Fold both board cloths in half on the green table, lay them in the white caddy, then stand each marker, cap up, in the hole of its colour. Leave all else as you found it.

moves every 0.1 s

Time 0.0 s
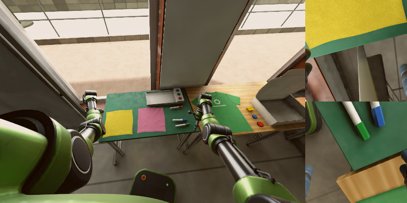C553 R585715357500600500525500597126t500425646i512574647m488574647e569628296 L377715367500600500475500403126t500575645i512426647m488426647e419638309

R500499498 L501499499
R500496498e501494503 L501496498
R500490498e501488503 L501490498e500490502
R501484498e501482503 L501484498e500484502
R501483498e501480503 L501482498e500481502
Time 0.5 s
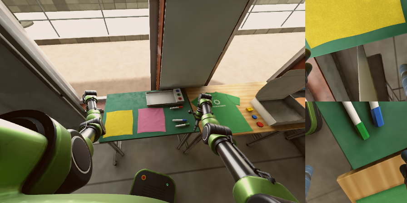C553 R585714357500600500525500597126t500425646i512574647m488574647e569628295 L377715367500600500475500403126t500575645i512426647m488426647e419638308

R501487497e501484503 L501487498e499485503
hold
R500497498
hold
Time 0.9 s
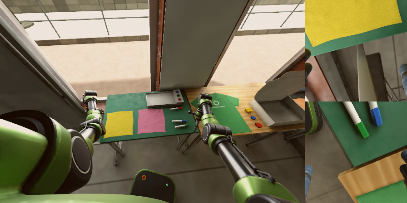C553 R585715357500600500525500597126t500425646i512574647m488574647e569628296 L377715367500600500475500403126t500575645i512426647m488426647e419638309

hold
hold
hold
R499504497506501499500t500506500i500494500m500494500 L525502506504501502500t500493500i500507500m500507500
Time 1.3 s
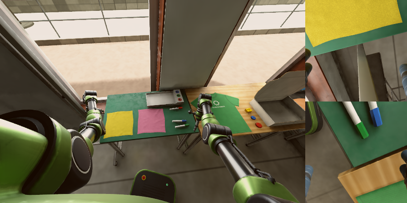C553 R585715357500600500525500597126t500425646i512573647m488573647e569628296 L378715367500600500475500403126t500575646i512426647m488426647e419638308

R496508496511502497500t500512500i500488500m500488500 L549505514509503503500t500488500i500512500m500512500
R494512493514503496500t500511500i500489500m500489500 L570508518512504504500t500489500i500511500m500511500
R493511491515503495500t500511499i500490499m500490499 L576507517513504504500t500489500i500511500m500511500
R493510488514503496500t500511499i500489499m500489499 L578508514512504502500t500489500i500511500m500511500
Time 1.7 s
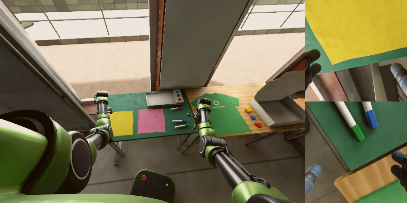C553 R583718356505599515527485595101t500440646i512558647m488558647e566639284 L399718373496599512471511405101t500560646i512442647m488442647e429645302

R491509486513503496500t500511500i500489500m500489500 L578508511511504501500t500489500i500511500m500511500
R490508484512503497500t500504500i500499500m500499500 L578509507510504500500t500489500i500511500m500511500
R489507481511503498500t500509501i500493501m500493501 L579509502510504499500t500493500i500505500m500505500
R489506479510503498500t500503500i500496500m500496500 L579508497510504498500t500499500
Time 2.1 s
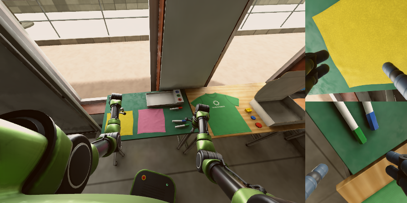C553 R580721352509596527530471591083t500450646i512550647m488550647e562648270 L424721376496597524467521408079t500548646i512452647m488452647e440650295

R488505476509504499500t500504500 L579507492509504497500t500495500i500504500m500504500
R488505474508504499500t500503500i500498500m500498500 L578507487508504497500t500484498i500513499m500513499
R487505472507504499500t500515499i500489500m500489500 L577507482507504496500t500496500i500503500m500503500
R486505469506503499500t500501500i500498500m500498500 L575507477506504496500t500504500i500497500m500497500
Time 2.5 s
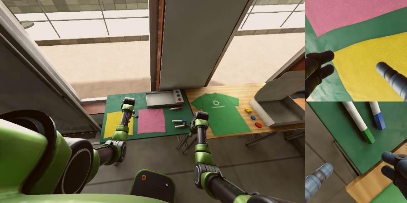C553 R576723344512593535533463587066t500459646i512543647m488543647e558654257 L450723372500595532464530412065t500540645i512459647m488459647e447654286

R485504467505503500500 L574506472505504495500
R485504464504503500500t500493500 L572505467504505495500t500505500
R485504463503504500500 L570505462502505495500
R484504460502504501500 L566504457501504495500
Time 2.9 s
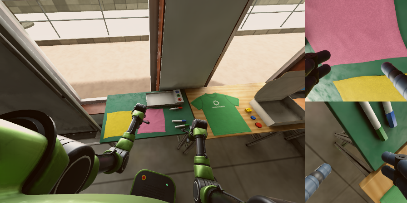C553 R571724333514591539537459584075t500453646i512546647m488546647e554658243 L474725362506593536461535415076t500547646i512454647m488454647e451656276

R484504457502504501500 L563504452500504495500
R483503454501503502500 L559504448499504495500
R483503451499503501500 L556503444498505495500
R482503448498504502500 L552503440497505496500
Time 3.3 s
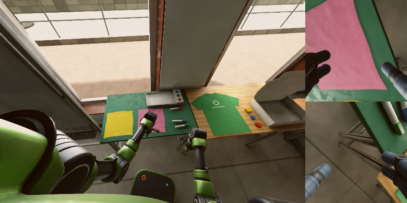C553 R565726318514591539540459582075t500453646i512546647m488546647e551659228 L493727345512593535459537417076t500547646i512454647m488454647e451658268

R482503445496504502500 L547502437496505497500
R482503441494504502500 L542501434495504498500
R482503436492504502500 L537501431494504500500
R481503431490504502500 L532501428492504501500
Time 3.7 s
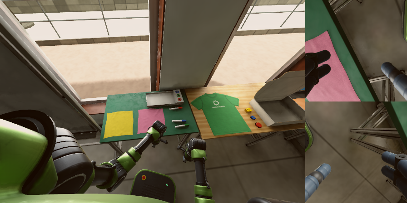C553 R559727299514594532545465582075t500453646i512546647m488546647e549657213 L507727324514594530455533417076t500547646i512454647m488454647e448658261

R482502432489504502500 L527501430492505502500
R487501450491503501500 L517501448493504502500
R493500472
L503500490
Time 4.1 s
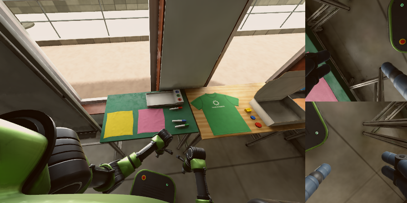C553 R555727284513596523548473584075t500453646i512546647m488546647e549654202 L513728308513596523452526417076t500547646i512454647m488454647e446659259

hold
hold
hold
B502500503
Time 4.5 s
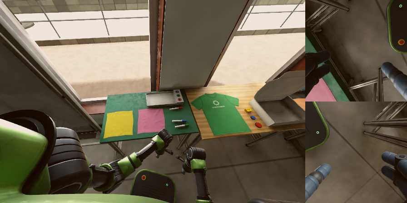C553 R555727283513597522548474584075t500453646i512546647m488546647e549654200 L513728308513597522451526416076t500547646i512454647m488454647e446659258

B509500511
B520499522
B531499533
B540499544
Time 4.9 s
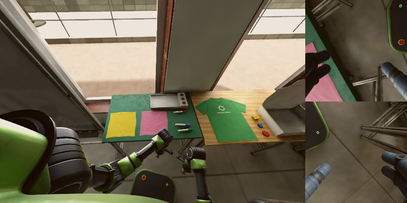C552 R556727285513596523548473583075t500453646i512546647m488546647e549654200 L514727309513596523451526417076t500547646i512454647m488454647e447659260

B548499553
B554500559
B558500564
B560501567
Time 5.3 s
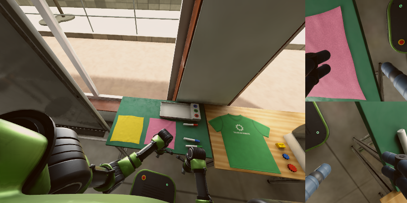C553 R555728283513597523548474584075t500453646i512546647m488546647e547654196 L513728308513597522451526416076t500547646i512454647m488454647e445659257

R498499500500500500500 B560500568
B558501566
B555500562
B550500556
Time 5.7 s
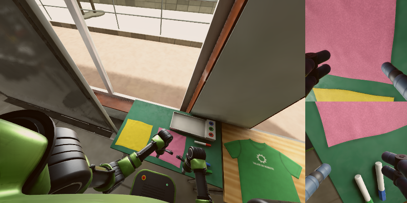C553 R555728283513597522548474584075t500453646i512546647m488546647e547654196 L513728307513597522451526416076t500547646i512454647m488454647e446658256

B543499549
B535499539
B525499528
R499499497 B515500516
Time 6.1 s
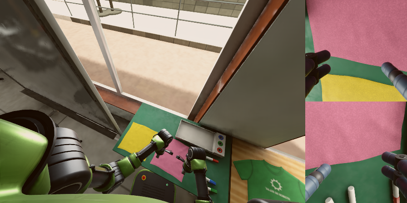C553 R555727282513597522548474584075t500453646i512546647m488546647e548654197 L513728306513597522451526416076t500547646i512454647m488454647e445658256

hold
hold
hold
hold
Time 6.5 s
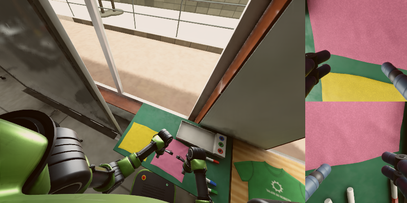C553 R555727283513597523548474584075t500453646i512546647m488546647e549654201 L513727308513597523451526417076t500547646i512454647m488454647e446659259

hold
L500500502
hold
hold
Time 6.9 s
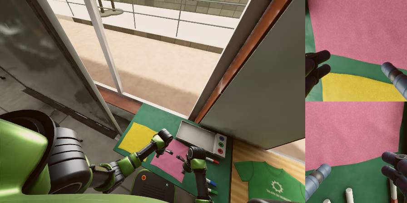C553 R555728283513597522548474584075t500453646i512546647m488546647e549654200 L513728307513597522451526416076t500547646i512454647m488454647e446659258

hold
R502517501493499504500 L502516500493499504500
R504533504485499508500 L504533502486498508500
R506542507482499510500 L505542505482498510500
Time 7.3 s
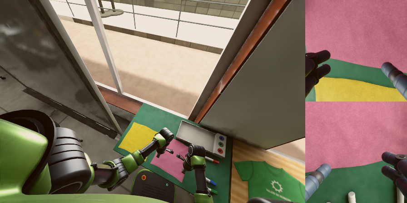C553 R556734284508599514549484586075t500453646i512546647m488546647e549655207 L514734309508599514451516414076t500547646i512454647m488454647e451658263

R506540508483499509500 L505540505483499509500
R504531505489499506500 L503531504489500506500
R501523502 L501522501
R499513499 L499513498498500501500
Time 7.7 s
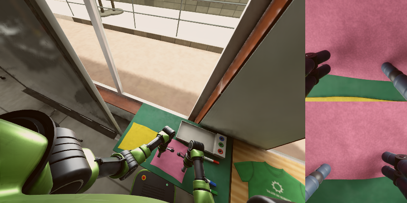C553 R557744284501600501548499588075t500453646i512546647m488546647e549658219 L514744308501600501451502413076t500547646i512454647m488454647e461656270

hold
hold
hold
hold
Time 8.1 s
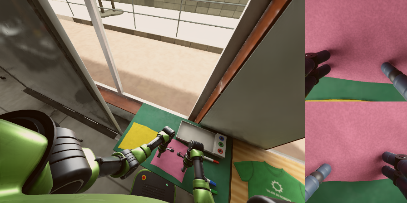C553 R557745285501600501548498588075t500453645i512546647m488546647e550658221 L515745309500600501451501413076t500547646i512454647m488454647e462656272

R500501500t500499500 L500501500
R500502499 L500502500
hold
hold
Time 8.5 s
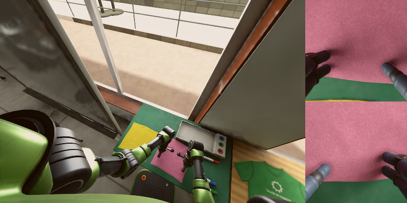C553 R557745285501600501548499588076t500453645i512546647m488546647e550658221 L515745309500600501451501413076t500547645i512454647m488454647e463656272

hold
R500502499t500504500i500496500m500496500 L499502500t500496500i500504500m500504500
R501503499t500505500i500495500m500495500 L498503500t500495500i500505500m500505500
Li500505500m500505500
Rt500501500i500495500m500495500 Lt500499500i500505500m500505500
Ri500495500 Li500505500m500505500
Ri500495500m500495500 Li500505500m500505500
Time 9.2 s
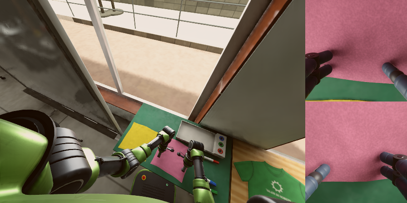C553 R557745286501600501548499587074t500452645i512542647m488543647e550658221 L515745309501600501451501413074t500548645i512458647m488457646e463656273

Rt500501501i500495500m500500501 Lt500499500i500505500m500500501
R500502498500500500500i500495500m500501500 Li500505500
Ri500495500 Lt500499500
Rt500501500i500495500 Li500505500
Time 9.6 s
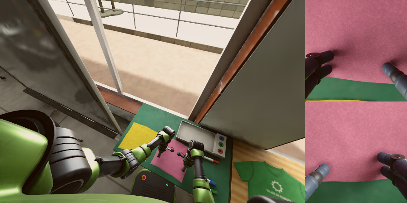C553 R557745286500600501549499587072t500452646i512539647m488544647e550658222 L515745309501600501451502413073t500548645i512460647m488457647e463656273

R500503498i500495500 Li500505500
Li500505500
Ri500495500 Li500505500
Rt500501500 Li500505500
Li500505500
Li500505500
Li500505500
Li500505500
hold
Ri500495500
Rt500503500i500498499m500498500 Li500506500m500499500
Rt500508500i500494499m500494500
Rt500514500i500490499m500490500 Li500501500m500500499
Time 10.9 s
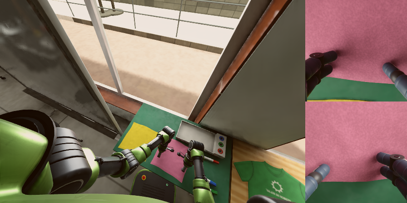C553 R557745286500600501549499587071t500452645i512536646m488543646e550658221 L515745309501600501451502413071t500549645i512464647m488457647e462656272

Rt500516499i500490499m500488499 Lt500493500i500505499m500504499
Rt500516499i500491499m500487499 Lt500488500i500509498m500508499
Rt500515499i500492499m500486499 Lt500484499i500513498m500510499
Rt500513499i500492499m500488499 Lt500484499i500513498m500510499
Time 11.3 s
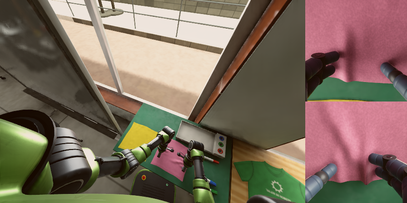C553 R557745285500600501548499587048t500464645i512525645m488534646e550658222 L515745309501600501451501413061t500544645i512470646m488462646e463656273

R500502500t500513498i500492499m500489499 Lt500484499i500510499m500510500
Rt500512498i500493499m500490499 Lt500486498i500509499m500511499
Rt500511498i500493499m500491499 Lt500487498i500508499m500510499
Rt500508499i500493499m500491499 Lt500490499i500508499m500511499
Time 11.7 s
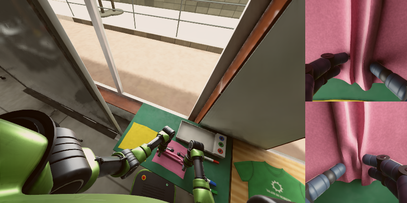C553 R557746285501600501549499587026t500477643i512516644m488524645e550658221 L515746309501600501451501413034t500527643i512482644m488470645e462656272

Rt500506499i500494499m500491499 Lt500492499i500507499m500511499
Rt500505500i500495500m500491499 Lt500494499i500507499m500511499
Rt500505499i500495500m500492499 Lt500494499i500506499m500511498
Rt500505499i500495500m500493499 Li500505500m500510499
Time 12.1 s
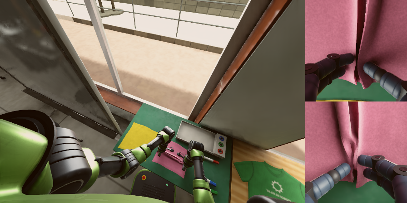C553 R557746285501600501548499587012t500484642i512510644m488516644e550658221 L515746309501600502451502413018t500519642i512490643m488479645e462656272

Rt500505499i500495499m500494499 Lt500496500i500505500m500508499
Ri500496499m500495499 Lt500496500i500504500m500507500
Rt500504500i500496500m500495500 Lt500496499i500505499m500507499
Ri500496500m500495500 Lt500496499i500504499m500507499
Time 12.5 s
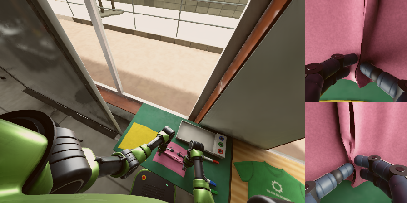C553 R557746285501600501548499587004t500488641i512506643m488512644e550658221 L515746309501600501451502413008t500514642i512494643m488485644e462656272

Rt500503499m500495499 Lt500496500i500504500m500506499
Rt500504499i500495499m500495499 Lt500496500i500504500m500506499
Rt500505499m500495498 Li500505499
Lt500495498i500506498m500505499
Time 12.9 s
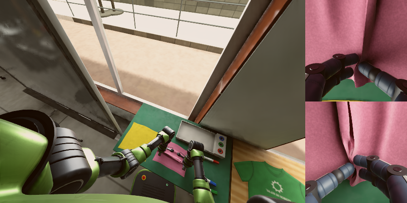C553 R557746285501600501548498587001t500489642i512504644m488510644e550658221 L515746309501600501451501413003t500512642i512495644m488490644e462656272

Ri500495498m500495499 Li500507498
R499497499501500499500t500505499i500494498m500495499 L499497499502500499500t500495499
R499488499504500497500 L499488499505500498500
R500479500508500496500i500494498 L500479499508500496500t500495499i500507498m500503500
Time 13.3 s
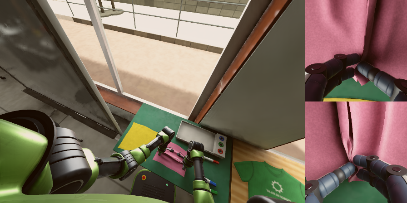C553 R557744285502600503548496587000t500490643i512504645m488506644e549658219 L514744309502600504451505413000t500511642i512497645m488492643e461656271

R500473500510500495500t500506498i500493498m500496499 L500473500509500495500t500495498
R500471500510500495500 L500471500510500494500t500495498i500507497m500504499
R499471500510500494500i500492497m500496499 L500471500510500494500t500494498i500507497
R499475501509500495500t500507498 L500475500509500495500
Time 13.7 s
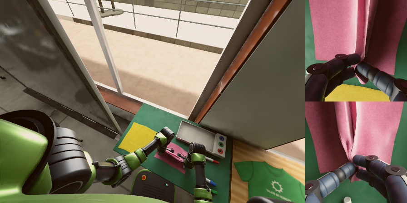C553 R558735286508599515548483586000t500490643i512504645m488506644e549657211 L515735310508599515452517414000t500510642i512498645m488494644e454658265

R499484500m500496499 L500484500
R500492500t500507497m500495498 L500492500i500507497
Rt500508497i500491496 Lt500494498i500508497
Lm500504499
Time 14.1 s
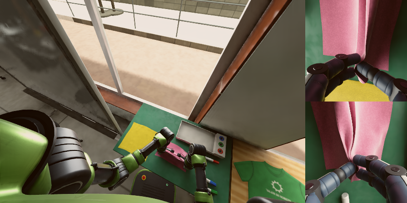C553 R558732286510598518547479586000t500490643i512504646m488506645e548656207 L515732310510598518452521415000t500510643i512498645m488494644e451658262

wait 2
Lt500493498
Lt500493497
R501497502501500499500 L501496502501500499500i500508496m500504498
R508484514506500497500 L508484514506500497500t500492497i500509496
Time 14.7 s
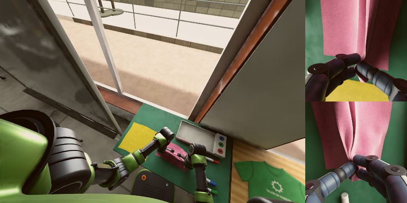C553 R558731287510598519547478585000t500491643i512504646m488506645e548656207 L516731310511598519453522415000t500510643i512498645m488494644e451658262

R515471527511500494500 L515472527511500494500
R521463538514501492500 L521464538514500493500
R523464542515501491500 L523464543515500492500
R523472542514500492500 L523472542514500493500
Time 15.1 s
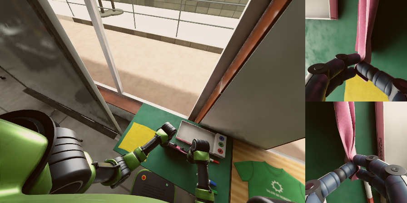C553 R565720299518593533545462581000t500491643i512504646m488506645e548656209 L523720323518593533455538419000t500510643i512498646m488494644e453658264

R519483536512500493500 L519483536512500494500
R512499521 L511499522508500496500
R503514505 L502514505
R494526487 L493526488501500499500m500505499
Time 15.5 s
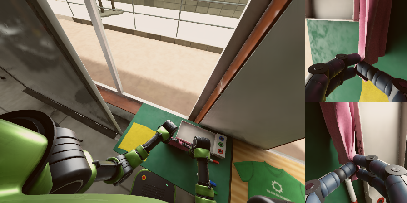C553 R569720306523589540543454577000t500491643i512504646m488506645e548657212 L526720329522589540457546423000t500510643i512498646m488494644e455658266

R486533475499500500500 L487533475499500500500
R482536468498500501500 L482536468498500501500
R480536465497500502500 L480536465497500501500m500505498
R481534464496500503500 L480535464496500502500i500510496
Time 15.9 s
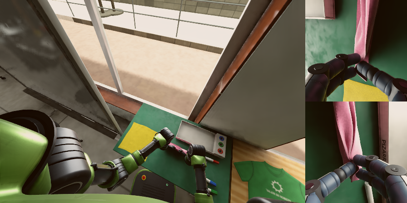C553 R563732296522590538544456578000t500491643i512504646m488506645e549655206 L521732320521590538456544421000t500510643i512498646m488495645e450658262

R480532464494500504500 L480531465494500503500
R481527465493500504500 L480527465492500504500
R481522465491500505500 L480521465491500505500
R481515465491500505500 L481516465491500505500
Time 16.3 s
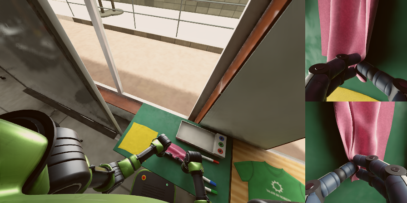C553 R557741285518594531546465581000t500491643i512504646m488506645e550654201 L515741308517594531455535418000t500510644i512498646m488495645e446659258

R482510467491500505500 L482510468491500505500
R487505477 L487506477
R493502488496500502500
hold
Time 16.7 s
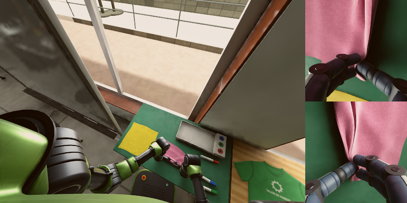C553 R553743278514596524547472584000t500491643i512504646m488506645e551653199 L511743302514596525453528416000t500510644i512498646m488495645e443659257

hold
hold
Rt500507497i500492496m500496498 L499500499499500500500i500508496m500504498
R500500499500499501500t500495500i500505500m500507501 Lt500504500i500495500m500492501
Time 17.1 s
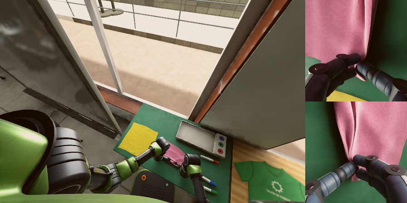C553 R553743278514596524547473584000t500491643i512504646m488506645e551653199 L510743301513596524453528416000t500510644i512498646m488495645e443659256

Rt500476503i500525502m500527503 L499499499499500501500t500523502i500472502m500473503
R499500499t500466503i500540501m500537502 Lt500533502i500459501m500463502
Rt500469501m500532500 Lt500531501i500467500m500468500
R499500499499500501500i500521499m500519499 L500500499499500500500t500518500i500478499m500481499
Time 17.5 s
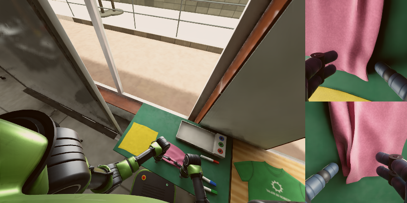C553 R553743278513596524547473584061t500462646i512540647m488541647e550653199 L511743301513596523453527416062t500539645i512462647m488459647e444659257

Rt500485499i500509499 Lt500512500
R498502496t500487499 L498501497498500500500t500510500
R495501490498500501500t500487499 L495501491497500501500t500511500
R492501484496500502500t500488500 L491501484496500502500t500511499
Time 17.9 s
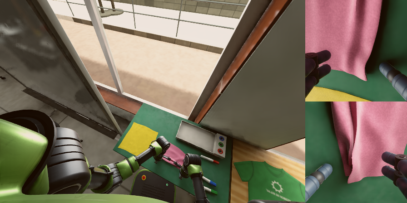C553 R552743276511597522547476585075t500454645i512546647m488546646e550653199 L510743300512597521453524415074t500545645i512455647m488455647e444659257

R490499480495500503500t500489500 L488499480495500503500t500510499
R489496479495500503500 L488495480495500503500
R490488482 L490488483t500502500
R492480488t500504500 L492480488499500501500t500496501
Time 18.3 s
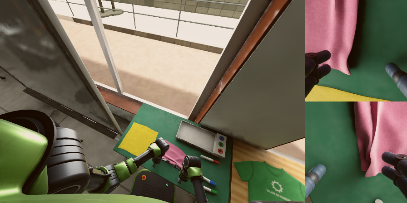C553 R549741270509598517548481586084t500445645i512546647m488546646e551652196 L506741294509598516452518414081t500553645i512455647m488455647e441658255

R491473497501500499500t500507501 L490473496501500500500t500494501
R486471506t500507501 L485469505503500498500
R474473518502499499500 L474471516506500495500
R463478527502499499500t500502500 L461476525508499493500
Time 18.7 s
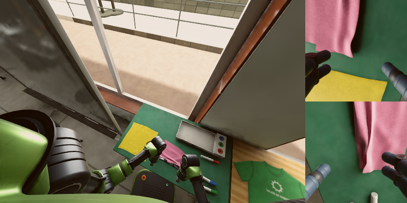C553 R543732273510598518547479586076t500452646i512546647m488546646e555651194 L501731297512597520453523415076t500548646i512455647m488454647e435658251

R451484536502498499500 L449483533509498493500
R443489542 L442488539509498495500
R439493545501498500500 L438491542509498498500
R438494546501498500500 L437494543507498500500
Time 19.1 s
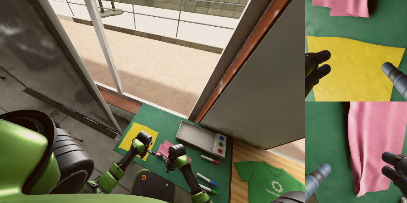C553 R526728287511597520545477586076t500453646i512546647m488546646e560656209 L483727310518594529457534416076t500547646i512454647m488454647e431656240

R438495546501498500500 L436496543505498502500
R437496546501498500500 L436498543503498504500
R437497546501498501500 L436499544501498505500
R437498546502498501500 L436501544498498505500
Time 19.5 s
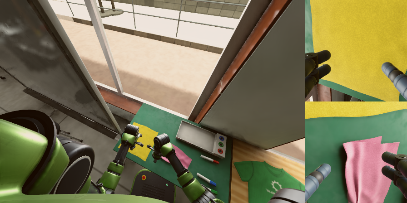C553 R505727302511597522543476587076t500453646i512546647m488546646e552659230 L462726324515594531457535417076t500547646i512454647m488454647e439656237

R438499546502498500500 L436504545494498504500
R442500543 L439505543491498503500
R458500531 L456504531492498502500
hold
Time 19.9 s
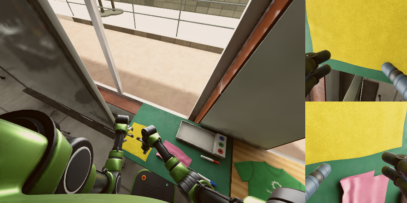C553 R488728315512597523542474587076t500453646i512546647m488546646e540656247 L445728336512596523458527413076t500547646i512454647m488454647e445658251

R492499504 L492500505
R499498498501499501500
R501499497
hold
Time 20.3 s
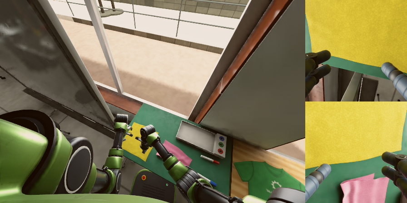C553 R487727316511597524541474587076t500453646i512546647m488546646e538656249 L443728337511597523458526413076t500547646i512454647m488454647e445659254

hold
R503517508493500503500 L502516508493500504500
R505532515487500506500 L505531514487500507500
R507542519482500508500 L507540518483500509500
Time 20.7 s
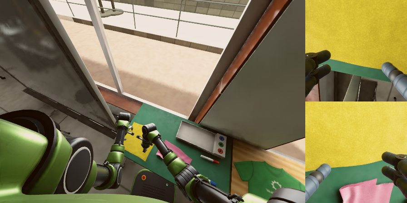C553 R488734319507599515542483589076t500453646i512546647m488546646e537654254 L444734340507599515457516411076t500547646i512454647m488454647e445659261

R507540517483500508500 L507540516484500508500
R506533512488501506500 L505533511488500506500
R504525505493501504500 L503525505
R502515500 L501514500
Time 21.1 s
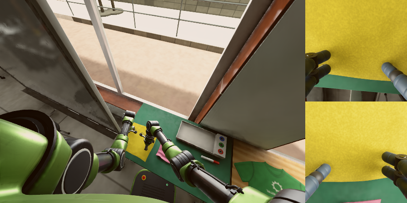C553 R489745321501600501543498590076t500453646i512546647m488546646e531647267 L445745342500600501457502410076t500547646i512454647m488454647e447656276

hold
R501503497 L500503498500500500500
hold
Li500500499
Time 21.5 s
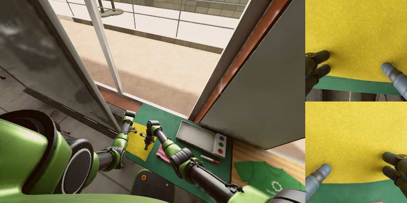C553 R489745323500600501543499590075t500454645i512546647m488547646e531646271 L445745343500600501457501410076t500547645i512454647m488454647e447656279

hold
R502503498t500505500i500495500m500494500 Lt500495500i500505500m500505500
L500503498i500506500
R502504498i500495500 Lm500505500
Rt500501500i500495500m500494500 Lt500495500i500505500
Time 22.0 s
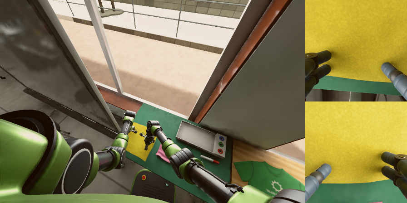C553 R489745323500600501543499590074t500454645i512545646m488545646e531646271 L445745343500600501457501410074t500547645i512456646m488455646e447656279

Ri500495500 L500503499t500495500i500505500m500505500
Ri500499500m500499500 Lt500499500m500501500
Rt500507500i500496500m500496500
Rt500513500i500492500m500492500 Li500505500
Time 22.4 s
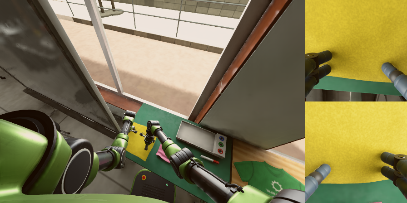C553 R489745323500600501543499590074t500453645i512544646m488545646e531646271 L445745344500600501457501410074t500547645i512457646m488455646e447656279

Rt500517499i500489500m500488500
Ri500489500 Li500505501
Rt500515498i500488499m500488499 Lt500497500i500502500m500503500
Rt500512499i500487499m500487499 Lt500491500i500506500m500507500
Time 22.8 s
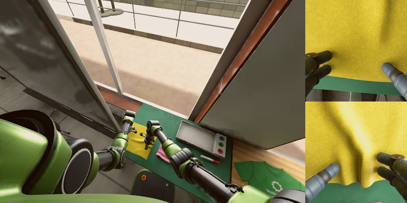C553 R489745323500600502543498590052t500468644i512537646m488537646e531646271 L445745343500600501457501410074t500547645i512457646m488456646e447656279

Rt500511499i500487499m500486499 Lt500486500i500510500m500510500
Rt500510499i500488499m500487499 Lt500484499i500512500m500512500
Rt500510499i500488499m500489499 Lt500485498i500513499m500511499
Rt500509498i500489498m500489498 Lt500487498i500514498m500511499
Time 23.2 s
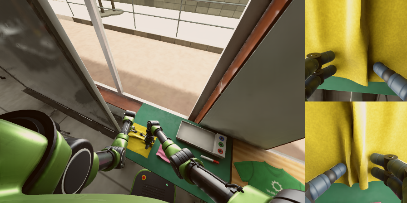C553 R489745323500600502543498590033t500478643i512528646m488528645e531646271 L445745344501600502457502410052t500532644i512462646m488465646e447656279

Rt500507498i500489498m500489498 L499503497t500490499i500515499m500512499
Rt500505499i500489498m500489499 Lt500492499i500515499m500511499
Rt500504500i500491499 Lt500493499i500512499m500513499
R501502494t500504500i500494499m500490499 Lt500493499i500511499m500513499
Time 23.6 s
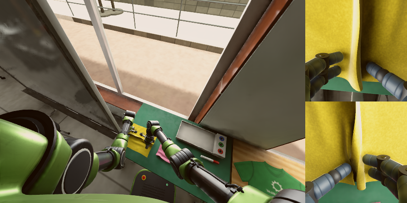C553 R489746323500600502543498590019t500485642i512517644m488525645e531646270 L445746344501600502457502410032t500522643i512474645m488472645e446656278

Rt500504500i500495500m500489499 Lt500494500i500510499m500511499
Rm500488498 Lt500494500i500509499m500511499
Rt500503499i500496500m500488498 Lt500495500i500508499m500511499
Rt500503499i500496499m500488498 Lt500495499i500506499m500512498
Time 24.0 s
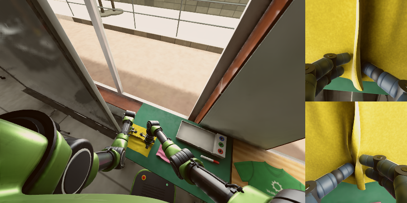C553 R489746323500600502543498590010t500488641i512512644m488520645e531646270 L445746344501600502457502410018t500515642i512485644m488476646e446656278

Rt500503499 Lt500495499i500505499m500513498
Rt500503500i500497500 Lt500496499i500504499m500512498
Rm500492499 Lt500497499i500504499m500511498
Rt500502500i500498500m500492499 Lt500497500i500504500m500510499
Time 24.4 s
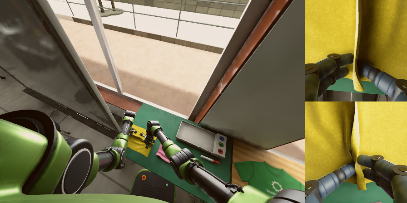C553 R489746322500600502543498590004t500491641i512509644m488515645e531646270 L445746343500600502457502410007t500511641i512490643m488483645e447656278

Rt500503500i500497500m500492499 Lt500497500
Rm500491498 Lt500497500i500503500m500508499
Rt500503499i500497499 Lt500497499i500503499m500509498
Rt500504499i500496499m500490498 Lt500497499i500504499m500509498
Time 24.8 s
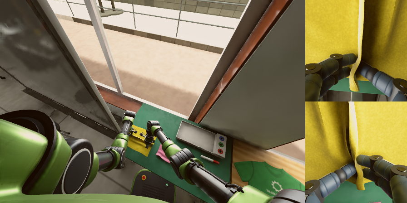C553 R489746323500600502543498590002t500493641i512509644m488515645e531646270 L445746343500600502457502410001t500508641i512492643m488487645e446656279

hold
Lt500497500
Ri500496499 Li500504499m500505499
Rm500490497 Lt500497499
R500500495500500499500t500504498i500495498 L500498497501500500500t500496499i500505499m500504499
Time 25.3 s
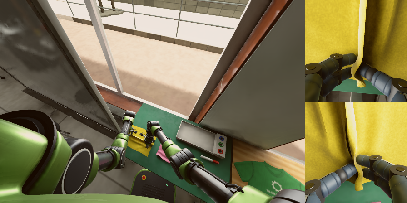C553 R489745323500600502543498590001t500493642i512508645m488514646e531646270 L445746343501600502457502410000t500507642i512492644m488492644e447656279

R500492495503500498500m500489497 L500490497504500498500i500506499
R500482496507500497500 L500481497507500497500m500504499
R500474497510500496500t500504499 L500473498509500496500t500495498i500506499m500505499
R500471497510500495500 L501470498510500496500
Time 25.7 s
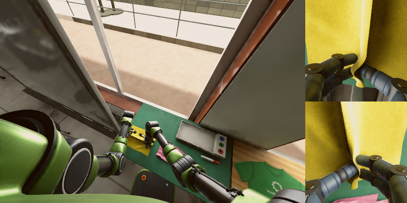C553 R489740322504600509543490590000t500494642i512508645m488509645e533650263 L445740343504600509457510410000t500507642i512494645m488493645e446657272

R501471497510500495500i500495498 L502470498511500495500i500506498m500505498
R501474498509500496500t500505498m500494498 L501474499510500496500t500494498m500505498
R501483499506500497500i500494498 L501483500i500506498
R500491499
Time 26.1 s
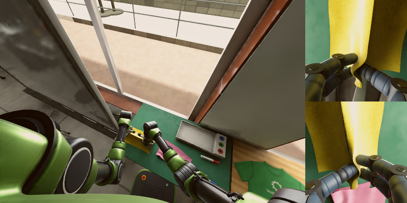C553 R489733322508598518542480588000t500494642i512508645m488509645e536653256 L446732343508598518458520412000t500507643i512494645m488493645e445658264

Lm500506498
L500499499t500493497i500507497
hold
hold
hold
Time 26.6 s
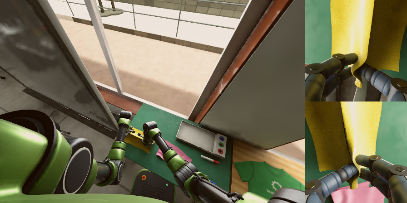C553 R489732322509598518542480588000t500494642i512508645m488509645e536653256 L446732343508598519458520412000t500507643i512494645m488494645e445658263

L501499498
R501500498 L501499498
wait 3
R507485512506500497500 L507485512506500497500
R513470525512500495500 L513470525512500494500
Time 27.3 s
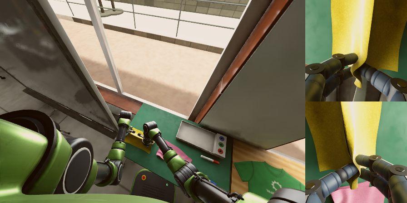C553 R490731322509598519542478588000t500494642i512508645m488509645e536653255 L446731344509598520458522412000t500507643i512494645m488494645e445658263

R519460538516500493500 L519461538516500492500
R522461542516500493500 L521461542516500492500
R521471541515500493500 L520470541514500493500
R518483535513500494500 L517482536512500494500
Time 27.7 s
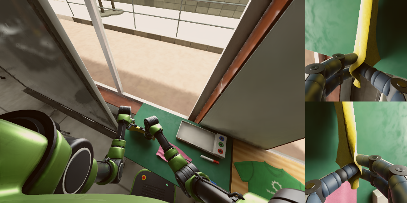C553 R496719336516592536540461583000t500494642i512508645m488509645e537653256 L452719357517592536461540417000t500507643i512494645m488494645e446658265

R511499521 L511499522508500496500
R504513505 L503514505
R496526488501500499500 L496526487501500499500
R490533475499500500500 L490532475499500500500
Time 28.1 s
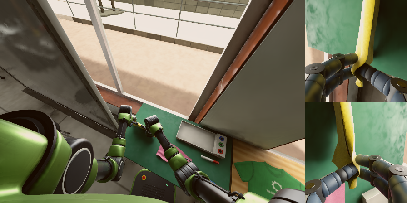C553 R498722340520589542538454580000t500494642i512508645m488509645e537653256 L454722361520589542462546420000t500507643i512494645m488494645e446658266

R486536468498500501500 L486535467498500501500
R484536464497500501500 L484535465498500501500
R484534463496500502500 L484534463496500502500
R484531463494500503500 L484532463494500503500
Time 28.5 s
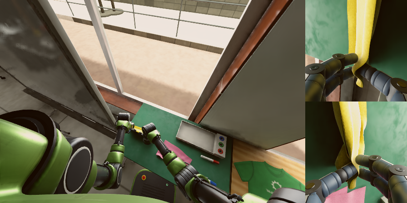C553 R493734330519590539539456581000t500494642i512507645m488509645e536654253 L450733351519590539462544419000t500507643i512494645m488494645e445659259

R484526463492500504500 L484527464492500504500
R484522464491500505500 L484522464491500505500
R484516464491499505500 L484515464491500505500
R486510466491500505500 L485510466491500505500
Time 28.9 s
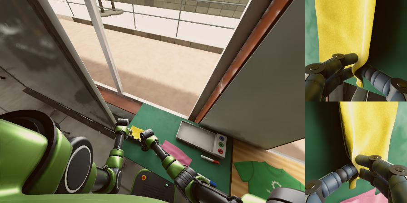C553 R488742318515594531540466585000t500494642i512507645m488509645e536655251 L444742339515594531460534415000t500507643i512494645m488494645e445659254

R490505475493500504500 L490505475493500504500
hold
L499500495
L500500498
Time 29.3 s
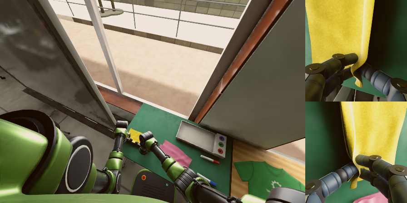C553 R485743312512596525541472587000t500494642i512507645m488509645e536655250 L441743334512596525459528413000t500507643i512494645m488494645e445658253

hold
hold
R500500498t500503499i500497498m500496498 Lt500496498i500504498m500503498
Rt500492502i500507501m500506501 L500499498t500507501i500493501m500493501
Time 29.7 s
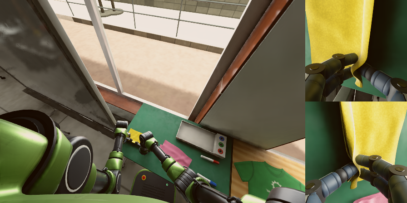C553 R485743312512596525541472587000t500494642i512508645m488509645e536655250 L441743333512596525459527413000t500507643i512494645m488493645e445658252

R500500498499500500500t500480504i500518502m500517502 Lt500519503i500480502m500481502
Rt500476504i500521502m500521502 Lt500523503i500477502m500478502
R500499499t500483502 L500499499499500500500
R500499498499500500500t500492500m500508500 Li500491500
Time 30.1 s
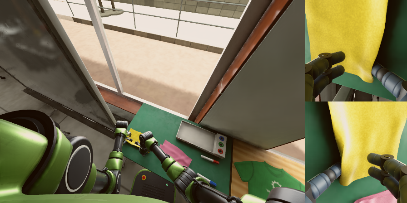C553 R485743312512596524541473587038t500472646i512527647m488527647e536655250 L441743333512596525459527413038t500528646i512473647m488474647e445658252

L500499499
R500500497499500501500t500498500 L499499497499500501500
R497500491498500501500 L496499491498500501500
R494499485496500502500 L493499484496500502500
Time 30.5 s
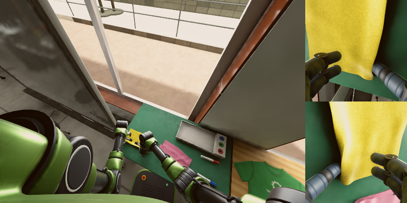C553 R484743311511597523542475587043t500469646i512530647m488530647e536655250 L440743332511597523459526413043t500531646i512470647m488471647e445658253

R492497480494500502500 L492497480495500503500
R492493480494500503500 L492494480494500503500
R493487483 L493487483
R496480487 L496479487
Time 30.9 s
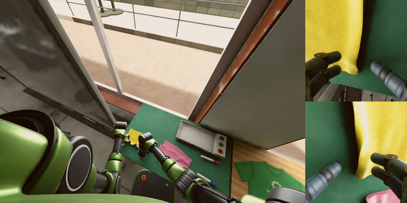C553 R481742305509598517542481589044t500469646i512530647m488530647e537655248 L438742326509598517458519411044t500531646i512470647m488471647e446658250

R504473491501500500500 L504472490501500500500
R514470492502500499500 L514469491503500499500
R530473488 L530471488507501499500
R544479483501501499500 L544476483510501498500
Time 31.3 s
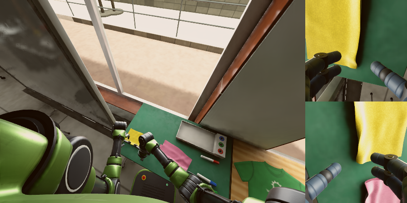C553 R485733302509598518542480588044t500469646i512530647m488530647e542657242 L441732323509598520458522412044t500531646i512470647m488471647e446657243

R558486477 L558482477510502497500
R566490473500502500500 L566487474509502496500
R570494471500502500500 L571492473506502495500
R572497471 L573495473503502495500
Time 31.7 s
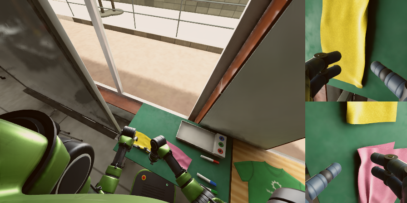C553 R504729295509598518544480588044t500469646i512530647m488530647e553659228 L461727317512595530457532416044t500531646i512470647m488470647e438655233

R572499471500502499500 L573498473500502495500
R572501471 L574501473497502496500
R571502470500502499500 L574504474495502498500
R572504470501502499500 L574506474493502500500
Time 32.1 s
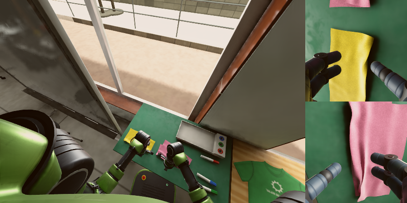C553 R528729285509598518545480587044t500469646i512530647m488530647e559656210 L485727308516594529456533416044t500531646i512470647m488470647e431656240

R572505470501502499500 L574509474491503503500
R568507472500502499500 L571510475491502506500
R548505479 L551507482493502505500
L529504490
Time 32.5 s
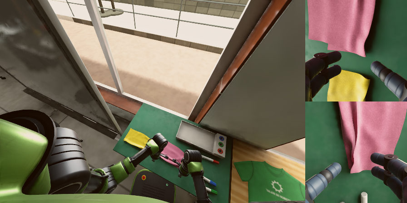C553 R549730277509598518547480586044t500469646i512530647m488530647e551653198 L507730300511597521453523415044t500531646i512470647m488470647e440658254

hold
hold
hold
hold
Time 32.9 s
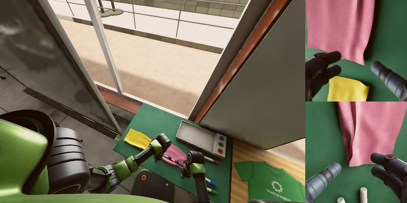C553 R552731275510598518547480586044t500469646i512530647m488530647e550653197 L509731299510598519452521415044t500531646i512470647m488470647e442658255

hold
hold
R500500501 L500500500
R500500501
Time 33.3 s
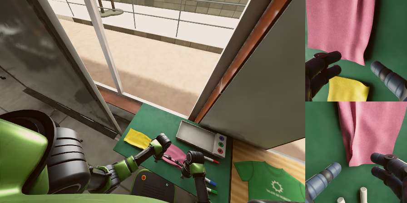C553 R552731275510598518547480586044t500469646i512530647m488530647e550653197 L509731299511598519452521415044t500531646i512470647m488470647e442659255

R500500501 L499500501
hold
hold
hold
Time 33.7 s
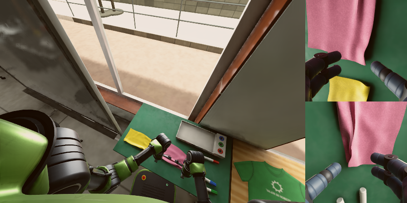C553 R552731276510598518547480586044t500469646i512530647m488530647e550653197 L509731299511598519452521415044t500531646i512470647m488470647e442659255

L504513500494500504500
L508526501489500507500
L510533502486500508500
L509531503487500507500
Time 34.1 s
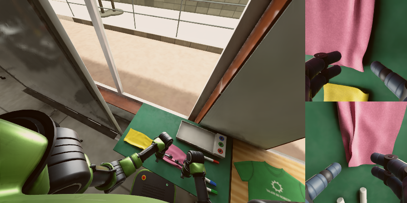C553 R552731276510598518547480586044t500469646i512530647m488530647e550653198 L511737300505599510451511413044t500531646i512470647m488470647e450658261

L505525502490500505500
L502519500494499503500
L498512496
L496505493500497500500
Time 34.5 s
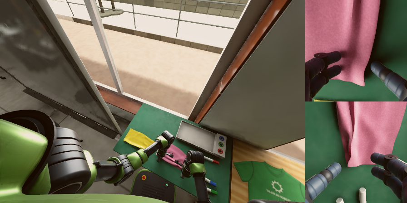C553 R552731276510598518547480586044t500469646i512530647m488530647e550653197 L512745300500600500452500412044t500531646i512470647m488470647e456657266

L495501491500496500500
L494501489500495500500
L494500489500495500500
L494500488500495500500i500502500
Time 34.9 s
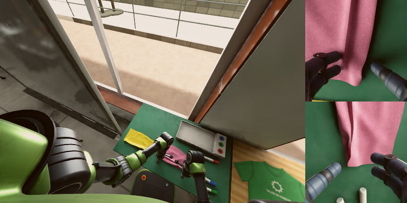C553 R552731276510598518547480586044t500469646i512530647m488530647e550653197 L511745297500600501456501410045t500531646i512469647m488470647e454658264

L494500488500496500500i500502499
L494500489500496500500
L495500492i500502499
hold
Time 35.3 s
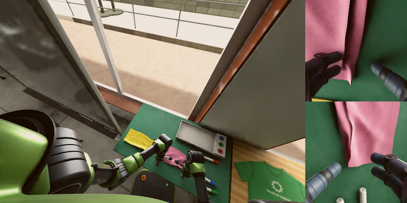C553 R552731276510598518547480586044t500469646i512530647m488530647e550653197 L509745294500600501460501408044t500531646i512471646m488470647e451658262

Li500500501m500500499
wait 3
Li500499500m500500501
L499500499
hold
hold
L497500496500498500500
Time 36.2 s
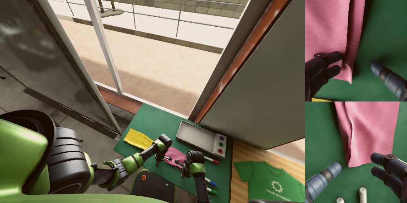C553 R552731276510598518547480586044t500469646i512530647m488530647e550653197 L509745293500600501461501408044t500531646i512470647m488470647e451658262

L496500492500497500500
L494499489500497500500
L494498489500498500500i500500499
L494496489m500501499
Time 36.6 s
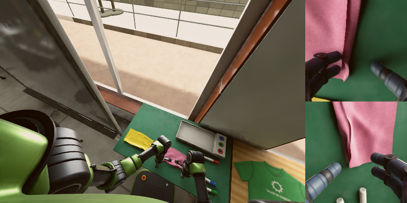C553 R552731276510598518547480586044t500469646i512530647m488530647e550653197 L508745291500600501463501407044t500531646i512470647m488469647e448658260

L494494488501500499500
L494491489503502499500
L494488491505503498500i500500501
L495482497507506497500
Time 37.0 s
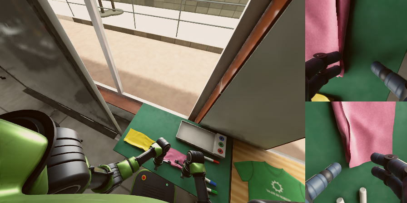C553 R552731276510598518547480586044t500469646i512530647m488530647e550653197 L506742287501600504462504408044t500531646i512470646m488470646e443659256

L496476504509507496500m500500501
L498472512511509495500
L500471516511508494500
L501478513508506496500
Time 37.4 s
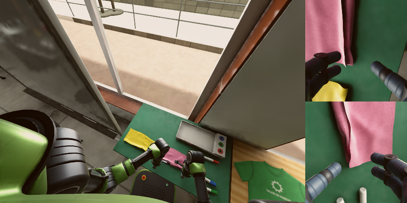C553 R552731276510598518547480586044t500469646i512530647m488530647e550653197 L505734291507599514455516412044t500531646i512470647m488470647e438658253

hold
hold
hold
hold
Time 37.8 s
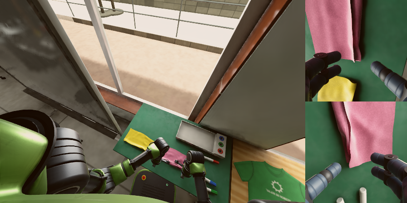C553 R552731276510598518547480586044t500469646i512530647m488530647e550653197 L505731292509598518453520414044t500531646i512470647m488470647e437658252

R502513500496501502500 L505513504496501502500
R504525500492501504500 L508525507492501504500
R505533501490501506500 L510532509490501505500
R505532502490500506500 L509532508490500505500
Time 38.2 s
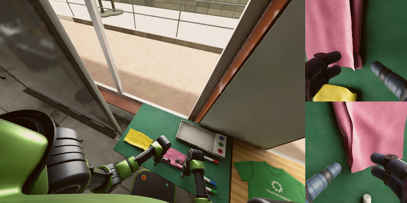C553 R553739276506599510549489587044t500469646i512530647m488530647e549655203 L508738294506599510451511413044t500531646i512470647m488470647e443659257

R503527502492500504500 L506526506493500504500
R501520501 L503520503495500503500
R500512499498500501500 L500512500
hold
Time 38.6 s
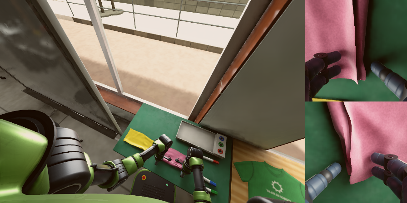C553 R553745276503600504549495587044t500469646i512530647m488530647e549656209 L509745295502600504451504413044t500531646i512470647m488470647e450658261

hold
Lt500501500
hold
Lt500502500
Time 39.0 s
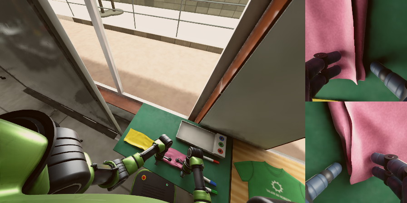C553 R554745276502600504549495587043t500470645i512530647m488530647e549656210 L509745295502600504451504413043t500530645i512470647m488470647e451658262

R500501500t500505500i500494500m500494500 L500501500t500495500i500506500m500506500
R501501501 L500501501
R501501502i500494500m500494500 L501501502501500499500i500506499m500506499
R502501503501500499500t500505500i500494500m500494500 L502501504t500495500i500506500m500506500
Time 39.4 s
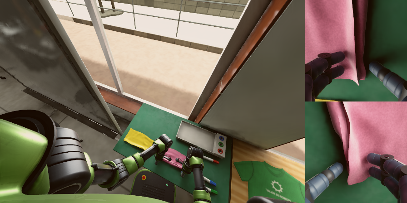C553 R554745277502600504549496587035t500472646i512524647m488525647e549657211 L509745296502600504451504413035t500528646i512476647m488476647e451658262

R502501504t500505500i500494500m500494500 L502501505t500495500i500505500m500506500
R503501504t500505500i500494500m500494500 L503501505i500505500m500505500
R503501505t500506500i500494500m500494500 L503501505502500499500t500494500i500505500m500506500
R503501505t500506500i500494500m500494500 L503501505i500505500m500505500
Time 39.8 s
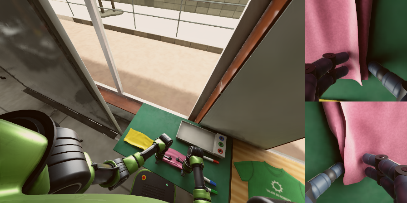C553 R555745278503600504549495587026t500475646i512516647m488519647e549657212 L510745297503600504451505413027t500526646i512482647m488483647e452658263

R502501505502500499500t500506500i500494500m500494500 L503501505t500494500i500505500m500505500
R502501505t500506499i500494499m500494499 L503502505t500493499i500505500m500506500
R502502505t500507499i500494499m500493499 L502502505t500493499i500505500m500506500
R502502505i500495500m500494500 L502502505t500493499i500505500m500506500
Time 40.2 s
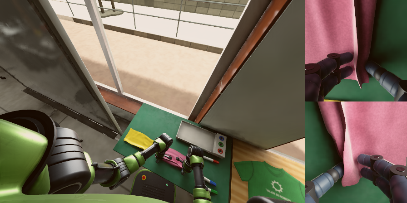C553 R555745279503600505549494587014t500480646i512509646m488512647e549657213 L510745298503600505451505413016t500522646i512488647m488489647e452658263

R502501504t500505500i500495500m500495500 L502501505502500499500i500505500m500506500
R502501504501500499500t500505500i500495500m500495500 L502501504t500495500i500505500m500506500
R502501504t500505500i500495500m500495500 L502501504t500495500i500505500m500506500
R503502504t500506500i500495500m500494500 L502501504t500495500i500505500m500506500
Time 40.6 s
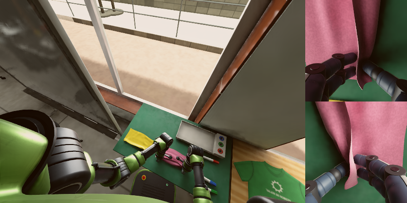C553 R556745280503600505549494587006t500483646i512504647m488507647e549657213 L511745299504600506451507413006t500517646i512493647m488496647e453658264

R502502504t500506500i500495500m500494500 Lt500494500i500506500
R502502503t500507499m500494500 Lt500494500i500506500
Rt500508499 L501502502t500493499
Rt500508499m500497499 Lt500492499
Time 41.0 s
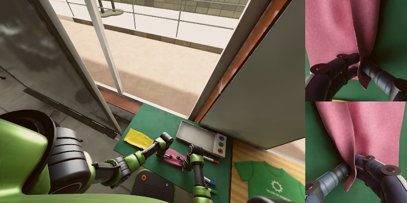C553 R556745281503600505549494587000t500485647i512501647m488502647e549657214 L512745300503600506451507413000t500516647i512498647m488499647e454658264

Rt500508497i500496498m500495498 Lt500496498i500502499
Rt500519491i500487493m500486493 Lt500486494i500510495m500509495
Rt500529484i500480488m500479488 Lt500475487i500518490m500517490
R501501501501500499500t500531482i500478487m500477486 L500501501t500468482i500523486m500523486
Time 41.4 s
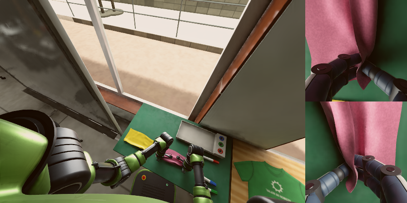C553 R556745281504600506549493587000t500487646i512500646m488500646e549657214 L512745300504600506451507413000t500514645i512501646m488500646e454658264

R501491501505500498500 L501491501504500498500
R502478502509500496500t500530482i500478487 L501479503508500496500t500471483
R502467503512500494500 L501467503512500494500
R502461503513500493500 L501462503513500493500t500472484
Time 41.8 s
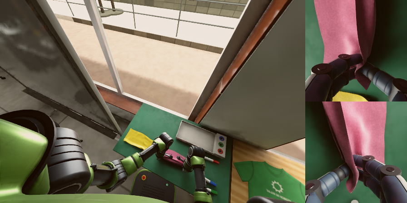C553 R556738282508599515548483586000t500488645i512500646m488500646e548656208 L512738301508599514452516414000t500512645i512501646m488501646e449658260

R501469502510500494500 L500469501511500494500
hold
R500493500
L500498501
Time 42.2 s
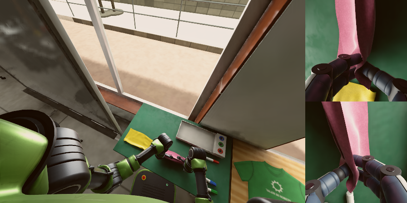C553 R557732283512597521547475585000t500488645i512500646m488500646e548654203 L513732302512597522453525416000t500512645i512501646m488501646e444659257

hold
hold
hold
hold
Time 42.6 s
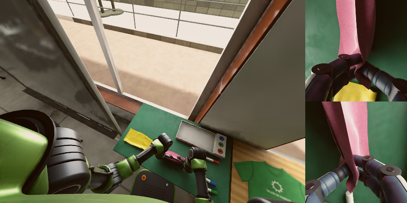C553 R557732283512597521547475585000t500488645i512500646m488500646e548654202 L513732302512597522453525416000t500512645i512501646m488501646e444659257

hold
R507481511506500496500 L505481511506500497500
R513462523512500493500 L512463524512500493500
R518447533517500490500 L517447533517500491500
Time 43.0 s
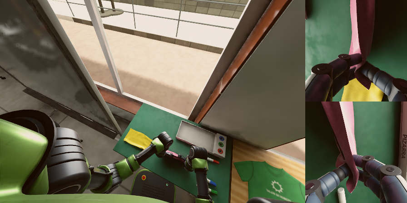C553 R560725287516594529546467582000t500488645i512500646m488500646e548654201 L515725306516594529454533418000t500512645i512501646m488501646e443659256

R520442535519500490500 L518442536519500490500
R521441536519500489500 L519441536519500490500
R520443534518500490500 L518444535518500490500
R514459525513500492500 L513459525513500493500
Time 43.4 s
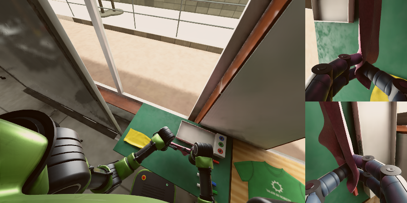C553 R567706300526584547541446574000t500488645i512500646m488500646e548654201 L522706319527584547459554427000t500512645i512501646m488501646e444659257

R508477513508500495500 L506477514508499496500
R503492504
hold
hold
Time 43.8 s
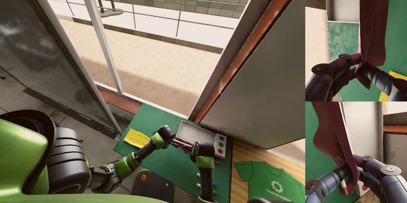C553 R568702302529581551539441571000t500488645i512500646m488500646e548654201 L523702321528581551461558429000t500512645i512501646m488501646e444659257

Lm500521488
hold
R500505499e500504500 L499506499e500504500
R500512499e500511500 L499512499e500511500
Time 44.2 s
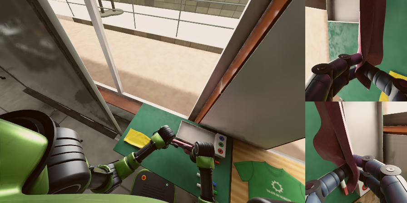C553 R568702302529581551539441571000t500488645i512500646m488500646e548653200 L523702321528581551461558429000t500512645i512501646m488501646e444658257

R500518498e500517500 L499518499e500517500
R500518498e500517500 L499517499e500517500
Re500512500 L499511499e500512500
hold
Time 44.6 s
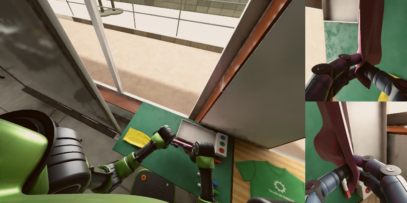C553 R568702302529581551539441571000t500488645i512500646m488500646e548654200 L523702321528581551461558429000t500512645i512501646m488501646e444658257

hold
hold
hold
hold
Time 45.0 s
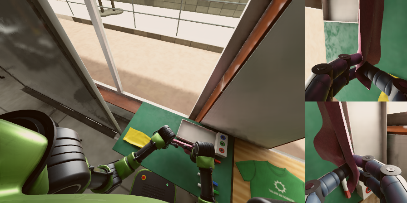C553 R568702302529581551539441571000t500488645i512500646m488500646e548654200 L523702321528581551461558429000t500512645i512501646m488501646e444659257

B500492493
B501479481
L501501498 B501469472
B501468473
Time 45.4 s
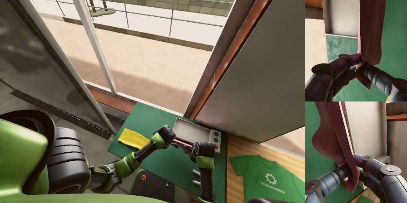C553 R569702301529581551539441571000t500488645i512500646m488500646e548654201 L524702321529581551461559429000t500512645i512501646m488501646e444659256

B500478482
R499501498
hold
hold
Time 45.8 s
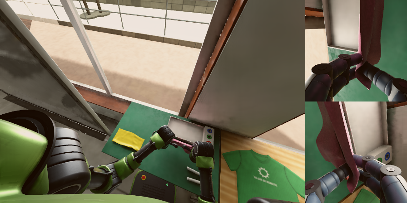C553 R566702302529581551539441571000t500488645i512500646m488500646e547654201 L521702321528581551461558429000t500512645i512501646m488501646e442659257

hold
hold
hold
hold
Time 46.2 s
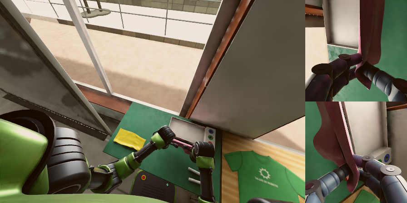C553 R568702302529581551539441571000t500488645i512500646m488500646e548654200 L523702321528581551461558429000t500512645i512501646m488501646e444659256

hold
hold
R497500499
hold
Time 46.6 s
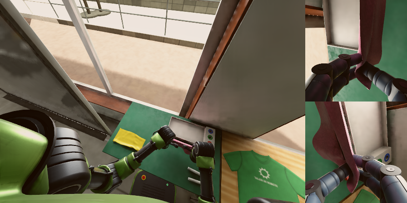C553 R568702302529581551539441571000t500488645i512500646m488500646e548654200 L523702321528581551461558429000t500512645i512501646m488501646e444659257

hold
hold
R501500499500500500500 L501500499500500500500
hold
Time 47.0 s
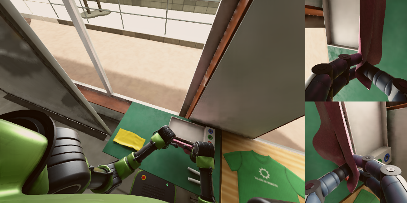C553 R568702302529581551539441571000t500488645i512500646m488500646e548654201 L523702321528581551461559429000t500512645i512501646m488501646e443659257

hold
L498500499
hold
hold
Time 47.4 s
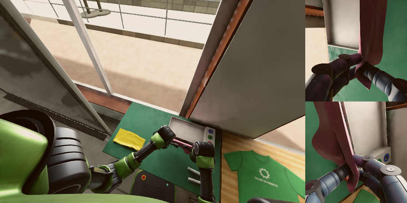C553 R568702302529581551539441571000t500488645i512500646m488500646e548654200 L523702321529581551461559429000t500512645i512501646m488501646e444659257

hold
R513500520500498500500 L512500519500498500500
R526500541501497500500 L526500540501497500500
R537500559501495500500 L537500558501496500500
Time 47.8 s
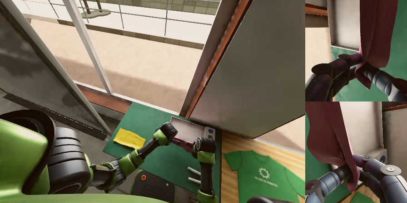C553 R573701310528580553538440571000t500489645i512500646m488500646e548656207 L528702329528581552463559429000t500512645i512501646m488501646e449659261

R541501565501495500500 L541500565501495500500
R542500567501495499500 L541499566501495500500
R542499565501495499500 L541498565502495499500
R540499563501495499500 L539499562502495499500
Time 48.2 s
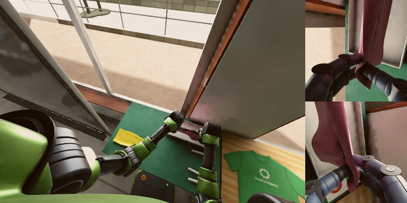C553 R586702331525580555533440573000t500489645i512500646m488500646e551659228 L541702349525580555467560427000t500512645i512501646m488501646e465655274

R537502560502495499500 L537502559502495499500
R532509553502496499500 L532510553502496499500
R526517544502497499500 L525518544502497499500
R516527528t500528483 L515528528
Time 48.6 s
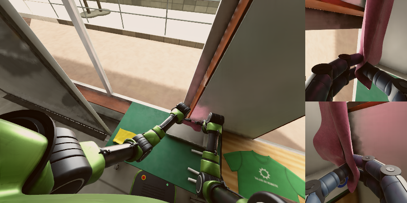C553 R597706348523579557529438573000t500489645i512500646m488500646e558657247 L552705366523578558471562427000t500512645i512501646m488501646e479646287

R506535511500499500500 L506535512500499500500
R498539494498500501500 L498540495497500501500
R492540483495500502500 L493541484495500502500
R490538477494500502500 L490540477493500502500
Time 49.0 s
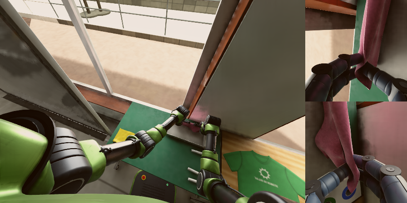C553 R597719348521581555530441575000t500489645i512500646m488500646e559656250 L552718366521581555470559425000t500512645i512501646m488501646e482643291

R489536475493500502500 L489537475492500503500
R490533476493500502500 L489533476492500503500
R490529477493500503500 L490529477493500503500
R491526478493500503500 L490526478493500502500
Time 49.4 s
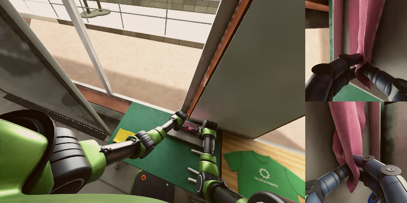C553 R594730340519585548532448579000t500489645i512500646m488500646e558656247 L549729358519586548468552421000t500512645i512501646m488501646e483643291

R492522480493500503500 L491523480493500502500
R494515485 L493515485
hold
L498502496
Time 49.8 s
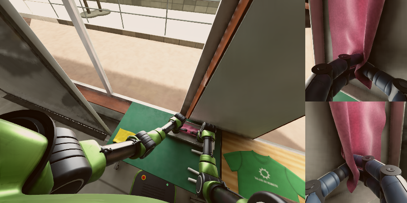C553 R592735336517588544533453582000t500489645i512500646m488500646e558657247 L547734354517588544468547418000t500512645i512501646m488501646e483643291

hold
hold
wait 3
R499498499 L498498500
hold
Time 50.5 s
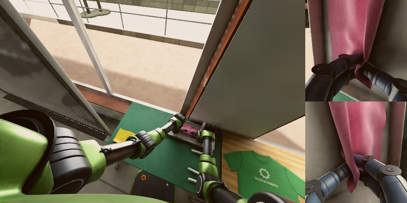C553 R592735336517588544533453582000t500489645i512500646m488500646e558657247 L547734353517588544468547418000t500512645i512501646m488501646e483643291

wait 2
R499499499
Rt500525485i500482489m500482489 Lt500475486i500517489m500517489
R498499498499500500500t500510493i500499496m500499496 L498500498499500501500t500490494i500500496m500500496
Rt500490499i500518500m500518500 Lt500511500i500482500m500482500
R498499498498500500500t500480501i500524501m500524501 L497500498t500520501i500477501m500477501
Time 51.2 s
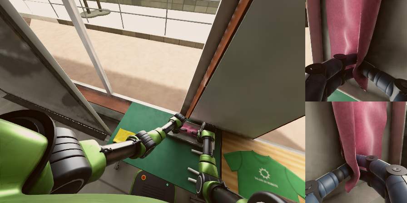C553 R591735335517589543533454582005t500485643i512508645m488508645e558657247 L546735353517589543467546417006t500515644i512492645m488492645e483643291

R498499497498500500500t500478503i500527502m500527502 L497499497499500500500t500522503i500472502m500472502
R497498495498500500500t500487502 L497497495499500500500t500512501i500482501m500481501
R496496492498500500500t500496500i500509500m500509500 L496495492498500501500m500490500
R495494490498500501500 L495494490t500501500m500497500
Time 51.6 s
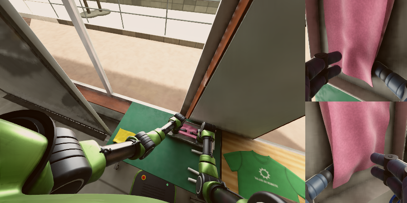C553 R591734333517590541533456583044t500469646i512530647m488530647e558657246 L546734352516590541467544417044t500531645i512470646m488470646e482644290

R495491490 L496491490498500501500
R495488489499500501500 L495489490
R495484488 L495485489
R494479487500500500500 L494480486
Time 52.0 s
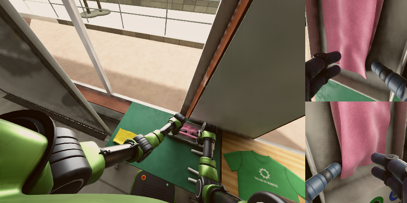C553 R589730330516590540533457584044t500469645i512530647m488530646e556657243 L544730348515590540467543416045t500531645i512470646m488470646e479646287

R493473484501500499500 L493472484501500499500
R491465481502500499500 L491464480502500499500
R487461479503500499500 L486461480503500499500
R480462480503500499500 L479462483503500499500
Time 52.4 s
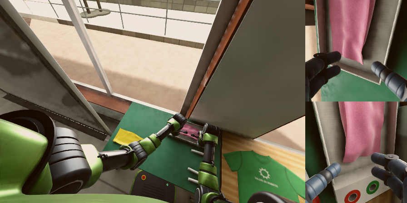C553 R586719324517589542533455583044t500469645i512530647m488530646e554658235 L541719343516589542467545417045t500531645i512470646m488470646e473651280

R469470484 L467470489503500500500
R457481490502499501500 L453481498503500501500
R446492495501499502500 L440492506502500502500
R437500497500499503500 L430500510501500503500
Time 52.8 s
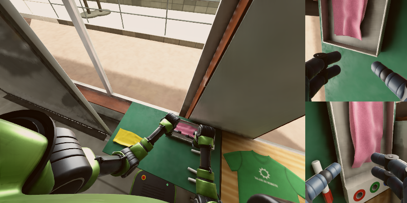C553 R573713322516588544533453582044t500469645i512530647m488530646e551659228 L526713343516588544467547418045t500531645i512470646m488470646e462655273

R431504498500498504500 L424504510500500504500
R429507498499498504500 L422506508500500504500
R428507497499499504500 L421507505499500504500
R428508496498499504500 L422508501499500504500
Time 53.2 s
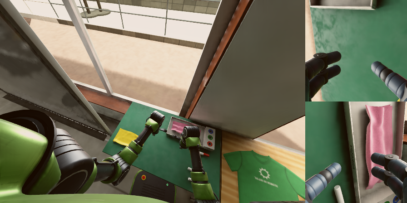C553 R550715321512589543533455583044t500469645i512530647m488530646e552658225 L501715345513589543465545418045t500531645i512470646m488470646e452658266

R427508494497499505500 L422508498498500505500
R426508494497499505500 L422508495497500505500
R425508492496499504500 L422508492496499504500
R424508490495499504500 L422508488496499504500
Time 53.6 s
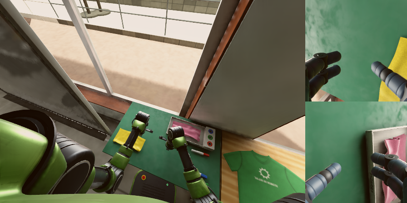C553 R526718319509591540534460585044t500469645i512530647m488530646e552659228 L476718344509591540463541417045t500531645i512470646m488470646e445659258

R424508489495500503500 L423508485495499503500
R424508488494500503500 L423508482494499503500
R423508486493500502500 L425508479494499503500
R423508485493500502500 L427509476493499502500
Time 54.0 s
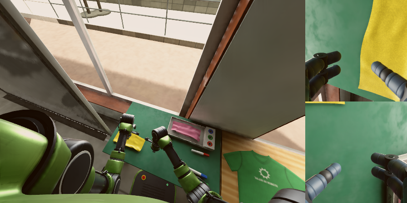C553 R501721315507594533535466587044t500469645i512530647m488530646e548658237 L451721339507594534462534414045t500531645i512470646m488470646e444658250

R423508483492500501500 L429508473492499502500
R423508481492500501500 L431508471492499501500
R423508480491500500500 L433508468491498500500
R423508478491500500500 L435508466491498499500
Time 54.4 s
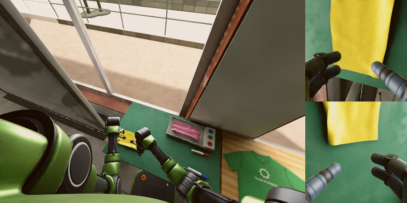C553 R476724309507597525535474590044t500469645i512530647m488530646e537656246 L428723329507596525464526411045t500531645i512470646m488470646e447658246

R435506481492500499500 L445507470492498499500
R457503486 L465505480
L484502490
hold
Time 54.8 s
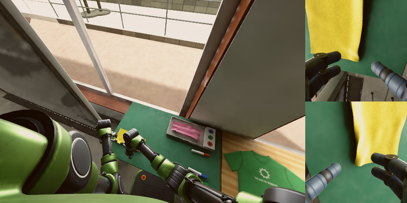C553 R462725305509598519535479591044t500469645i512530647m488530646e527652253 L417725323508598520465522409045t500531645i512470646m488470646e450658247

hold
hold
hold
hold
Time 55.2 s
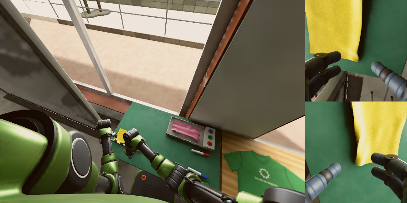C553 R462725305508598519535479591044t500469645i512530647m488530646e526652253 L416725323507598520465521409045t500531645i512470646m488470646e449658247

R500500500
L501500499
R502500499
R502500499
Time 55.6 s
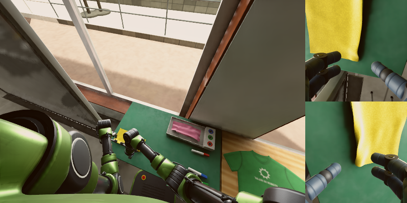C553 R462726305508598519535479591044t500469645i512530647m488530646e526652253 L417725323507598520465521409045t500531645i512470646m488470646e449658247

hold
hold
hold
R504512504495500502500 L504512505495500502500
R507524509491499504500 L507524509490500503500
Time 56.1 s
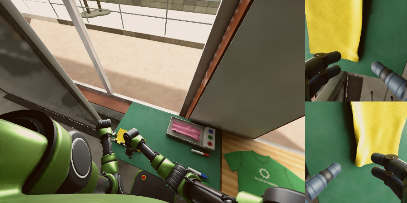C553 R462726306508598518535480592044t500469645i512530647m488530646e526652254 L417726323507598519465520408045t500531645i512470646m488470646e449658248

R508531512488499505500 L509531512487500504500
R506530512489500505500 L507531510488500504500
R504525507492500504500 L505526507492500503500
R503519503 L503520502495500502500
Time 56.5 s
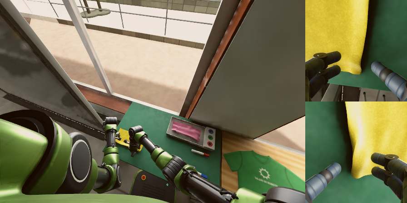C553 R464737309503600506535494593044t500469645i512530647m488530646e523647262 L419737326503600505464506407045t500531645i512470646m488470646e445658258

R502511499 L502511499
R501505498
hold
hold
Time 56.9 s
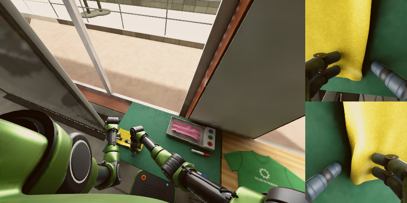C553 R464739309501600505535495593044t500469645i512530647m488530646e521646264 L419739327502600503464504407044t500531645i512470646m488470646e444658261

hold
R501500501t500503500i500496500m500496500 L501500501t500496500i500504500m500504500
R502500502t500504500i500495500m500495500 L501500502501500500500t500495500i500505500m500505500
R502500503i500495500 L502500503
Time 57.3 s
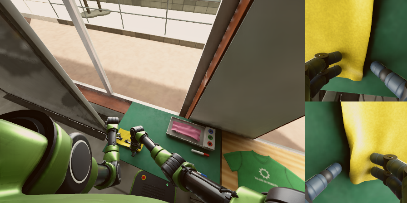C553 R464739310501600504535496593040t500470645i512527646m488528646e521646265 L419739327502600503464504407040t500530645i512472646m488472646e444658261

R502500503t500504500i500495500m500495500 L502500503t500495500i500505500m500505500
R502500504t500504500i500495500m500495500 L502501504t500495500i500505500m500505500
R502500504t500504500i500495500m500495500 L502501504t500495500i500505500m500505500
R502500504501500500500t500504500i500495500m500495500 L502501504t500495500i500505500m500505500
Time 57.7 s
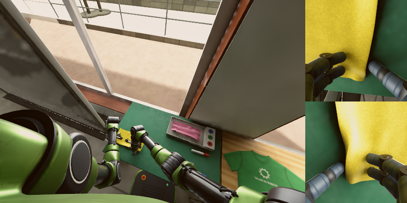C553 R465739311501600504535495593031t500474645i512522646m488522646e521645266 L419739328501600503464504407033t500527646i512478646m488478646e444658262

R502500503t500504500i500495500m500495500 L503501505502500499500t500494500i500505500m500505500
R502500503t500504500i500495500m500495500 L503501505i500505500m500505500
R502500503501500499500t500504500i500495500m500495500 L503501505t500494499i500505500m500505500
R502500503t500504500i500495500m500495500 L503501505t500493499i500505500m500505500
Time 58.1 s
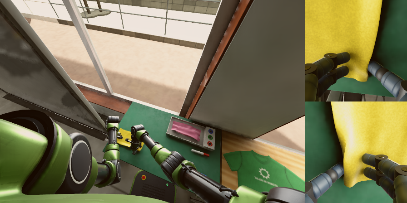C553 R465739312502600505535495593022t500478645i512516647m488517647e521645267 L420739329502600504464504407025t500525646i512484646m488483647e444658263

R503501503t500504500i500495500m500495500 L503501504i500505500m500505500
R503501503501500500500t500504500i500495500m500495500 L502501504t500495500i500505500m500505500
R503501503t500505500i500495500m500495500 L502501504502500500500t500495500i500505500m500505500
R503501503i500495500m500495500 L502501504t500495500i500505500m500505500
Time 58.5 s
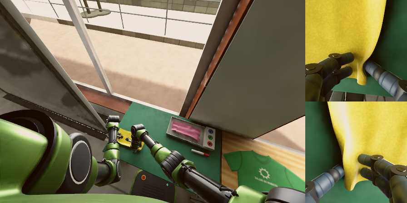C553 R466739313502600506535494593013t500481645i512510647m488512647e521645267 L421739331502600505465505407015t500521646i512490647m488489647e444658264

R502501503t500505500i500495500m500495500 L503501504t500494500i500505500m500505500
R502501503t500505500i500495500m500494500 Lt500494499i500505500m500505500
R502501501501500500500t500505500i500495500m500494500 Lt500493499i500505500m500505500
Rt500505500i500494500m500494500 Lt500493499i500505500m500505500
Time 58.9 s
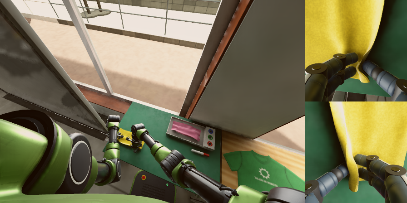C553 R466739315502600506535494593003t500486646i512505647m488506647e521644268 L421739332502600505464506407006t500518646i512495647m488494647e444658264

R501501499t500506500m500494500 Li500505500m500506500
Rt500507499m500494499 Lt500495500
Rt500513494i500490495m500490495 Lt500494500
Rt500524488i500481490m500481490 Lt500498499m500502499
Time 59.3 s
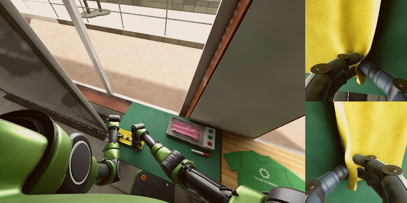C553 R466739315502600507535493593000t500487647i512503648m488505648e521645268 L421739332502600506464506407000t500514647i512498647m488497648e444658264

R501498499501500499500t500532481i500475485m500474485 L500498499501500499500t500487494i500510495m500511495
R502486500505500498500t500531482 L501486501506500497500t500477488i500518490m500519490
R502473501510500496500m500475486 L501473502510500496500t500470483i500523486m500525486
R503463502513500495500 L502463503513500495500
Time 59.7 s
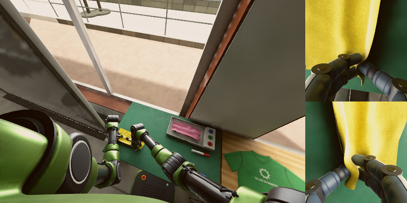C553 R466736315504599511535488593000t500489645i512502647m488502646e523647263 L421736332505599511465512407000t500511645i512500646m488499647e445658260

R503463501513500495500 L503463502513500496500m500523486
R502474500509500497500 L502474501509500497500
hold
R501496501
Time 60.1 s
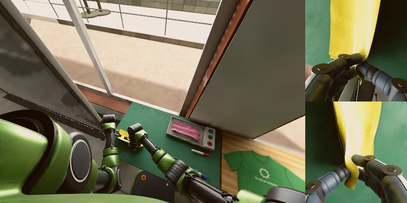C553 R467726317508597522534476591000t500489645i512502647m488502646e526650258 L422726334508597522465523409000t500511645i512501646m488499647e446659255

L500499501
hold
hold
hold
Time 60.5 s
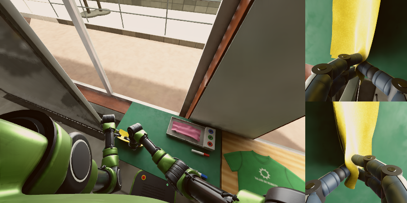C553 R467726316508597522534476591000t500489645i512502647m488502646e526650257 L422726334509597522465523409000t500511645i512501646m488499647e446659254

L501499498
R501499497 L501499498t500473484
L501499498
hold
hold
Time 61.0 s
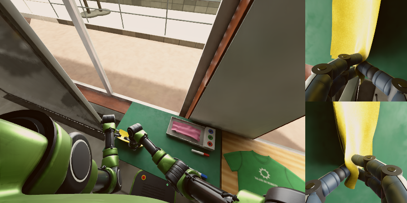C553 R467726316508597522534476591000t500489645i512502647m488502646e526650257 L422726333509597522465523409000t500511645i512501646m488499647e446658254

hold
hold
hold
R501500499
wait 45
R506483512507500497500 L506482512507500498500
R511467526513500495500 L511466526513500495500
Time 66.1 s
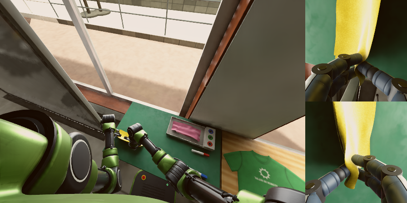C553 R468724318510596526534473590000t500489645i512502647m488502646e526651257 L423724335510596525466527410000t500511645i512501646m488499647e446659254

R515453537517501493500 L515453537518500493500
R518450540519501493500 L517450539519501493500
R524453538519501493500 L523453537519501493500
R532460533517500493500 L531460533518500494500
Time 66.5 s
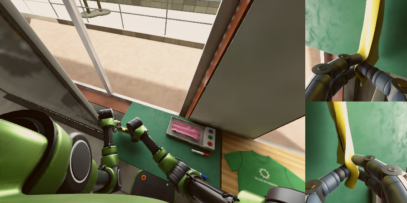C553 R474708331517588544532453582000t500489645i512502647m488501646e528651257 L429708349517588544468547418000t500511645i512501646m488499647e446659255

R545470526512500495500 L544470526513500495500
R558480519508500497500 L557480519
R569489513 L568488513504501498500
R575494509503501498500 L575493509
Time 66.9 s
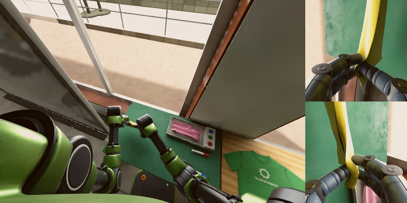C553 R493702338519583552530445578000t500489645i512502647m488501646e535654253 L448702356520583552470556423000t500511645i512501646m488499647e446659255

R578497507 L579496507502500499500
R579498506 L579498506502500499500
R579498506502500499500 L579498506
R579497506502500499500 L579499506502501499500
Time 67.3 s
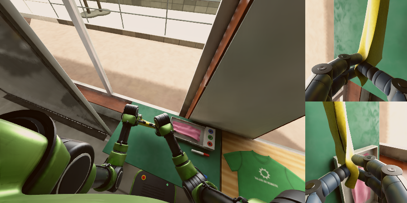C553 R518701341520582553530443577000t500489645i512502647m488501646e544657246 L473701358520582554470557424000t500511645i512501646m488499647e445659258

R579497505 L580499506
R579497506502501498500 L580499506501501499500
R579498506 L580498506501500499500
R579498506502501498500 L579498506501500499500
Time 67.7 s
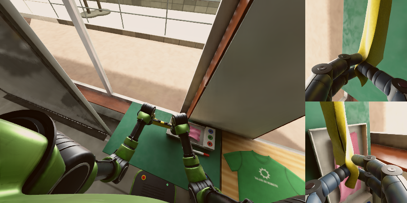C553 R544701343521581554530442576000t500489645i512502647m488501646e550658242 L499700361521581555470559425000t500511645i512501646m488499647e450658267

R579498506 L579498506502501499500
R579498506502500499500 L579498506
R579498506502500499500 L579498506502501499500
R578498506 L579499506
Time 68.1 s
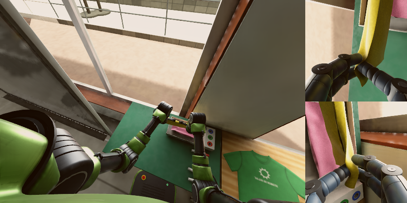C553 R570700345521580556529440575000t500489645i512502647m488501646e553658242 L525700363522580556470560426000t500510645i512501646m488499647e461655277

R576499507502501498500 L577500507501500499500
R572501508 L572502508501500499500
R562508509502501498500 L562509510502500499500
R549516510502501498500 L549517510502501499500
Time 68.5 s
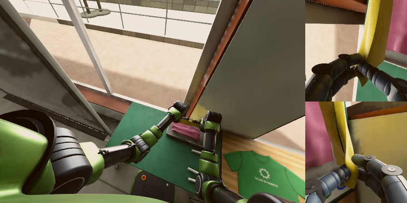C553 R593702348522579557529439573000t500489645i512502647m488501646e557657247 L548701366522579558471562427000t500510645i512501646m488499647e475648287

R531527507 L531528507
R515534502500500499500 L514536502499501499500
R501539493497500501500 L501541493497500500500
R494540484495500502500 L493541485495500502500
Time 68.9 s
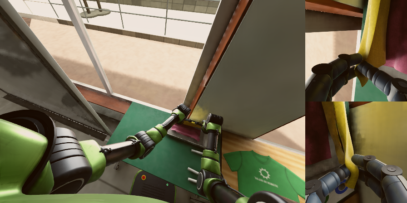C553 R598713349522579556529439574000t500489645i512502647m488501646e559656249 L553713367523579557471561426000t500510645i512501646m488499647e482644290

R490539478494500502500 L489540478493500503500
R490536475493500502500 L489537475493500503500
R490532475493500503500 L489533475493500503500
R491528477493500503500 L489530477493500503500
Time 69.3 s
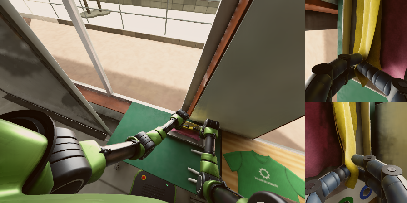C553 R595725341520584550531446578000t500489645i512502647m488501646e558657247 L550725359520584551469554422000t500510645i512501646m488499647e482644290

R491526478493500503500 L490526479493500502500
R491523480493500502500 L491523481493500502500
R493516486 L493516486
R496508492497500501500 L495508492497500501500
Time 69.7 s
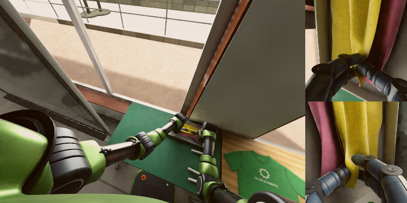C553 R593733335518588544532452582000t500489645i512502647m488501646e558657246 L548732353518588545468548419000t500510644i512501646m488499647e482644290

hold
hold
hold
hold
hold
hold
L499499499
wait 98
R499499499t500528483m500479487 L498499500t500474485
R498499499499500500500t500519489i500487492m500489492 L497500500499500501500t500484491i500509493m500511492
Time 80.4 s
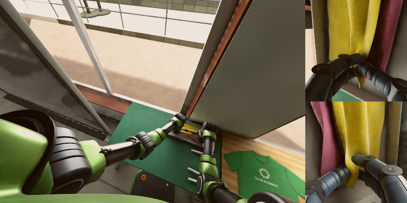C553 R593733335517588544533453582000t500489645i512502647m488501646e558657246 L548733353518588544467547418000t500510644i512501646m488499647e483644290

R497500499t500500497i500507498m500508498 L497500500498500501500t500505499i500486500m500488499
R497500499498500500500t500486500i500520499m500521500 L497500499t500520501i500476501m500478500
R497500497498500501500t500483501i500523500m500523501 L496500496498500501500t500524502i500470501m500471500
R496498494498500501500i500519501 L496499493t500517502i500478501m500478501
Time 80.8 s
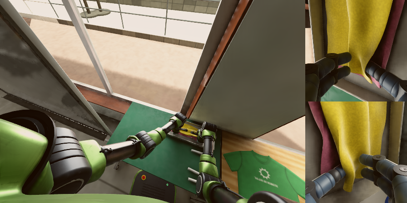C553 R592733335517589542533455583021t500479645i512517646m488518646e558657247 L547733353516589542467545417028t500525645i512480647m488480647e483643291

R495497491498500501500t500494501i500509501m500508501 L496498491498500500500i500489500m500489500
R495496490t500499501i500502501 L495496490498500500500t500501500i500497500m500497500
R495493489498500501500m500500501 L495492490
R495488488m500499500 L495488489499500501500
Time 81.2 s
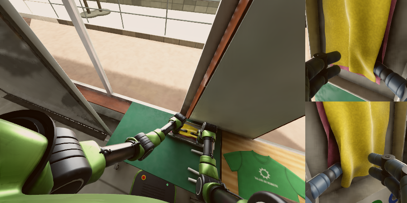C553 R591732332516590540533457584035t500474646i512525647m488526647e557657245 L546732350516590540467543416045t500531645i512469647m488469647e481645289

R494481487500500500500 L494482486500500500500
R493475484501500499500 L493475484501500500500
R492466481502500499500 L491467480502500499500
R491460479503500498500 L490460478503500499500
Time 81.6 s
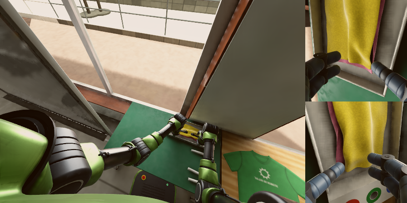C553 R589725327516590541533456584034t500474646i512525647m488525647e555658239 L544725345516590541467544416045t500531645i512469647m488469647e475649283

R489459478504504498500 L485459478503500499500
R487464479505510497500 L481461479503500499500
R485472483507521495500 L474469481503499499500
R483480486508532494500 L469475483503498499500
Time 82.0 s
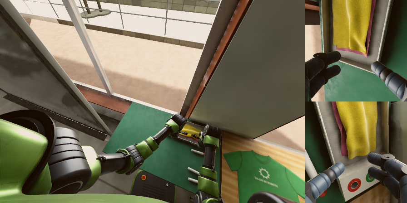C553 R586713321523587544540451577034t500474646i512525647m488525647e551659229 L539712339517588544468547418045t500531645i512469647m488469647e467654275

R482487488509539494500 L464482485504498499500
R481491489510542495500 L462485487504498499500
R482493490511543497500 L461487487503498499500
R482493491511544499500 L461487487503498499500
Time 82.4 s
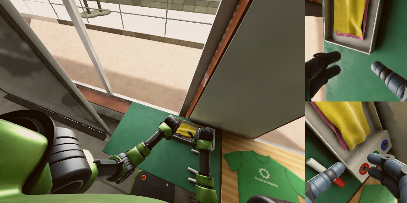C553 R581709318547580536565440547034t500474646i512525647m488525647e550658221 L527707334518586547470551419045t500531645i512469647m488469647e456657267

R483493491511544501500 L461487487503498499500
R483493491511544503500 L462488487504498499500
R483493491511543504500 L461488487
R483493491511543506500 L462488487503498500500
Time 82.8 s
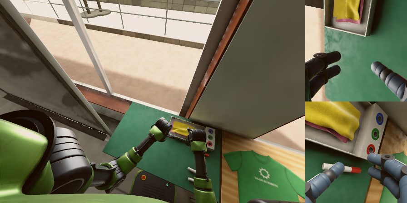C553 R576707315560578518579439503034t500474646i512525647m488525647e551658219 L514703331518584551472554420045t500531645i512469647m488469647e446659259

R484493491511543508500 L462488487503498500500
R485493491511543510500 L462488487504497499500
R486493491511542512500 L462488487
R486493491511542513500 L462487487503498499500
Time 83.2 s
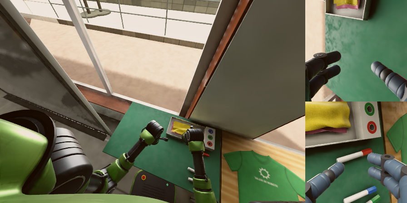C553 R571705312556583499575449458034t500474646i512525647m488525647e552658219 L502699327517582554475557422045t500531645i512469647m488469647e437658250

R486493491511541514500 L462487487503498499500
R486492491511541516500 L462488487504498499500
R486492491511540518500 L463488487504498500500
R487492490510539520500 L463488487504498500500
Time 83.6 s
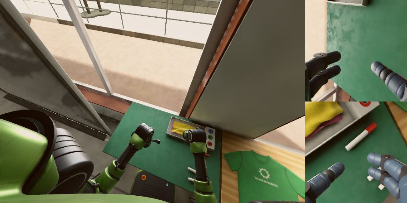C553 R566703309538592488553468422034t500474646i512525647m488525647e551658216 L490695323517580557477560423045t500531645i512469647m488469647e430656239

R487493490510538521500 L463487487503498500500
R488493489510537522500 L463488487503498499500
R487493490510537523500 L463488487503498499500
R488493490509534523500 L465489487503498499500
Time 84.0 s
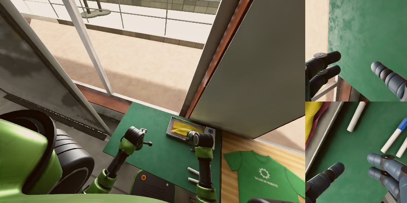C553 R561701306508599489520487403034t500474646i512525647m488525647e549656210 L477691319517578560479562425045t500531645i512469647m488469647e426652228

R492494493507524517500 L475491491
R496497496504513510500 L486495495
hold
hold
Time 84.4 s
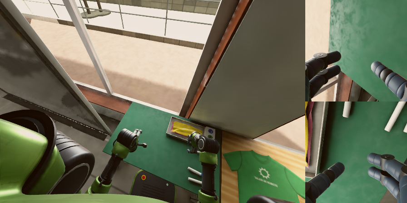C553 R559699305491599495501495400034t500474646i512525647m488525647e547655206 L471689317517577562480564426045t500531645i512469647m488469647e426649221

hold
hold
hold
hold
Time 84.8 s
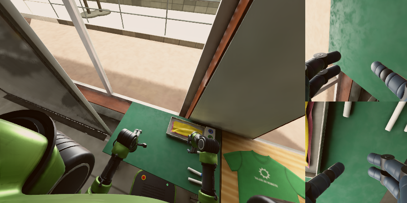C553 R559699304491599495500495400034t500474646i512525647m488525647e547655206 L471689317517577562480564426045t500531645i512469647m488469647e426649221

R499500500 L499500500
hold
hold
hold
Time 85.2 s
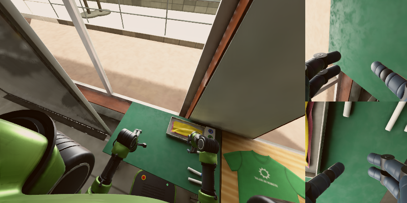C553 R558699305491599495501495400034t500474646i512525647m488525647e547655206 L471689317517577562480564426045t500531645i512469647m488469647e426649221

hold
B500500496
B500502486
B500504471
B499506456
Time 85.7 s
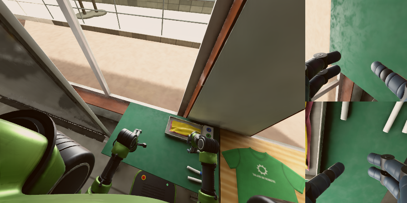C553 R558700305491599495501495400034t500474646i512525647m488525647e547655206 L471689318516577562480564426045t500531645i512469647m488469647e426649221

B499507443
B499508434
B499509429
B499510428
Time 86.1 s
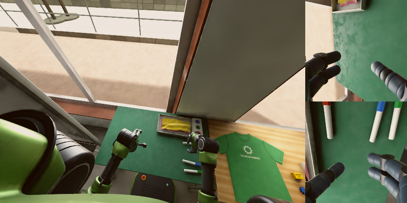C553 R558699305491599495501495400034t500474646i512525647m488525647e547655206 L471689318516577562480564426045t500531645i512469647m488469647e426649221

B500509430
B500508436
B499507446
R500500500 B499505458
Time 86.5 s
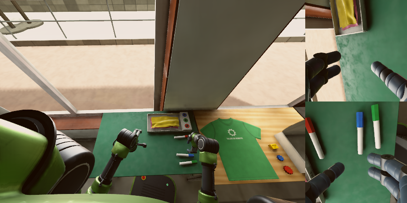C553 R558699305491599495501495400034t500474646i512525647m488525647e547655206 L471689317516577562480564426045t500531645i512469647m488469647e426649221

L500500499 B500503473
B500502488
hold
hold
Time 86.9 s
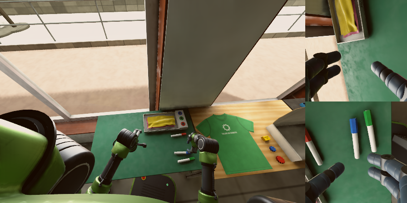C553 R558699305491599495501495400034t500474646i512525647m488525647e547655206 L471689318516577562480564426045t500531645i512469647m488469647e426649221

hold
R500502499 L500502499
R500507499e500508500 L500507499e500508500
R500516499e500517500 L500516500e500517500
R500525500e500525500 L500525500e500525500
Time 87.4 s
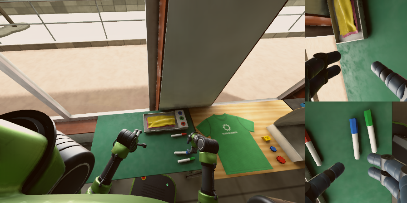C553 R558700305491599495501495400034t500474646i512525647m488525647e547655206 L471689317516577562480564426045t500531645i512469647m488469647e426649221

R500532500e500527500 L500532500e500527500
R500533500e500527499 L500533500e499527499
R500530500e500527499 L500530499e500527499
R500527499e500527500 L500527499e500527500
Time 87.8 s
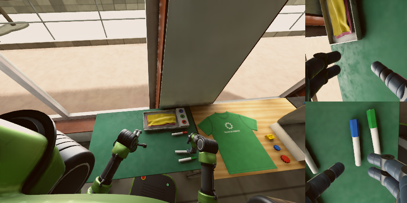C553 R558701305491599495500495400034t500474646i512525647m488525647e547655206 L471691318516577562480564426045t500531645i512469647m488469647e426649221

R500527499e500527500 L500527499e500527500
R500526499e500527500 L500526499e500527500
R500525500e500527500 L500525500e500527500
R500519500e500527501 L500519500e501528501
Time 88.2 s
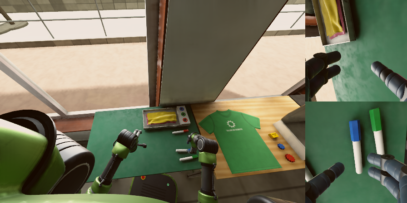C553 R558701305491599495501495400034t500474646i512525647m488525647e547655206 L471691317517577562480564426045t500531645i512469647m488469647e426649221

R500511500 L500512500
hold
hold
hold
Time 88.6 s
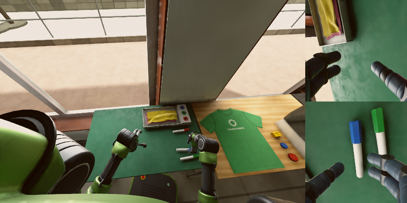C553 R558699305491599495501495400034t500474646i512525647m488525647e547655206 L471689318517577562480564426045t500531645i512469647m488469647e426649221

R499514498
R499527496
R499535495500499500500
R499535495
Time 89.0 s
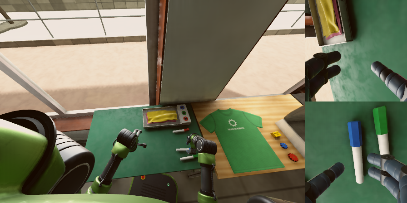C553 R558706304491599495501495400034t500474646i512525647m488525647e547655205 L471689318517577562480564426045t500531645i512469647m488469647e426649221

R499530496
R498525497
R499516499
R499508499
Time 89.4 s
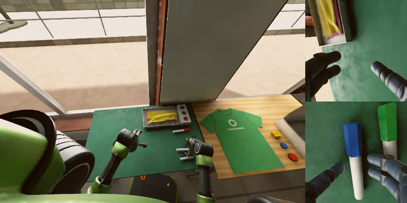C553 R558715303491599495501495400034t500474646i512525647m488525647e547655204 L471689318517577562480564426045t500531645i512469647m488469647e426649221

hold
hold
Rt500504500i500495500m500496500
Rt500505500m500495500
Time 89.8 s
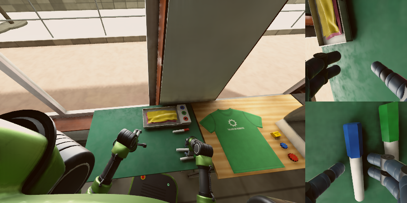C553 R558715303491600495501495400032t500474646i512524647m488524647e547655204 L471689318517577562480564426045t500531645i512469647m488469647e426649221

Rt500505500i500494500m500495500
Rt500506500i500494500m500495500
Rt500506500i500494500m500495500
Rt500506500i500494500m500495500 L500499499
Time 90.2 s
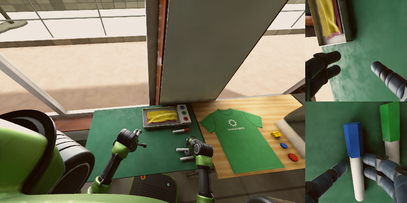C553 R558715303491600496501496400022t500478646i512517647m488518647e547655203 L471689318517577562480564426045t500531645i512469647m488469647e426649221

Rt500507500i500494500m500495500
Rt500507499i500494500m500495500
Rt500508499i500499500m500495500
Rt500504499i500497499m500499500
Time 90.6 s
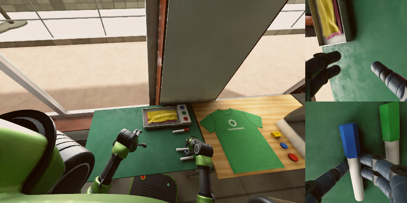C553 R558715303491600496501496400014t500482647i512513648m488514647e547655203 L471689317517577562480564426045t500531645i512469647m488469647e426649221

Rt500513494i500489495m500491496
Rt500524488i500481491m500483492
Rt500530483i500475488m500477489
Ri500476488m500478489
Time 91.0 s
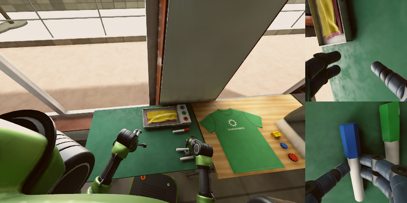C553 R558715303491600495501495400011t500484645i512512647m488512646e547655203 L471689317517577562480564426045t500531645i512469647m488469647e426649221

Rt500528485
hold
hold
R500484501
R501467506500498500500
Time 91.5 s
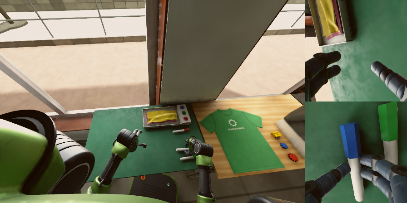C553 R558713303491599495501495400011t500484645i512512647m488513646e547655204 L471689317517577562480564426045t500531645i512469647m488469647e426649221

R501456516501489498500
R501458525501477496500
R501466536503467495500
R502473544505460494500
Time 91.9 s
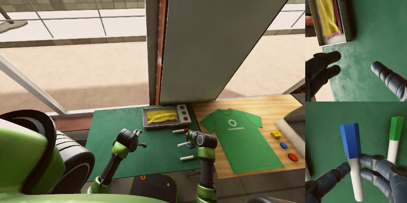C553 R558700312497600496527497404011t500484645i512512647m488513646e549657212 L471689318517577562480564426045t500531645i512469647m488469647e426649221

R503478549509457495500
R503480551512457495500
R503482551516458496500
R503483551519459496500
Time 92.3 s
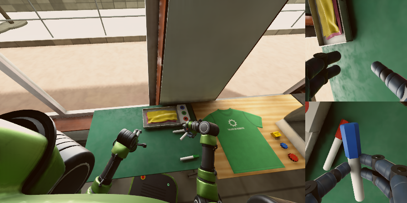C553 R559694329502600509569505427011t500484645i512512647m488512646e551659227 L471689317516577562480564426045t500531645i512469647m488469647e426649221

R504484551523461496500
R504485551526463497500
R504487550530466498500
R504488550533468498500
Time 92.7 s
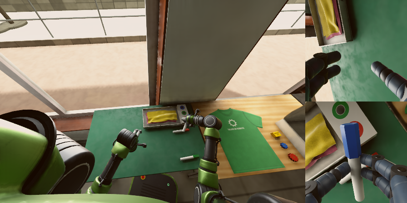C553 R560689346496593537592518465011t500484645i512512647m488513646e554658237 L471689317517577562480564426045t500531645i512469647m488469647e426649221

R504489549536471498500
R505490549538475497500
R505491550540478497500
R505493550542481497500
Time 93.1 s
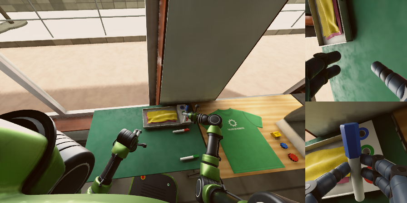C553 R561686364483570569598522502011t500484645i512512647m488513646e557657244 L471689317517577562480564426045t500531645i512469647m488469647e426649221

R504495549543485496500
R504496549544488496500t500527486i500475487m500477488
R504498549545492496500
R504499547544495496500
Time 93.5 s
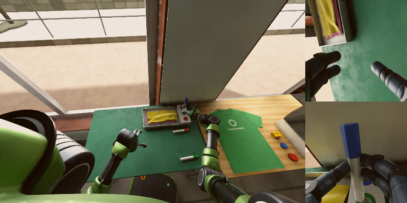C553 R563684381473530592596511524011t500484645i512512647m488512646e562655254 L471689317516577562480564426045t500531645i512469647m488469647e426649221

R503500533532498497500
hold
hold
R499498499502500499500
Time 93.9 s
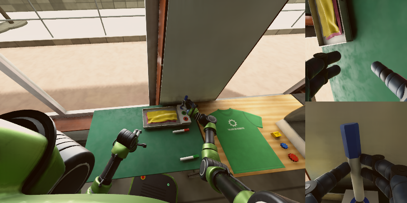C553 R563684387473510596596503527011t500484645i512512647m488512646e565652262 L471689317516577562480564426045t500531645i512469647m488469647e425649220

hold
hold
hold
R499505499
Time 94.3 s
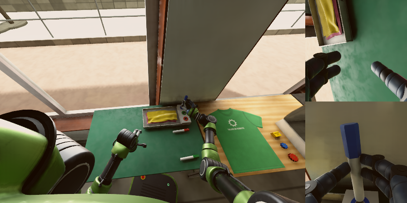C553 R563684387473510596596503527011t500484645i512512647m488512646e565652262 L471689317516577562480564426045t500531645i512469647m488469647e426649220

R499510498
R498513498
R498514498
R499513499
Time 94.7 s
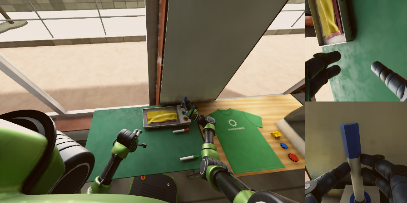C553 R563688387473510596596503527011t500484645i512512647m488512646e565651264 L471689317516577562480564426045t500531645i512469647m488469647e426649220

R500513499
R500509499
hold
Rt500526487
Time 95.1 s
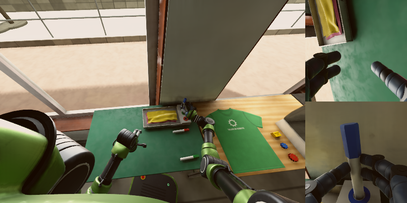C553 R563691387473510596596503527011t500484645i512512647m488512646e566650265 L471689317516577562480564426045t500531645i512469647m488469647e426649220

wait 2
R500507499
R500515499
R500520499
R500519500
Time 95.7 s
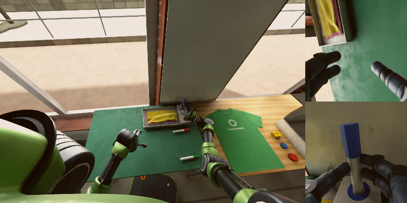C553 R563695387473510596596503527011t500484645i512512647m488512646e567649268 L471689317516577562480564426045t500531645i512469647m488469647e426649220

R500517499
R499513499
R499508499499500499500
hold
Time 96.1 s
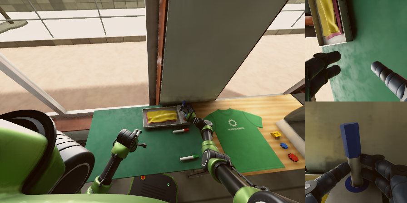C553 R563699387473510596596503527011t500484645i512512647m488512646e568647271 L471689317517577562480564426045t500531645i512469647m488469647e426649220

hold
R500504499
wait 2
Rt500514495i500487495m500488495
R499502499t500501500i500499500m500500501
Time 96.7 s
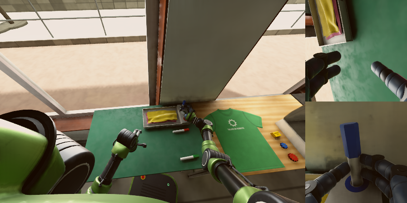C553 R563699388473510596596502527012t500483645i512512647m488512646e569647272 L471689318517577562480564426045t500531645i512469647m488469647e426649221

R499501499t500499500i500501500m500501500
R500499497t500498500i500503500m500503500
R503495484500500500500t500497499i500503499m500503499
R506491469499500500500t500492499i500510499m500509499
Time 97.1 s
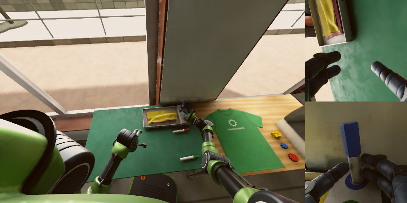C553 R563699385473511596596503527019t500480645i512516647m488516646e568648269 L471689317516577562480564426045t500531645i512469647m488469647e426649220

R507489455491501502500t500491500i500511500m500511500
R506487449481502503500t500494500
R503487446471504504500
R501489445465506504500
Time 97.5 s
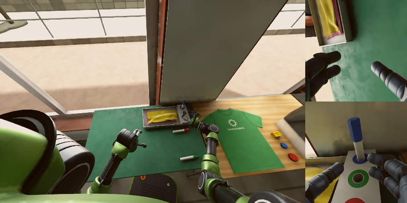C553 R565696369475531591597511523036t500473645i512526647m488526646e561656250 L471689317517577562480564426045t500531645i512469647m488469647e426649221

R499491445462509505500
R499493445461511505500t500500501
R499494446461515505500
R498495446462517505500
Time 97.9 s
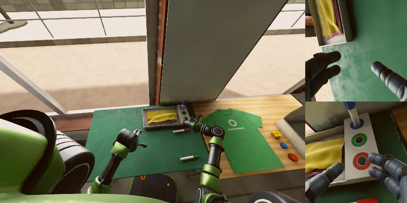C553 R565695351483567572597522503036t500473646i512526647m488526646e554658235 L471689317516577562480564426045t500531645i512469647m488469647e426649221

R498496446463521505500
R498498446465524505500
R498499446467527505500
R497500446469529505500
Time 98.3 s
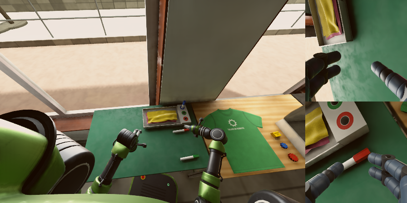C553 R565695333494590544592522467036t500473646i512526647m488526646e550658225 L471689317516577562480564426045t500531645i512469647m488469647e426649221

R498501447472531505500
R498502447474533505500
R498503447477535506500
R499504447479537506500
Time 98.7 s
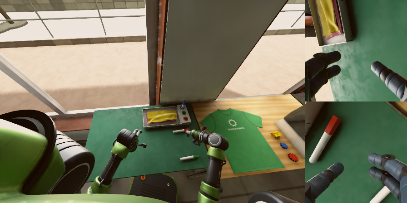C553 R564696315499598517571513431036t500473646i512526647m488526646e546657215 L471689317517577562480564426045t500531645i512469647m488469647e426649221

R499506448482538507500
R499507448485539507500
R499508448488540507500
R499508450490538507500
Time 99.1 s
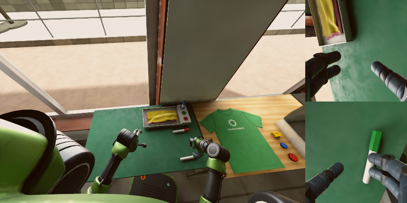C553 R564699297495600501534503406036t500473646i512526647m488526646e541654202 L471689317517577562480564426045t500531645i512469647m488469647e426649221

R499506464494528505500
hold
hold
hold
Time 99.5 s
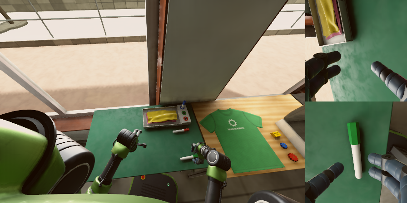C553 R564700290491600499515500401036t500473646i512526647m488526646e536650195 L471689318517577562480564426045t500531645i512469647m488469647e426649221

R501500500
hold
hold
R500513499
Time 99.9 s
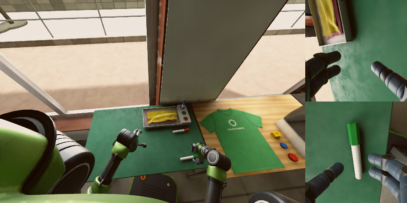C553 R564700290492600499515500401036t500473646i512526647m488526646e536650195 L471689318517577562480564426045t500531645i512469647m488469647e426649221

R499526498499499500500
R499535498
R499535498
R499530499500499500500
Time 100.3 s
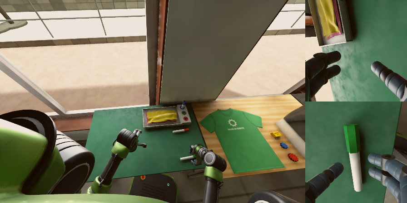C553 R563710290491600498516499401036t500473646i512526647m488526646e536650195 L471689317517577562480564426045t500531645i512469647m488469647e426649221

R498524499 L500500500
R498515499
hold
hold
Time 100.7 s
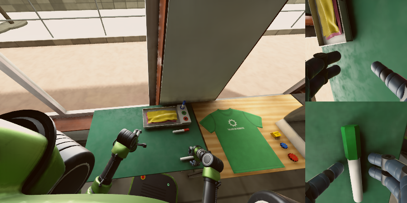C553 R563715290492600498517499401036t500473646i512526647m488526646e537650195 L471689318517577562480564426045t500531645i512469647m488469647e426649221

R500501500
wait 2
Rt500506500i500495500m500495500
hold
Rt500506500
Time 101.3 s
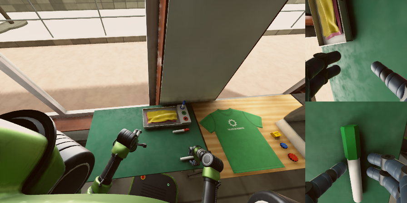C553 R563715290492600498517499401029t500478646i512525647m488522646e537650195 L471689318517577562480564426045t500531645i512469647m488469647e426649221

Rt500506500i500494500m500495500
Rt500506500
Rt500506499i500494499m500495500
Rt500506499i500493499m500495500
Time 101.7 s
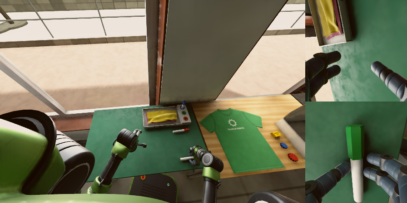C553 R563715290492600498517499401019t500484646i512523647m488517646e537650195 L471689318517577562480564426045t500531645i512469647m488469647e426649221

Rt500506500m500495500
Rt500499500i500494500m500501500
Rt500499500i500495500
Rt500507497i500496498m500494498
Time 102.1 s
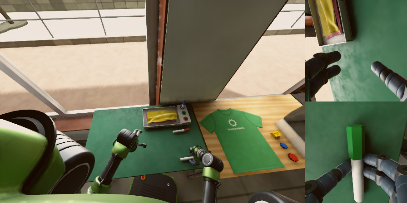C553 R563715290492600498517499401017t500485646i512519647m488518647e537650195 L471689318517577562480564426045t500531645i512469647m488469647e426649221

R500501500t500519492i500488496m500485495
Rt500527486i500481492m500478491
Rt500528484i500478491m500476489
Rt500526485m500475489
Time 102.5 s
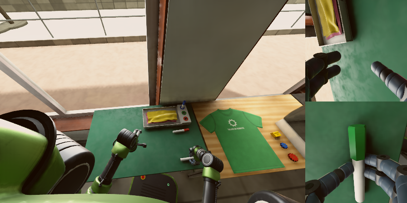C553 R563715290492600498517499401011t500490644i512519646m488517647e537650195 L471689318517577562480564426045t500531645i512469647m488469647e426649221

Rt500525486
Rm500474488
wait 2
R500483503
R500466508501498500500
R500455518503489497500
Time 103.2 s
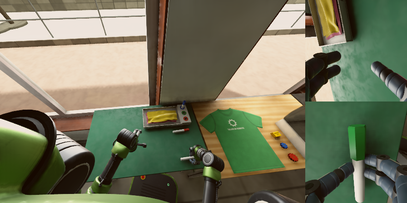C553 R563711291492600498517500401011t500490644i512518646m488517647e537651195 L471689318517577562480564426045t500531645i512469647m488469647e426649221

R499457527506478495500
R499464539510468492500
R499470548514462491500
R499476554518460490500
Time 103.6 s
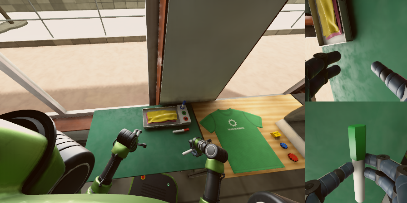C553 R563698302499600506546506411011t500490644i512518646m488517647e542654203 L471689318517577562480564426045t500531645i512469647m488469647e426649221

R499479555520460491500
R499481555523461491500t500524487i500478490
R500482555526463491500
R500483555529465491500
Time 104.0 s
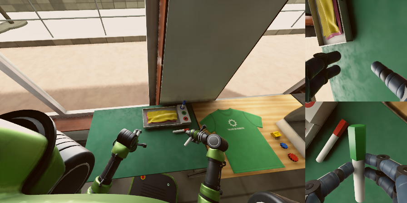C553 R563692320502595530581517443011t500490644i512518646m488517647e546657214 L471689317516577562480564426045t500531645i512469647m488469647e426649221

R501485555531467491500
R501487555533470491500
R501488555535472491500
R501490555538475491500
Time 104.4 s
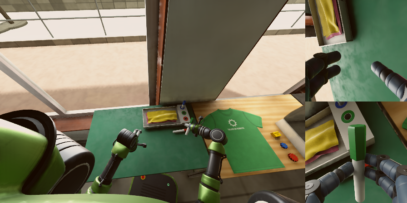C553 R563687339494579562596521483011t500490644i512518646m488517647e549658224 L471689317517577562480564426045t500531645i512469647m488469647e426649221

R501491554540477491500
R501493554541479491500
R501495554542482492500
R501497554543485492500
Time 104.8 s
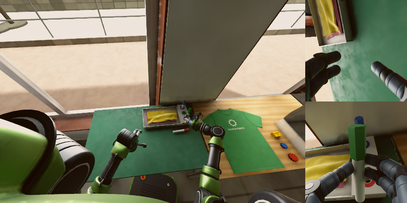C553 R563684358482546587598511515011t500490644i512518646m488517647e554658234 L471689317517577562480564426045t500531645i512469647m488469647e426649221

R500499552542488492500
R500499537531493494500
hold
Rt500523488m500473487
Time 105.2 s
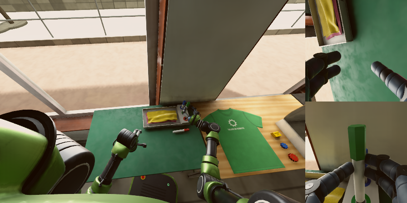C553 R563683372474512596596496527011t500490644i512518646m488517647e559657247 L471689317516577562480564426045t500531645i512469647m488469647e426649220

hold
R500498499
hold
R500502500
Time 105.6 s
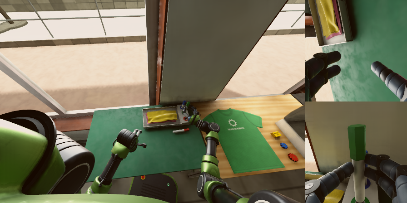C553 R563683373474511596596496527011t500490644i512518646m488517647e560657247 L471689317517577562480564426045t500531645i512469647m488469647e426649221

R500506499
R500509499
R500510498
R500511498501499500500
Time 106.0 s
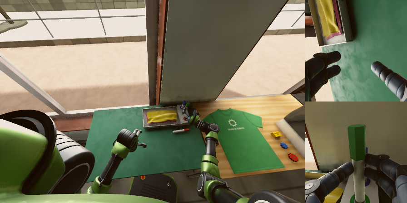C553 R563686373474511596596496527011t500490644i512518646m488517647e560656248 L471689317516577562480564426045t500531645i512469647m488469647e426649220

R500512499
R500511499
hold
hold
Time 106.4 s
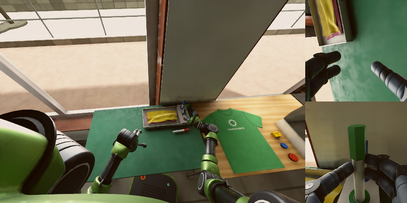C553 R563689372473510596596496528011t500490644i512518646m488517647e561656249 L471689317516577562480564426045t500531645i512469647m488469647e426649220

hold
R499499499
hold
R499501499
R500508499
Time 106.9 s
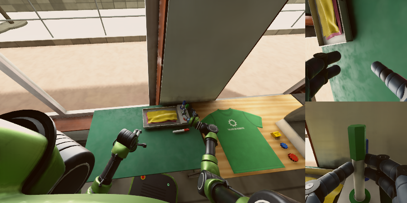C553 R563690372473510596596496528011t500489644i512518646m488517647e561656249 L471689317516577562480564426045t500531645i512469647m488469647e426649221

R500515499
R500519499t500522489i500478490m500472486
R500519499
R500516499
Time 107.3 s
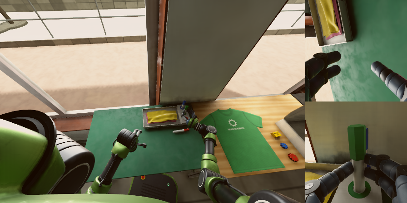C553 R563696372473510596596496528011t500489644i512518646m488517646e562655251 L471689317516577562480564426045t500531645i512469647m488469647e426649221

R500513499
R500508499
R500504499
hold
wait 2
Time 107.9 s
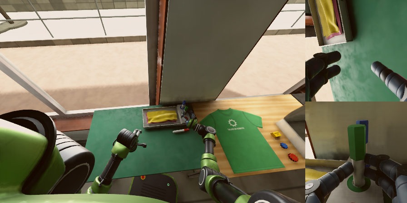C553 R563699373473510596596495527011t500489644i512518646m488517646e563655253 L471689317517577562480564426045t500531645i512469647m488469647e426649221

Rt500512495i500489496m500485494
Rt500499500i500499500m500499500
R499500499t500499500i500501500m500501500
Rt500498500i500503500m500503500
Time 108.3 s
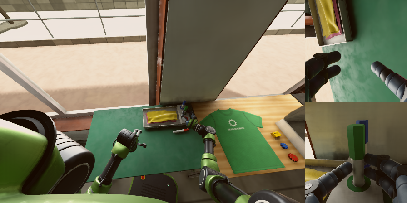C553 R563699373473510596596495527015t500486645i512520646m488518647e563655253 L471689317516577562480564426045t500531645i512469647m488469647e426649221

Rt500497500i500504500m500504500
Rt500490500i500508500m500507500
Rt500490500i500506500m500505500
Ri500502500m500502499
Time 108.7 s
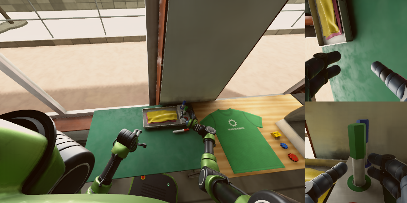C553 R563699372473510596596496528031t500477645i512526646m488524647e562655253 L471689317516577562480564426045t500531645i512469647m488469647e426649220

Ri500498500
hold
hold
R500498499
R502496492t500499501m500500501
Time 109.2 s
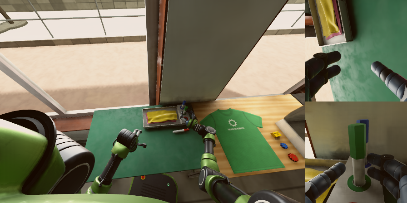C553 R563699372473510596596496528031t500476645i512524646m488524646e562655253 L471689317516577562480564426045t500531645i512469647m488469647e426649220

R505493478
R507491468495501501500
R505490465485502502500
R502490471474503503500
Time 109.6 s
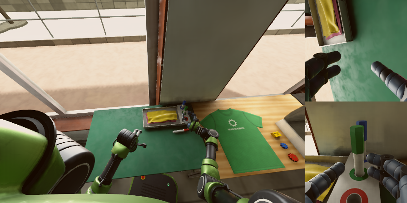C553 R565697364474516595596498527032t500475646i512524646m488524647e559657244 L471689317516577562480564426045t500531645i512469647m488469647e426649220

R497492478466505504500
R495494483461507504500
R493495485460510504500
R493495485460514504500
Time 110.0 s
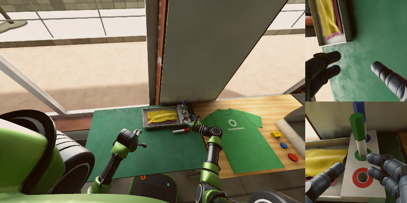C553 R564696358478551583598512518032t500475646i512524646m488524647e556658238 L471689317516577562480564426045t500531645i512469647m488469647e426649221

R492496485460517504500
R492497485462521503500
R492498486464524503500
R492499486467528503500
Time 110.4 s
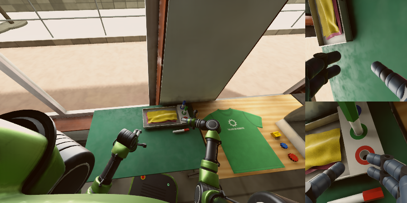C553 R561696353491582557598517490032t500475646i512524646m488524647e555658238 L471689317516577562480564426045t500531645i512469647m488469647e426649221

R491500486469530504500
R491500485472533505500
R491501485475535506500
R492501485479537506500
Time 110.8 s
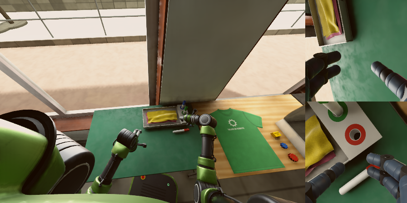C553 R559696348501596527586513451032t500475646i512524646m488524647e554658241 L471689317516577562480564426045t500531645i512469647m488469647e426649221

R492503484482539507500
R493503484485540508500
R493504484488540509500
R493505484492541511500
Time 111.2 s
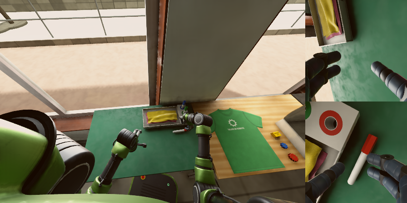C553 R557698342501600508556506417032t500475646i512524646m488524647e553658239 L471689317516577562480564426045t500531645i512469647m488469647e426649221

R493506483495541512500
R495505486498534511500
R497503491500522507500
hold
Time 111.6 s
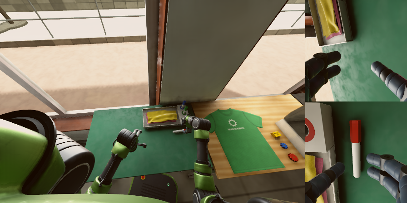C553 R555699338491599505519507402032t500475646i512524646m488524647e552659233 L471689317517577562480564426045t500531645i512469647m488469647e426649221

R499500498
hold
hold
R499513499499499500500
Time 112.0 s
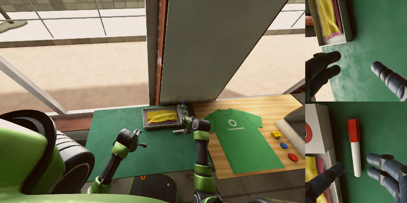C553 R555699338490599506516507401032t500475646i512524646m488524647e552659232 L471689317517577562480564426045t500531645i512469647m488469647e426649221

R499525498499498500500
R498534498
R498534499500498500500
R498529500
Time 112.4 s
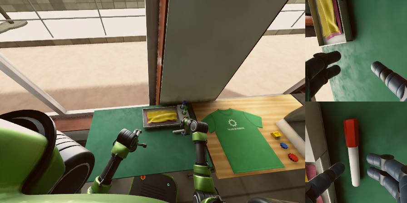C553 R554709337490599505517506402032t500475646i512524646m488524647e552659232 L471689317516577562480564426045t500531645i512469647m488469647e426649221

R498523500
R499514500
hold
R500502499
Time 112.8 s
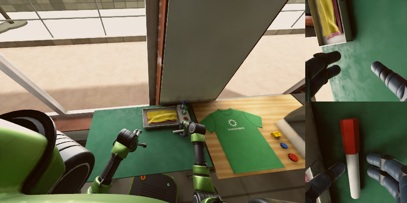C553 R554715338490599505518506402032t500475646i512524646m488524647e552659232 L471689317517577562480564426045t500531645i512469647m488469647e426649221

hold
hold
Rt500506500i500496501m500494500
hold
Rt500506499i500496500m500494499
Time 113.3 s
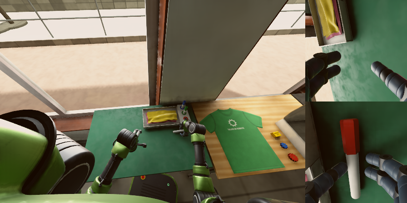C553 R554715338490599505518506402024t500479646i512523647m488519647e552659232 L471689318517577562480564426045t500531645i512469647m488469647e426649221

Rt500506500i500494500m500494500
Rt500501500i500494500m500495500
Rt500499500i500494500m500495500
Ri500493500m500494500
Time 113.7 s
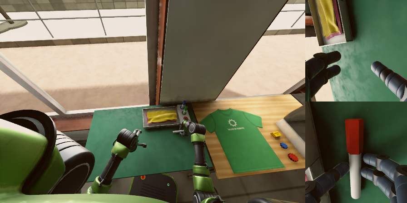C553 R554715338490599505518506402017t500481646i512518647m488513647e552659232 L471689318517577562480564426045t500531645i512469647m488469647e426649221

Ri500493499m500494500
Ri500493500m500499500
Ri500494500
Rt500506498i500496498m500494498
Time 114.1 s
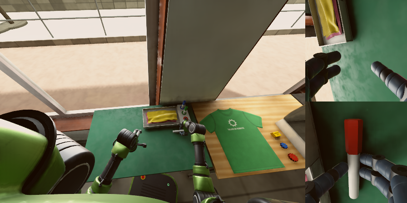C553 R554715338490599505518506402015t500480646i512514648m488511647e552659232 L471689318517577562480564426045t500531645i512469647m488469647e426649221

Rt500517493i500487494m500486494
R500501500t500526487i500480490m500479490
Rt500528485i500479489m500477488
Rt500527486
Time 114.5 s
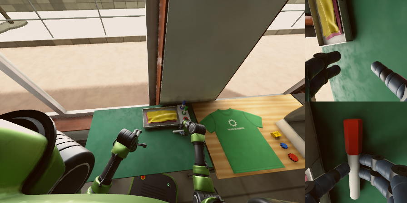C553 R554715338490599505518506402010t500484644i512512646m488510646e552659232 L471689317517577562480564426045t500531645i512469647m488469647e426649221

Rt500525487i500478489
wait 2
R500483500
R501467501500499499500
R502456504501491497500
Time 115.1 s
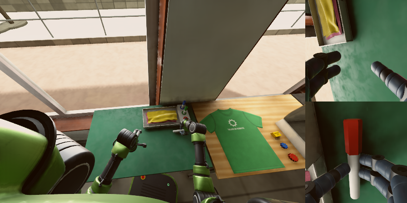C553 R554711338490599505518507402010t500483644i512512646m488510646e552659232 L471689317516577562480564426045t500531645i512469647m488469647e426649221

R502457506502482494500
R504464509504472491500
R505470510506465489500
R506475512509462489500
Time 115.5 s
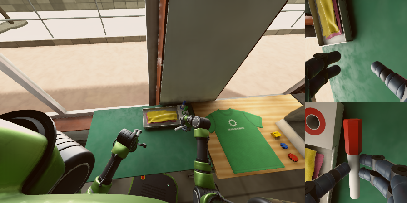C553 R555698341498600507544507410010t500484644i512512646m488510646e553658236 L471689317517577562480564426045t500531645i512469647m488469647e426649221

R507478512512461490500
R508481512515462491500
R508482512518463491500
R508485511521465492500
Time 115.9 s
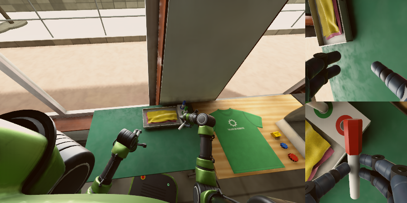C553 R558692345503597523578512439010t500484644i512512646m488510646e554658239 L471689317517577562480564426045t500531645i512469647m488469647e426649221

R507486511524466493500
R508488510527468494500
R508489511530470494500
R508491511533473494500
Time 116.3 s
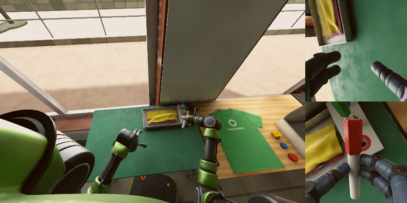C553 R560687349497587550596517476010t500484644i512512646m488510646e554658237 L471689317517577562480564426045t500531645i512469647m488469647e426649221

R508493510535475494500t500524488m500476487
R508495510536478494500
R508496510537481494500
R508497510539484494500
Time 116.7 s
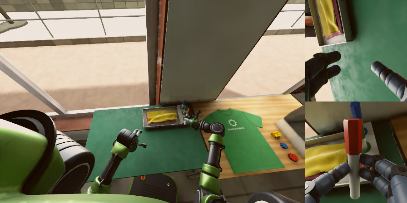C553 R563685354485562577599513509010t500484644i512512646m488510646e554658234 L471689317517577562480564426045t500531645i512469647m488469647e426649221

R508499510540486494500
R508501510541489494500
R507503510539491494500
R505502507529495495500
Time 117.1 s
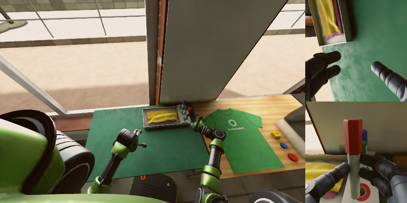C553 R565685358475524594597499526010t500483644i512512646m488510646e555658235 L471689317517577562480564426045t500531645i512469647m488469647e426649221

hold
hold
hold
hold
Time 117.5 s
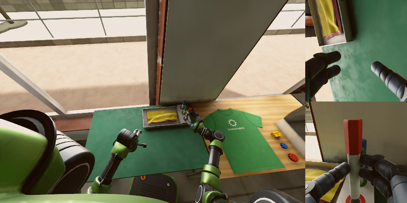C553 R566685359474511596596492527010t500483644i512512646m488510646e556658237 L471689317516577562480564426045t500531645i512469647m488469647e426649221

hold
R500504499
R500509499
R500513500
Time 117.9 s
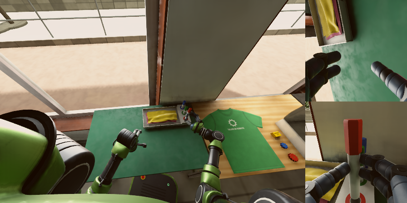C553 R566686359474511596596492527010t500483644i512512646m488510646e556658237 L471689317516577562480564426045t500531645i512469647m488469647e426649221

R500514500500499501500
R500514499
R500513499t500524489i500478488
R500509499500500500500
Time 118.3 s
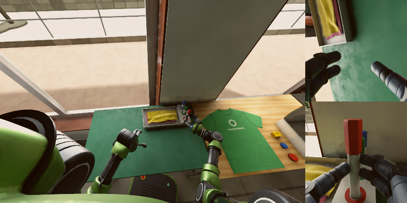C553 R566691359473511596596493528010t500483644i512512646m488510646e557658239 L471689317516577562480564426045t500531645i512469647m488469647e426649221

hold
hold
hold
R500508499
R500515499
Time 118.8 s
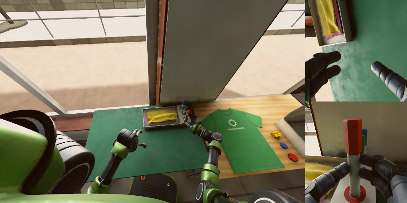C553 R566692359473511596596493528010t500483644i512512646m488510646e557658239 L471689317516577562480564426045t500531645i512469647m488469647e426649221

R500520499
R500520499
R499517499m500475486
R499514499
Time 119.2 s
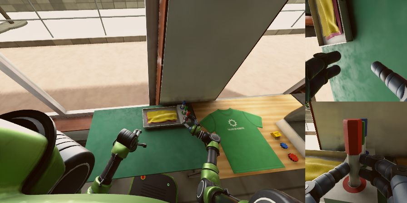C553 R566699359473511596596493528010t500483644i512512646m488510646e558658242 L471689317516577562480564426045t500531645i512469647m488469647e426649221

hold
R500504499
hold
hold
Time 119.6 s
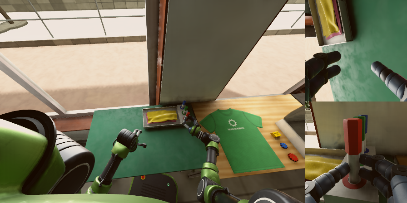C553 R566700359473510596596493528010t500483644i512512646m488509646e559657243 L471689318517577562480564426045t500531645i512469647m488469647e426649221

hold
R500502499t500512496i500488495m500487494
R499501499t500501500i500499500m500499500
R499500499t500499500i500501500m500501500
R500498497t500498500i500503500m500503500
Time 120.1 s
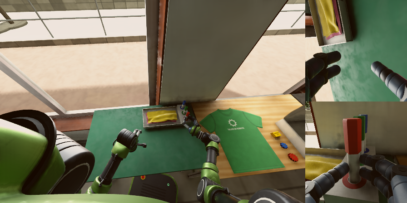C553 R566701359473511596596493528014t500481645i512513647m488511647e559657243 L471689318516577562480564426045t500531645i512469647m488469647e426649221

R503494486t500497499i500504499m500503499
R507489474t500492500i500511500m500512500
R509482465t500491501i500511500m500514500
R510475463t500495501m500511500
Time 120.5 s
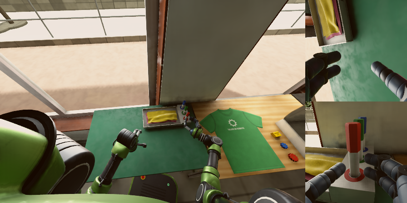C553 R567698353473511596596493528030t500474645i512522646m488521647e556658237 L471689317516577562480564426045t500531645i512469647m488469647e426649220

R509467465t500499501
R509460468
R508456469
R507456472
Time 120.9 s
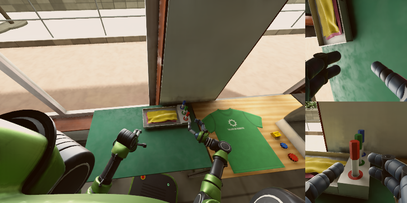C553 R571686342473511596596493528035t500473645i512526646m488526646e550659228 L471689318517577562480564426045t500531645i512469647m488469647e426649221

R504468480
R502482489
hold
hold
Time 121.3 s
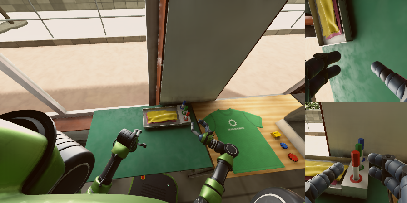C553 R572678337473511596596493528035t500473645i512526646m488526646e547658225 L471689318517577562480564426045t500531645i512469647m488469647e426649221

hold
hold
hold
hold
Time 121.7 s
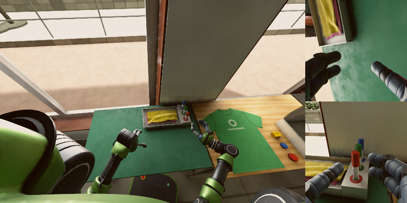C553 R572678337473511596596493528035t500473645i512526646m488526646e547658225 L471689317516577562480564426045t500531645i512469647m488469647e426649221

hold
hold
hold
hold
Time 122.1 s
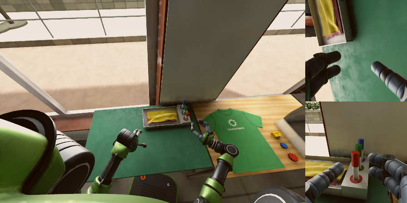C553 R572678337473511596596493528035t500473645i512526646m488526646e547658225 L471689317516577562480564426045t500531645i512469647m488469647e426649221

done
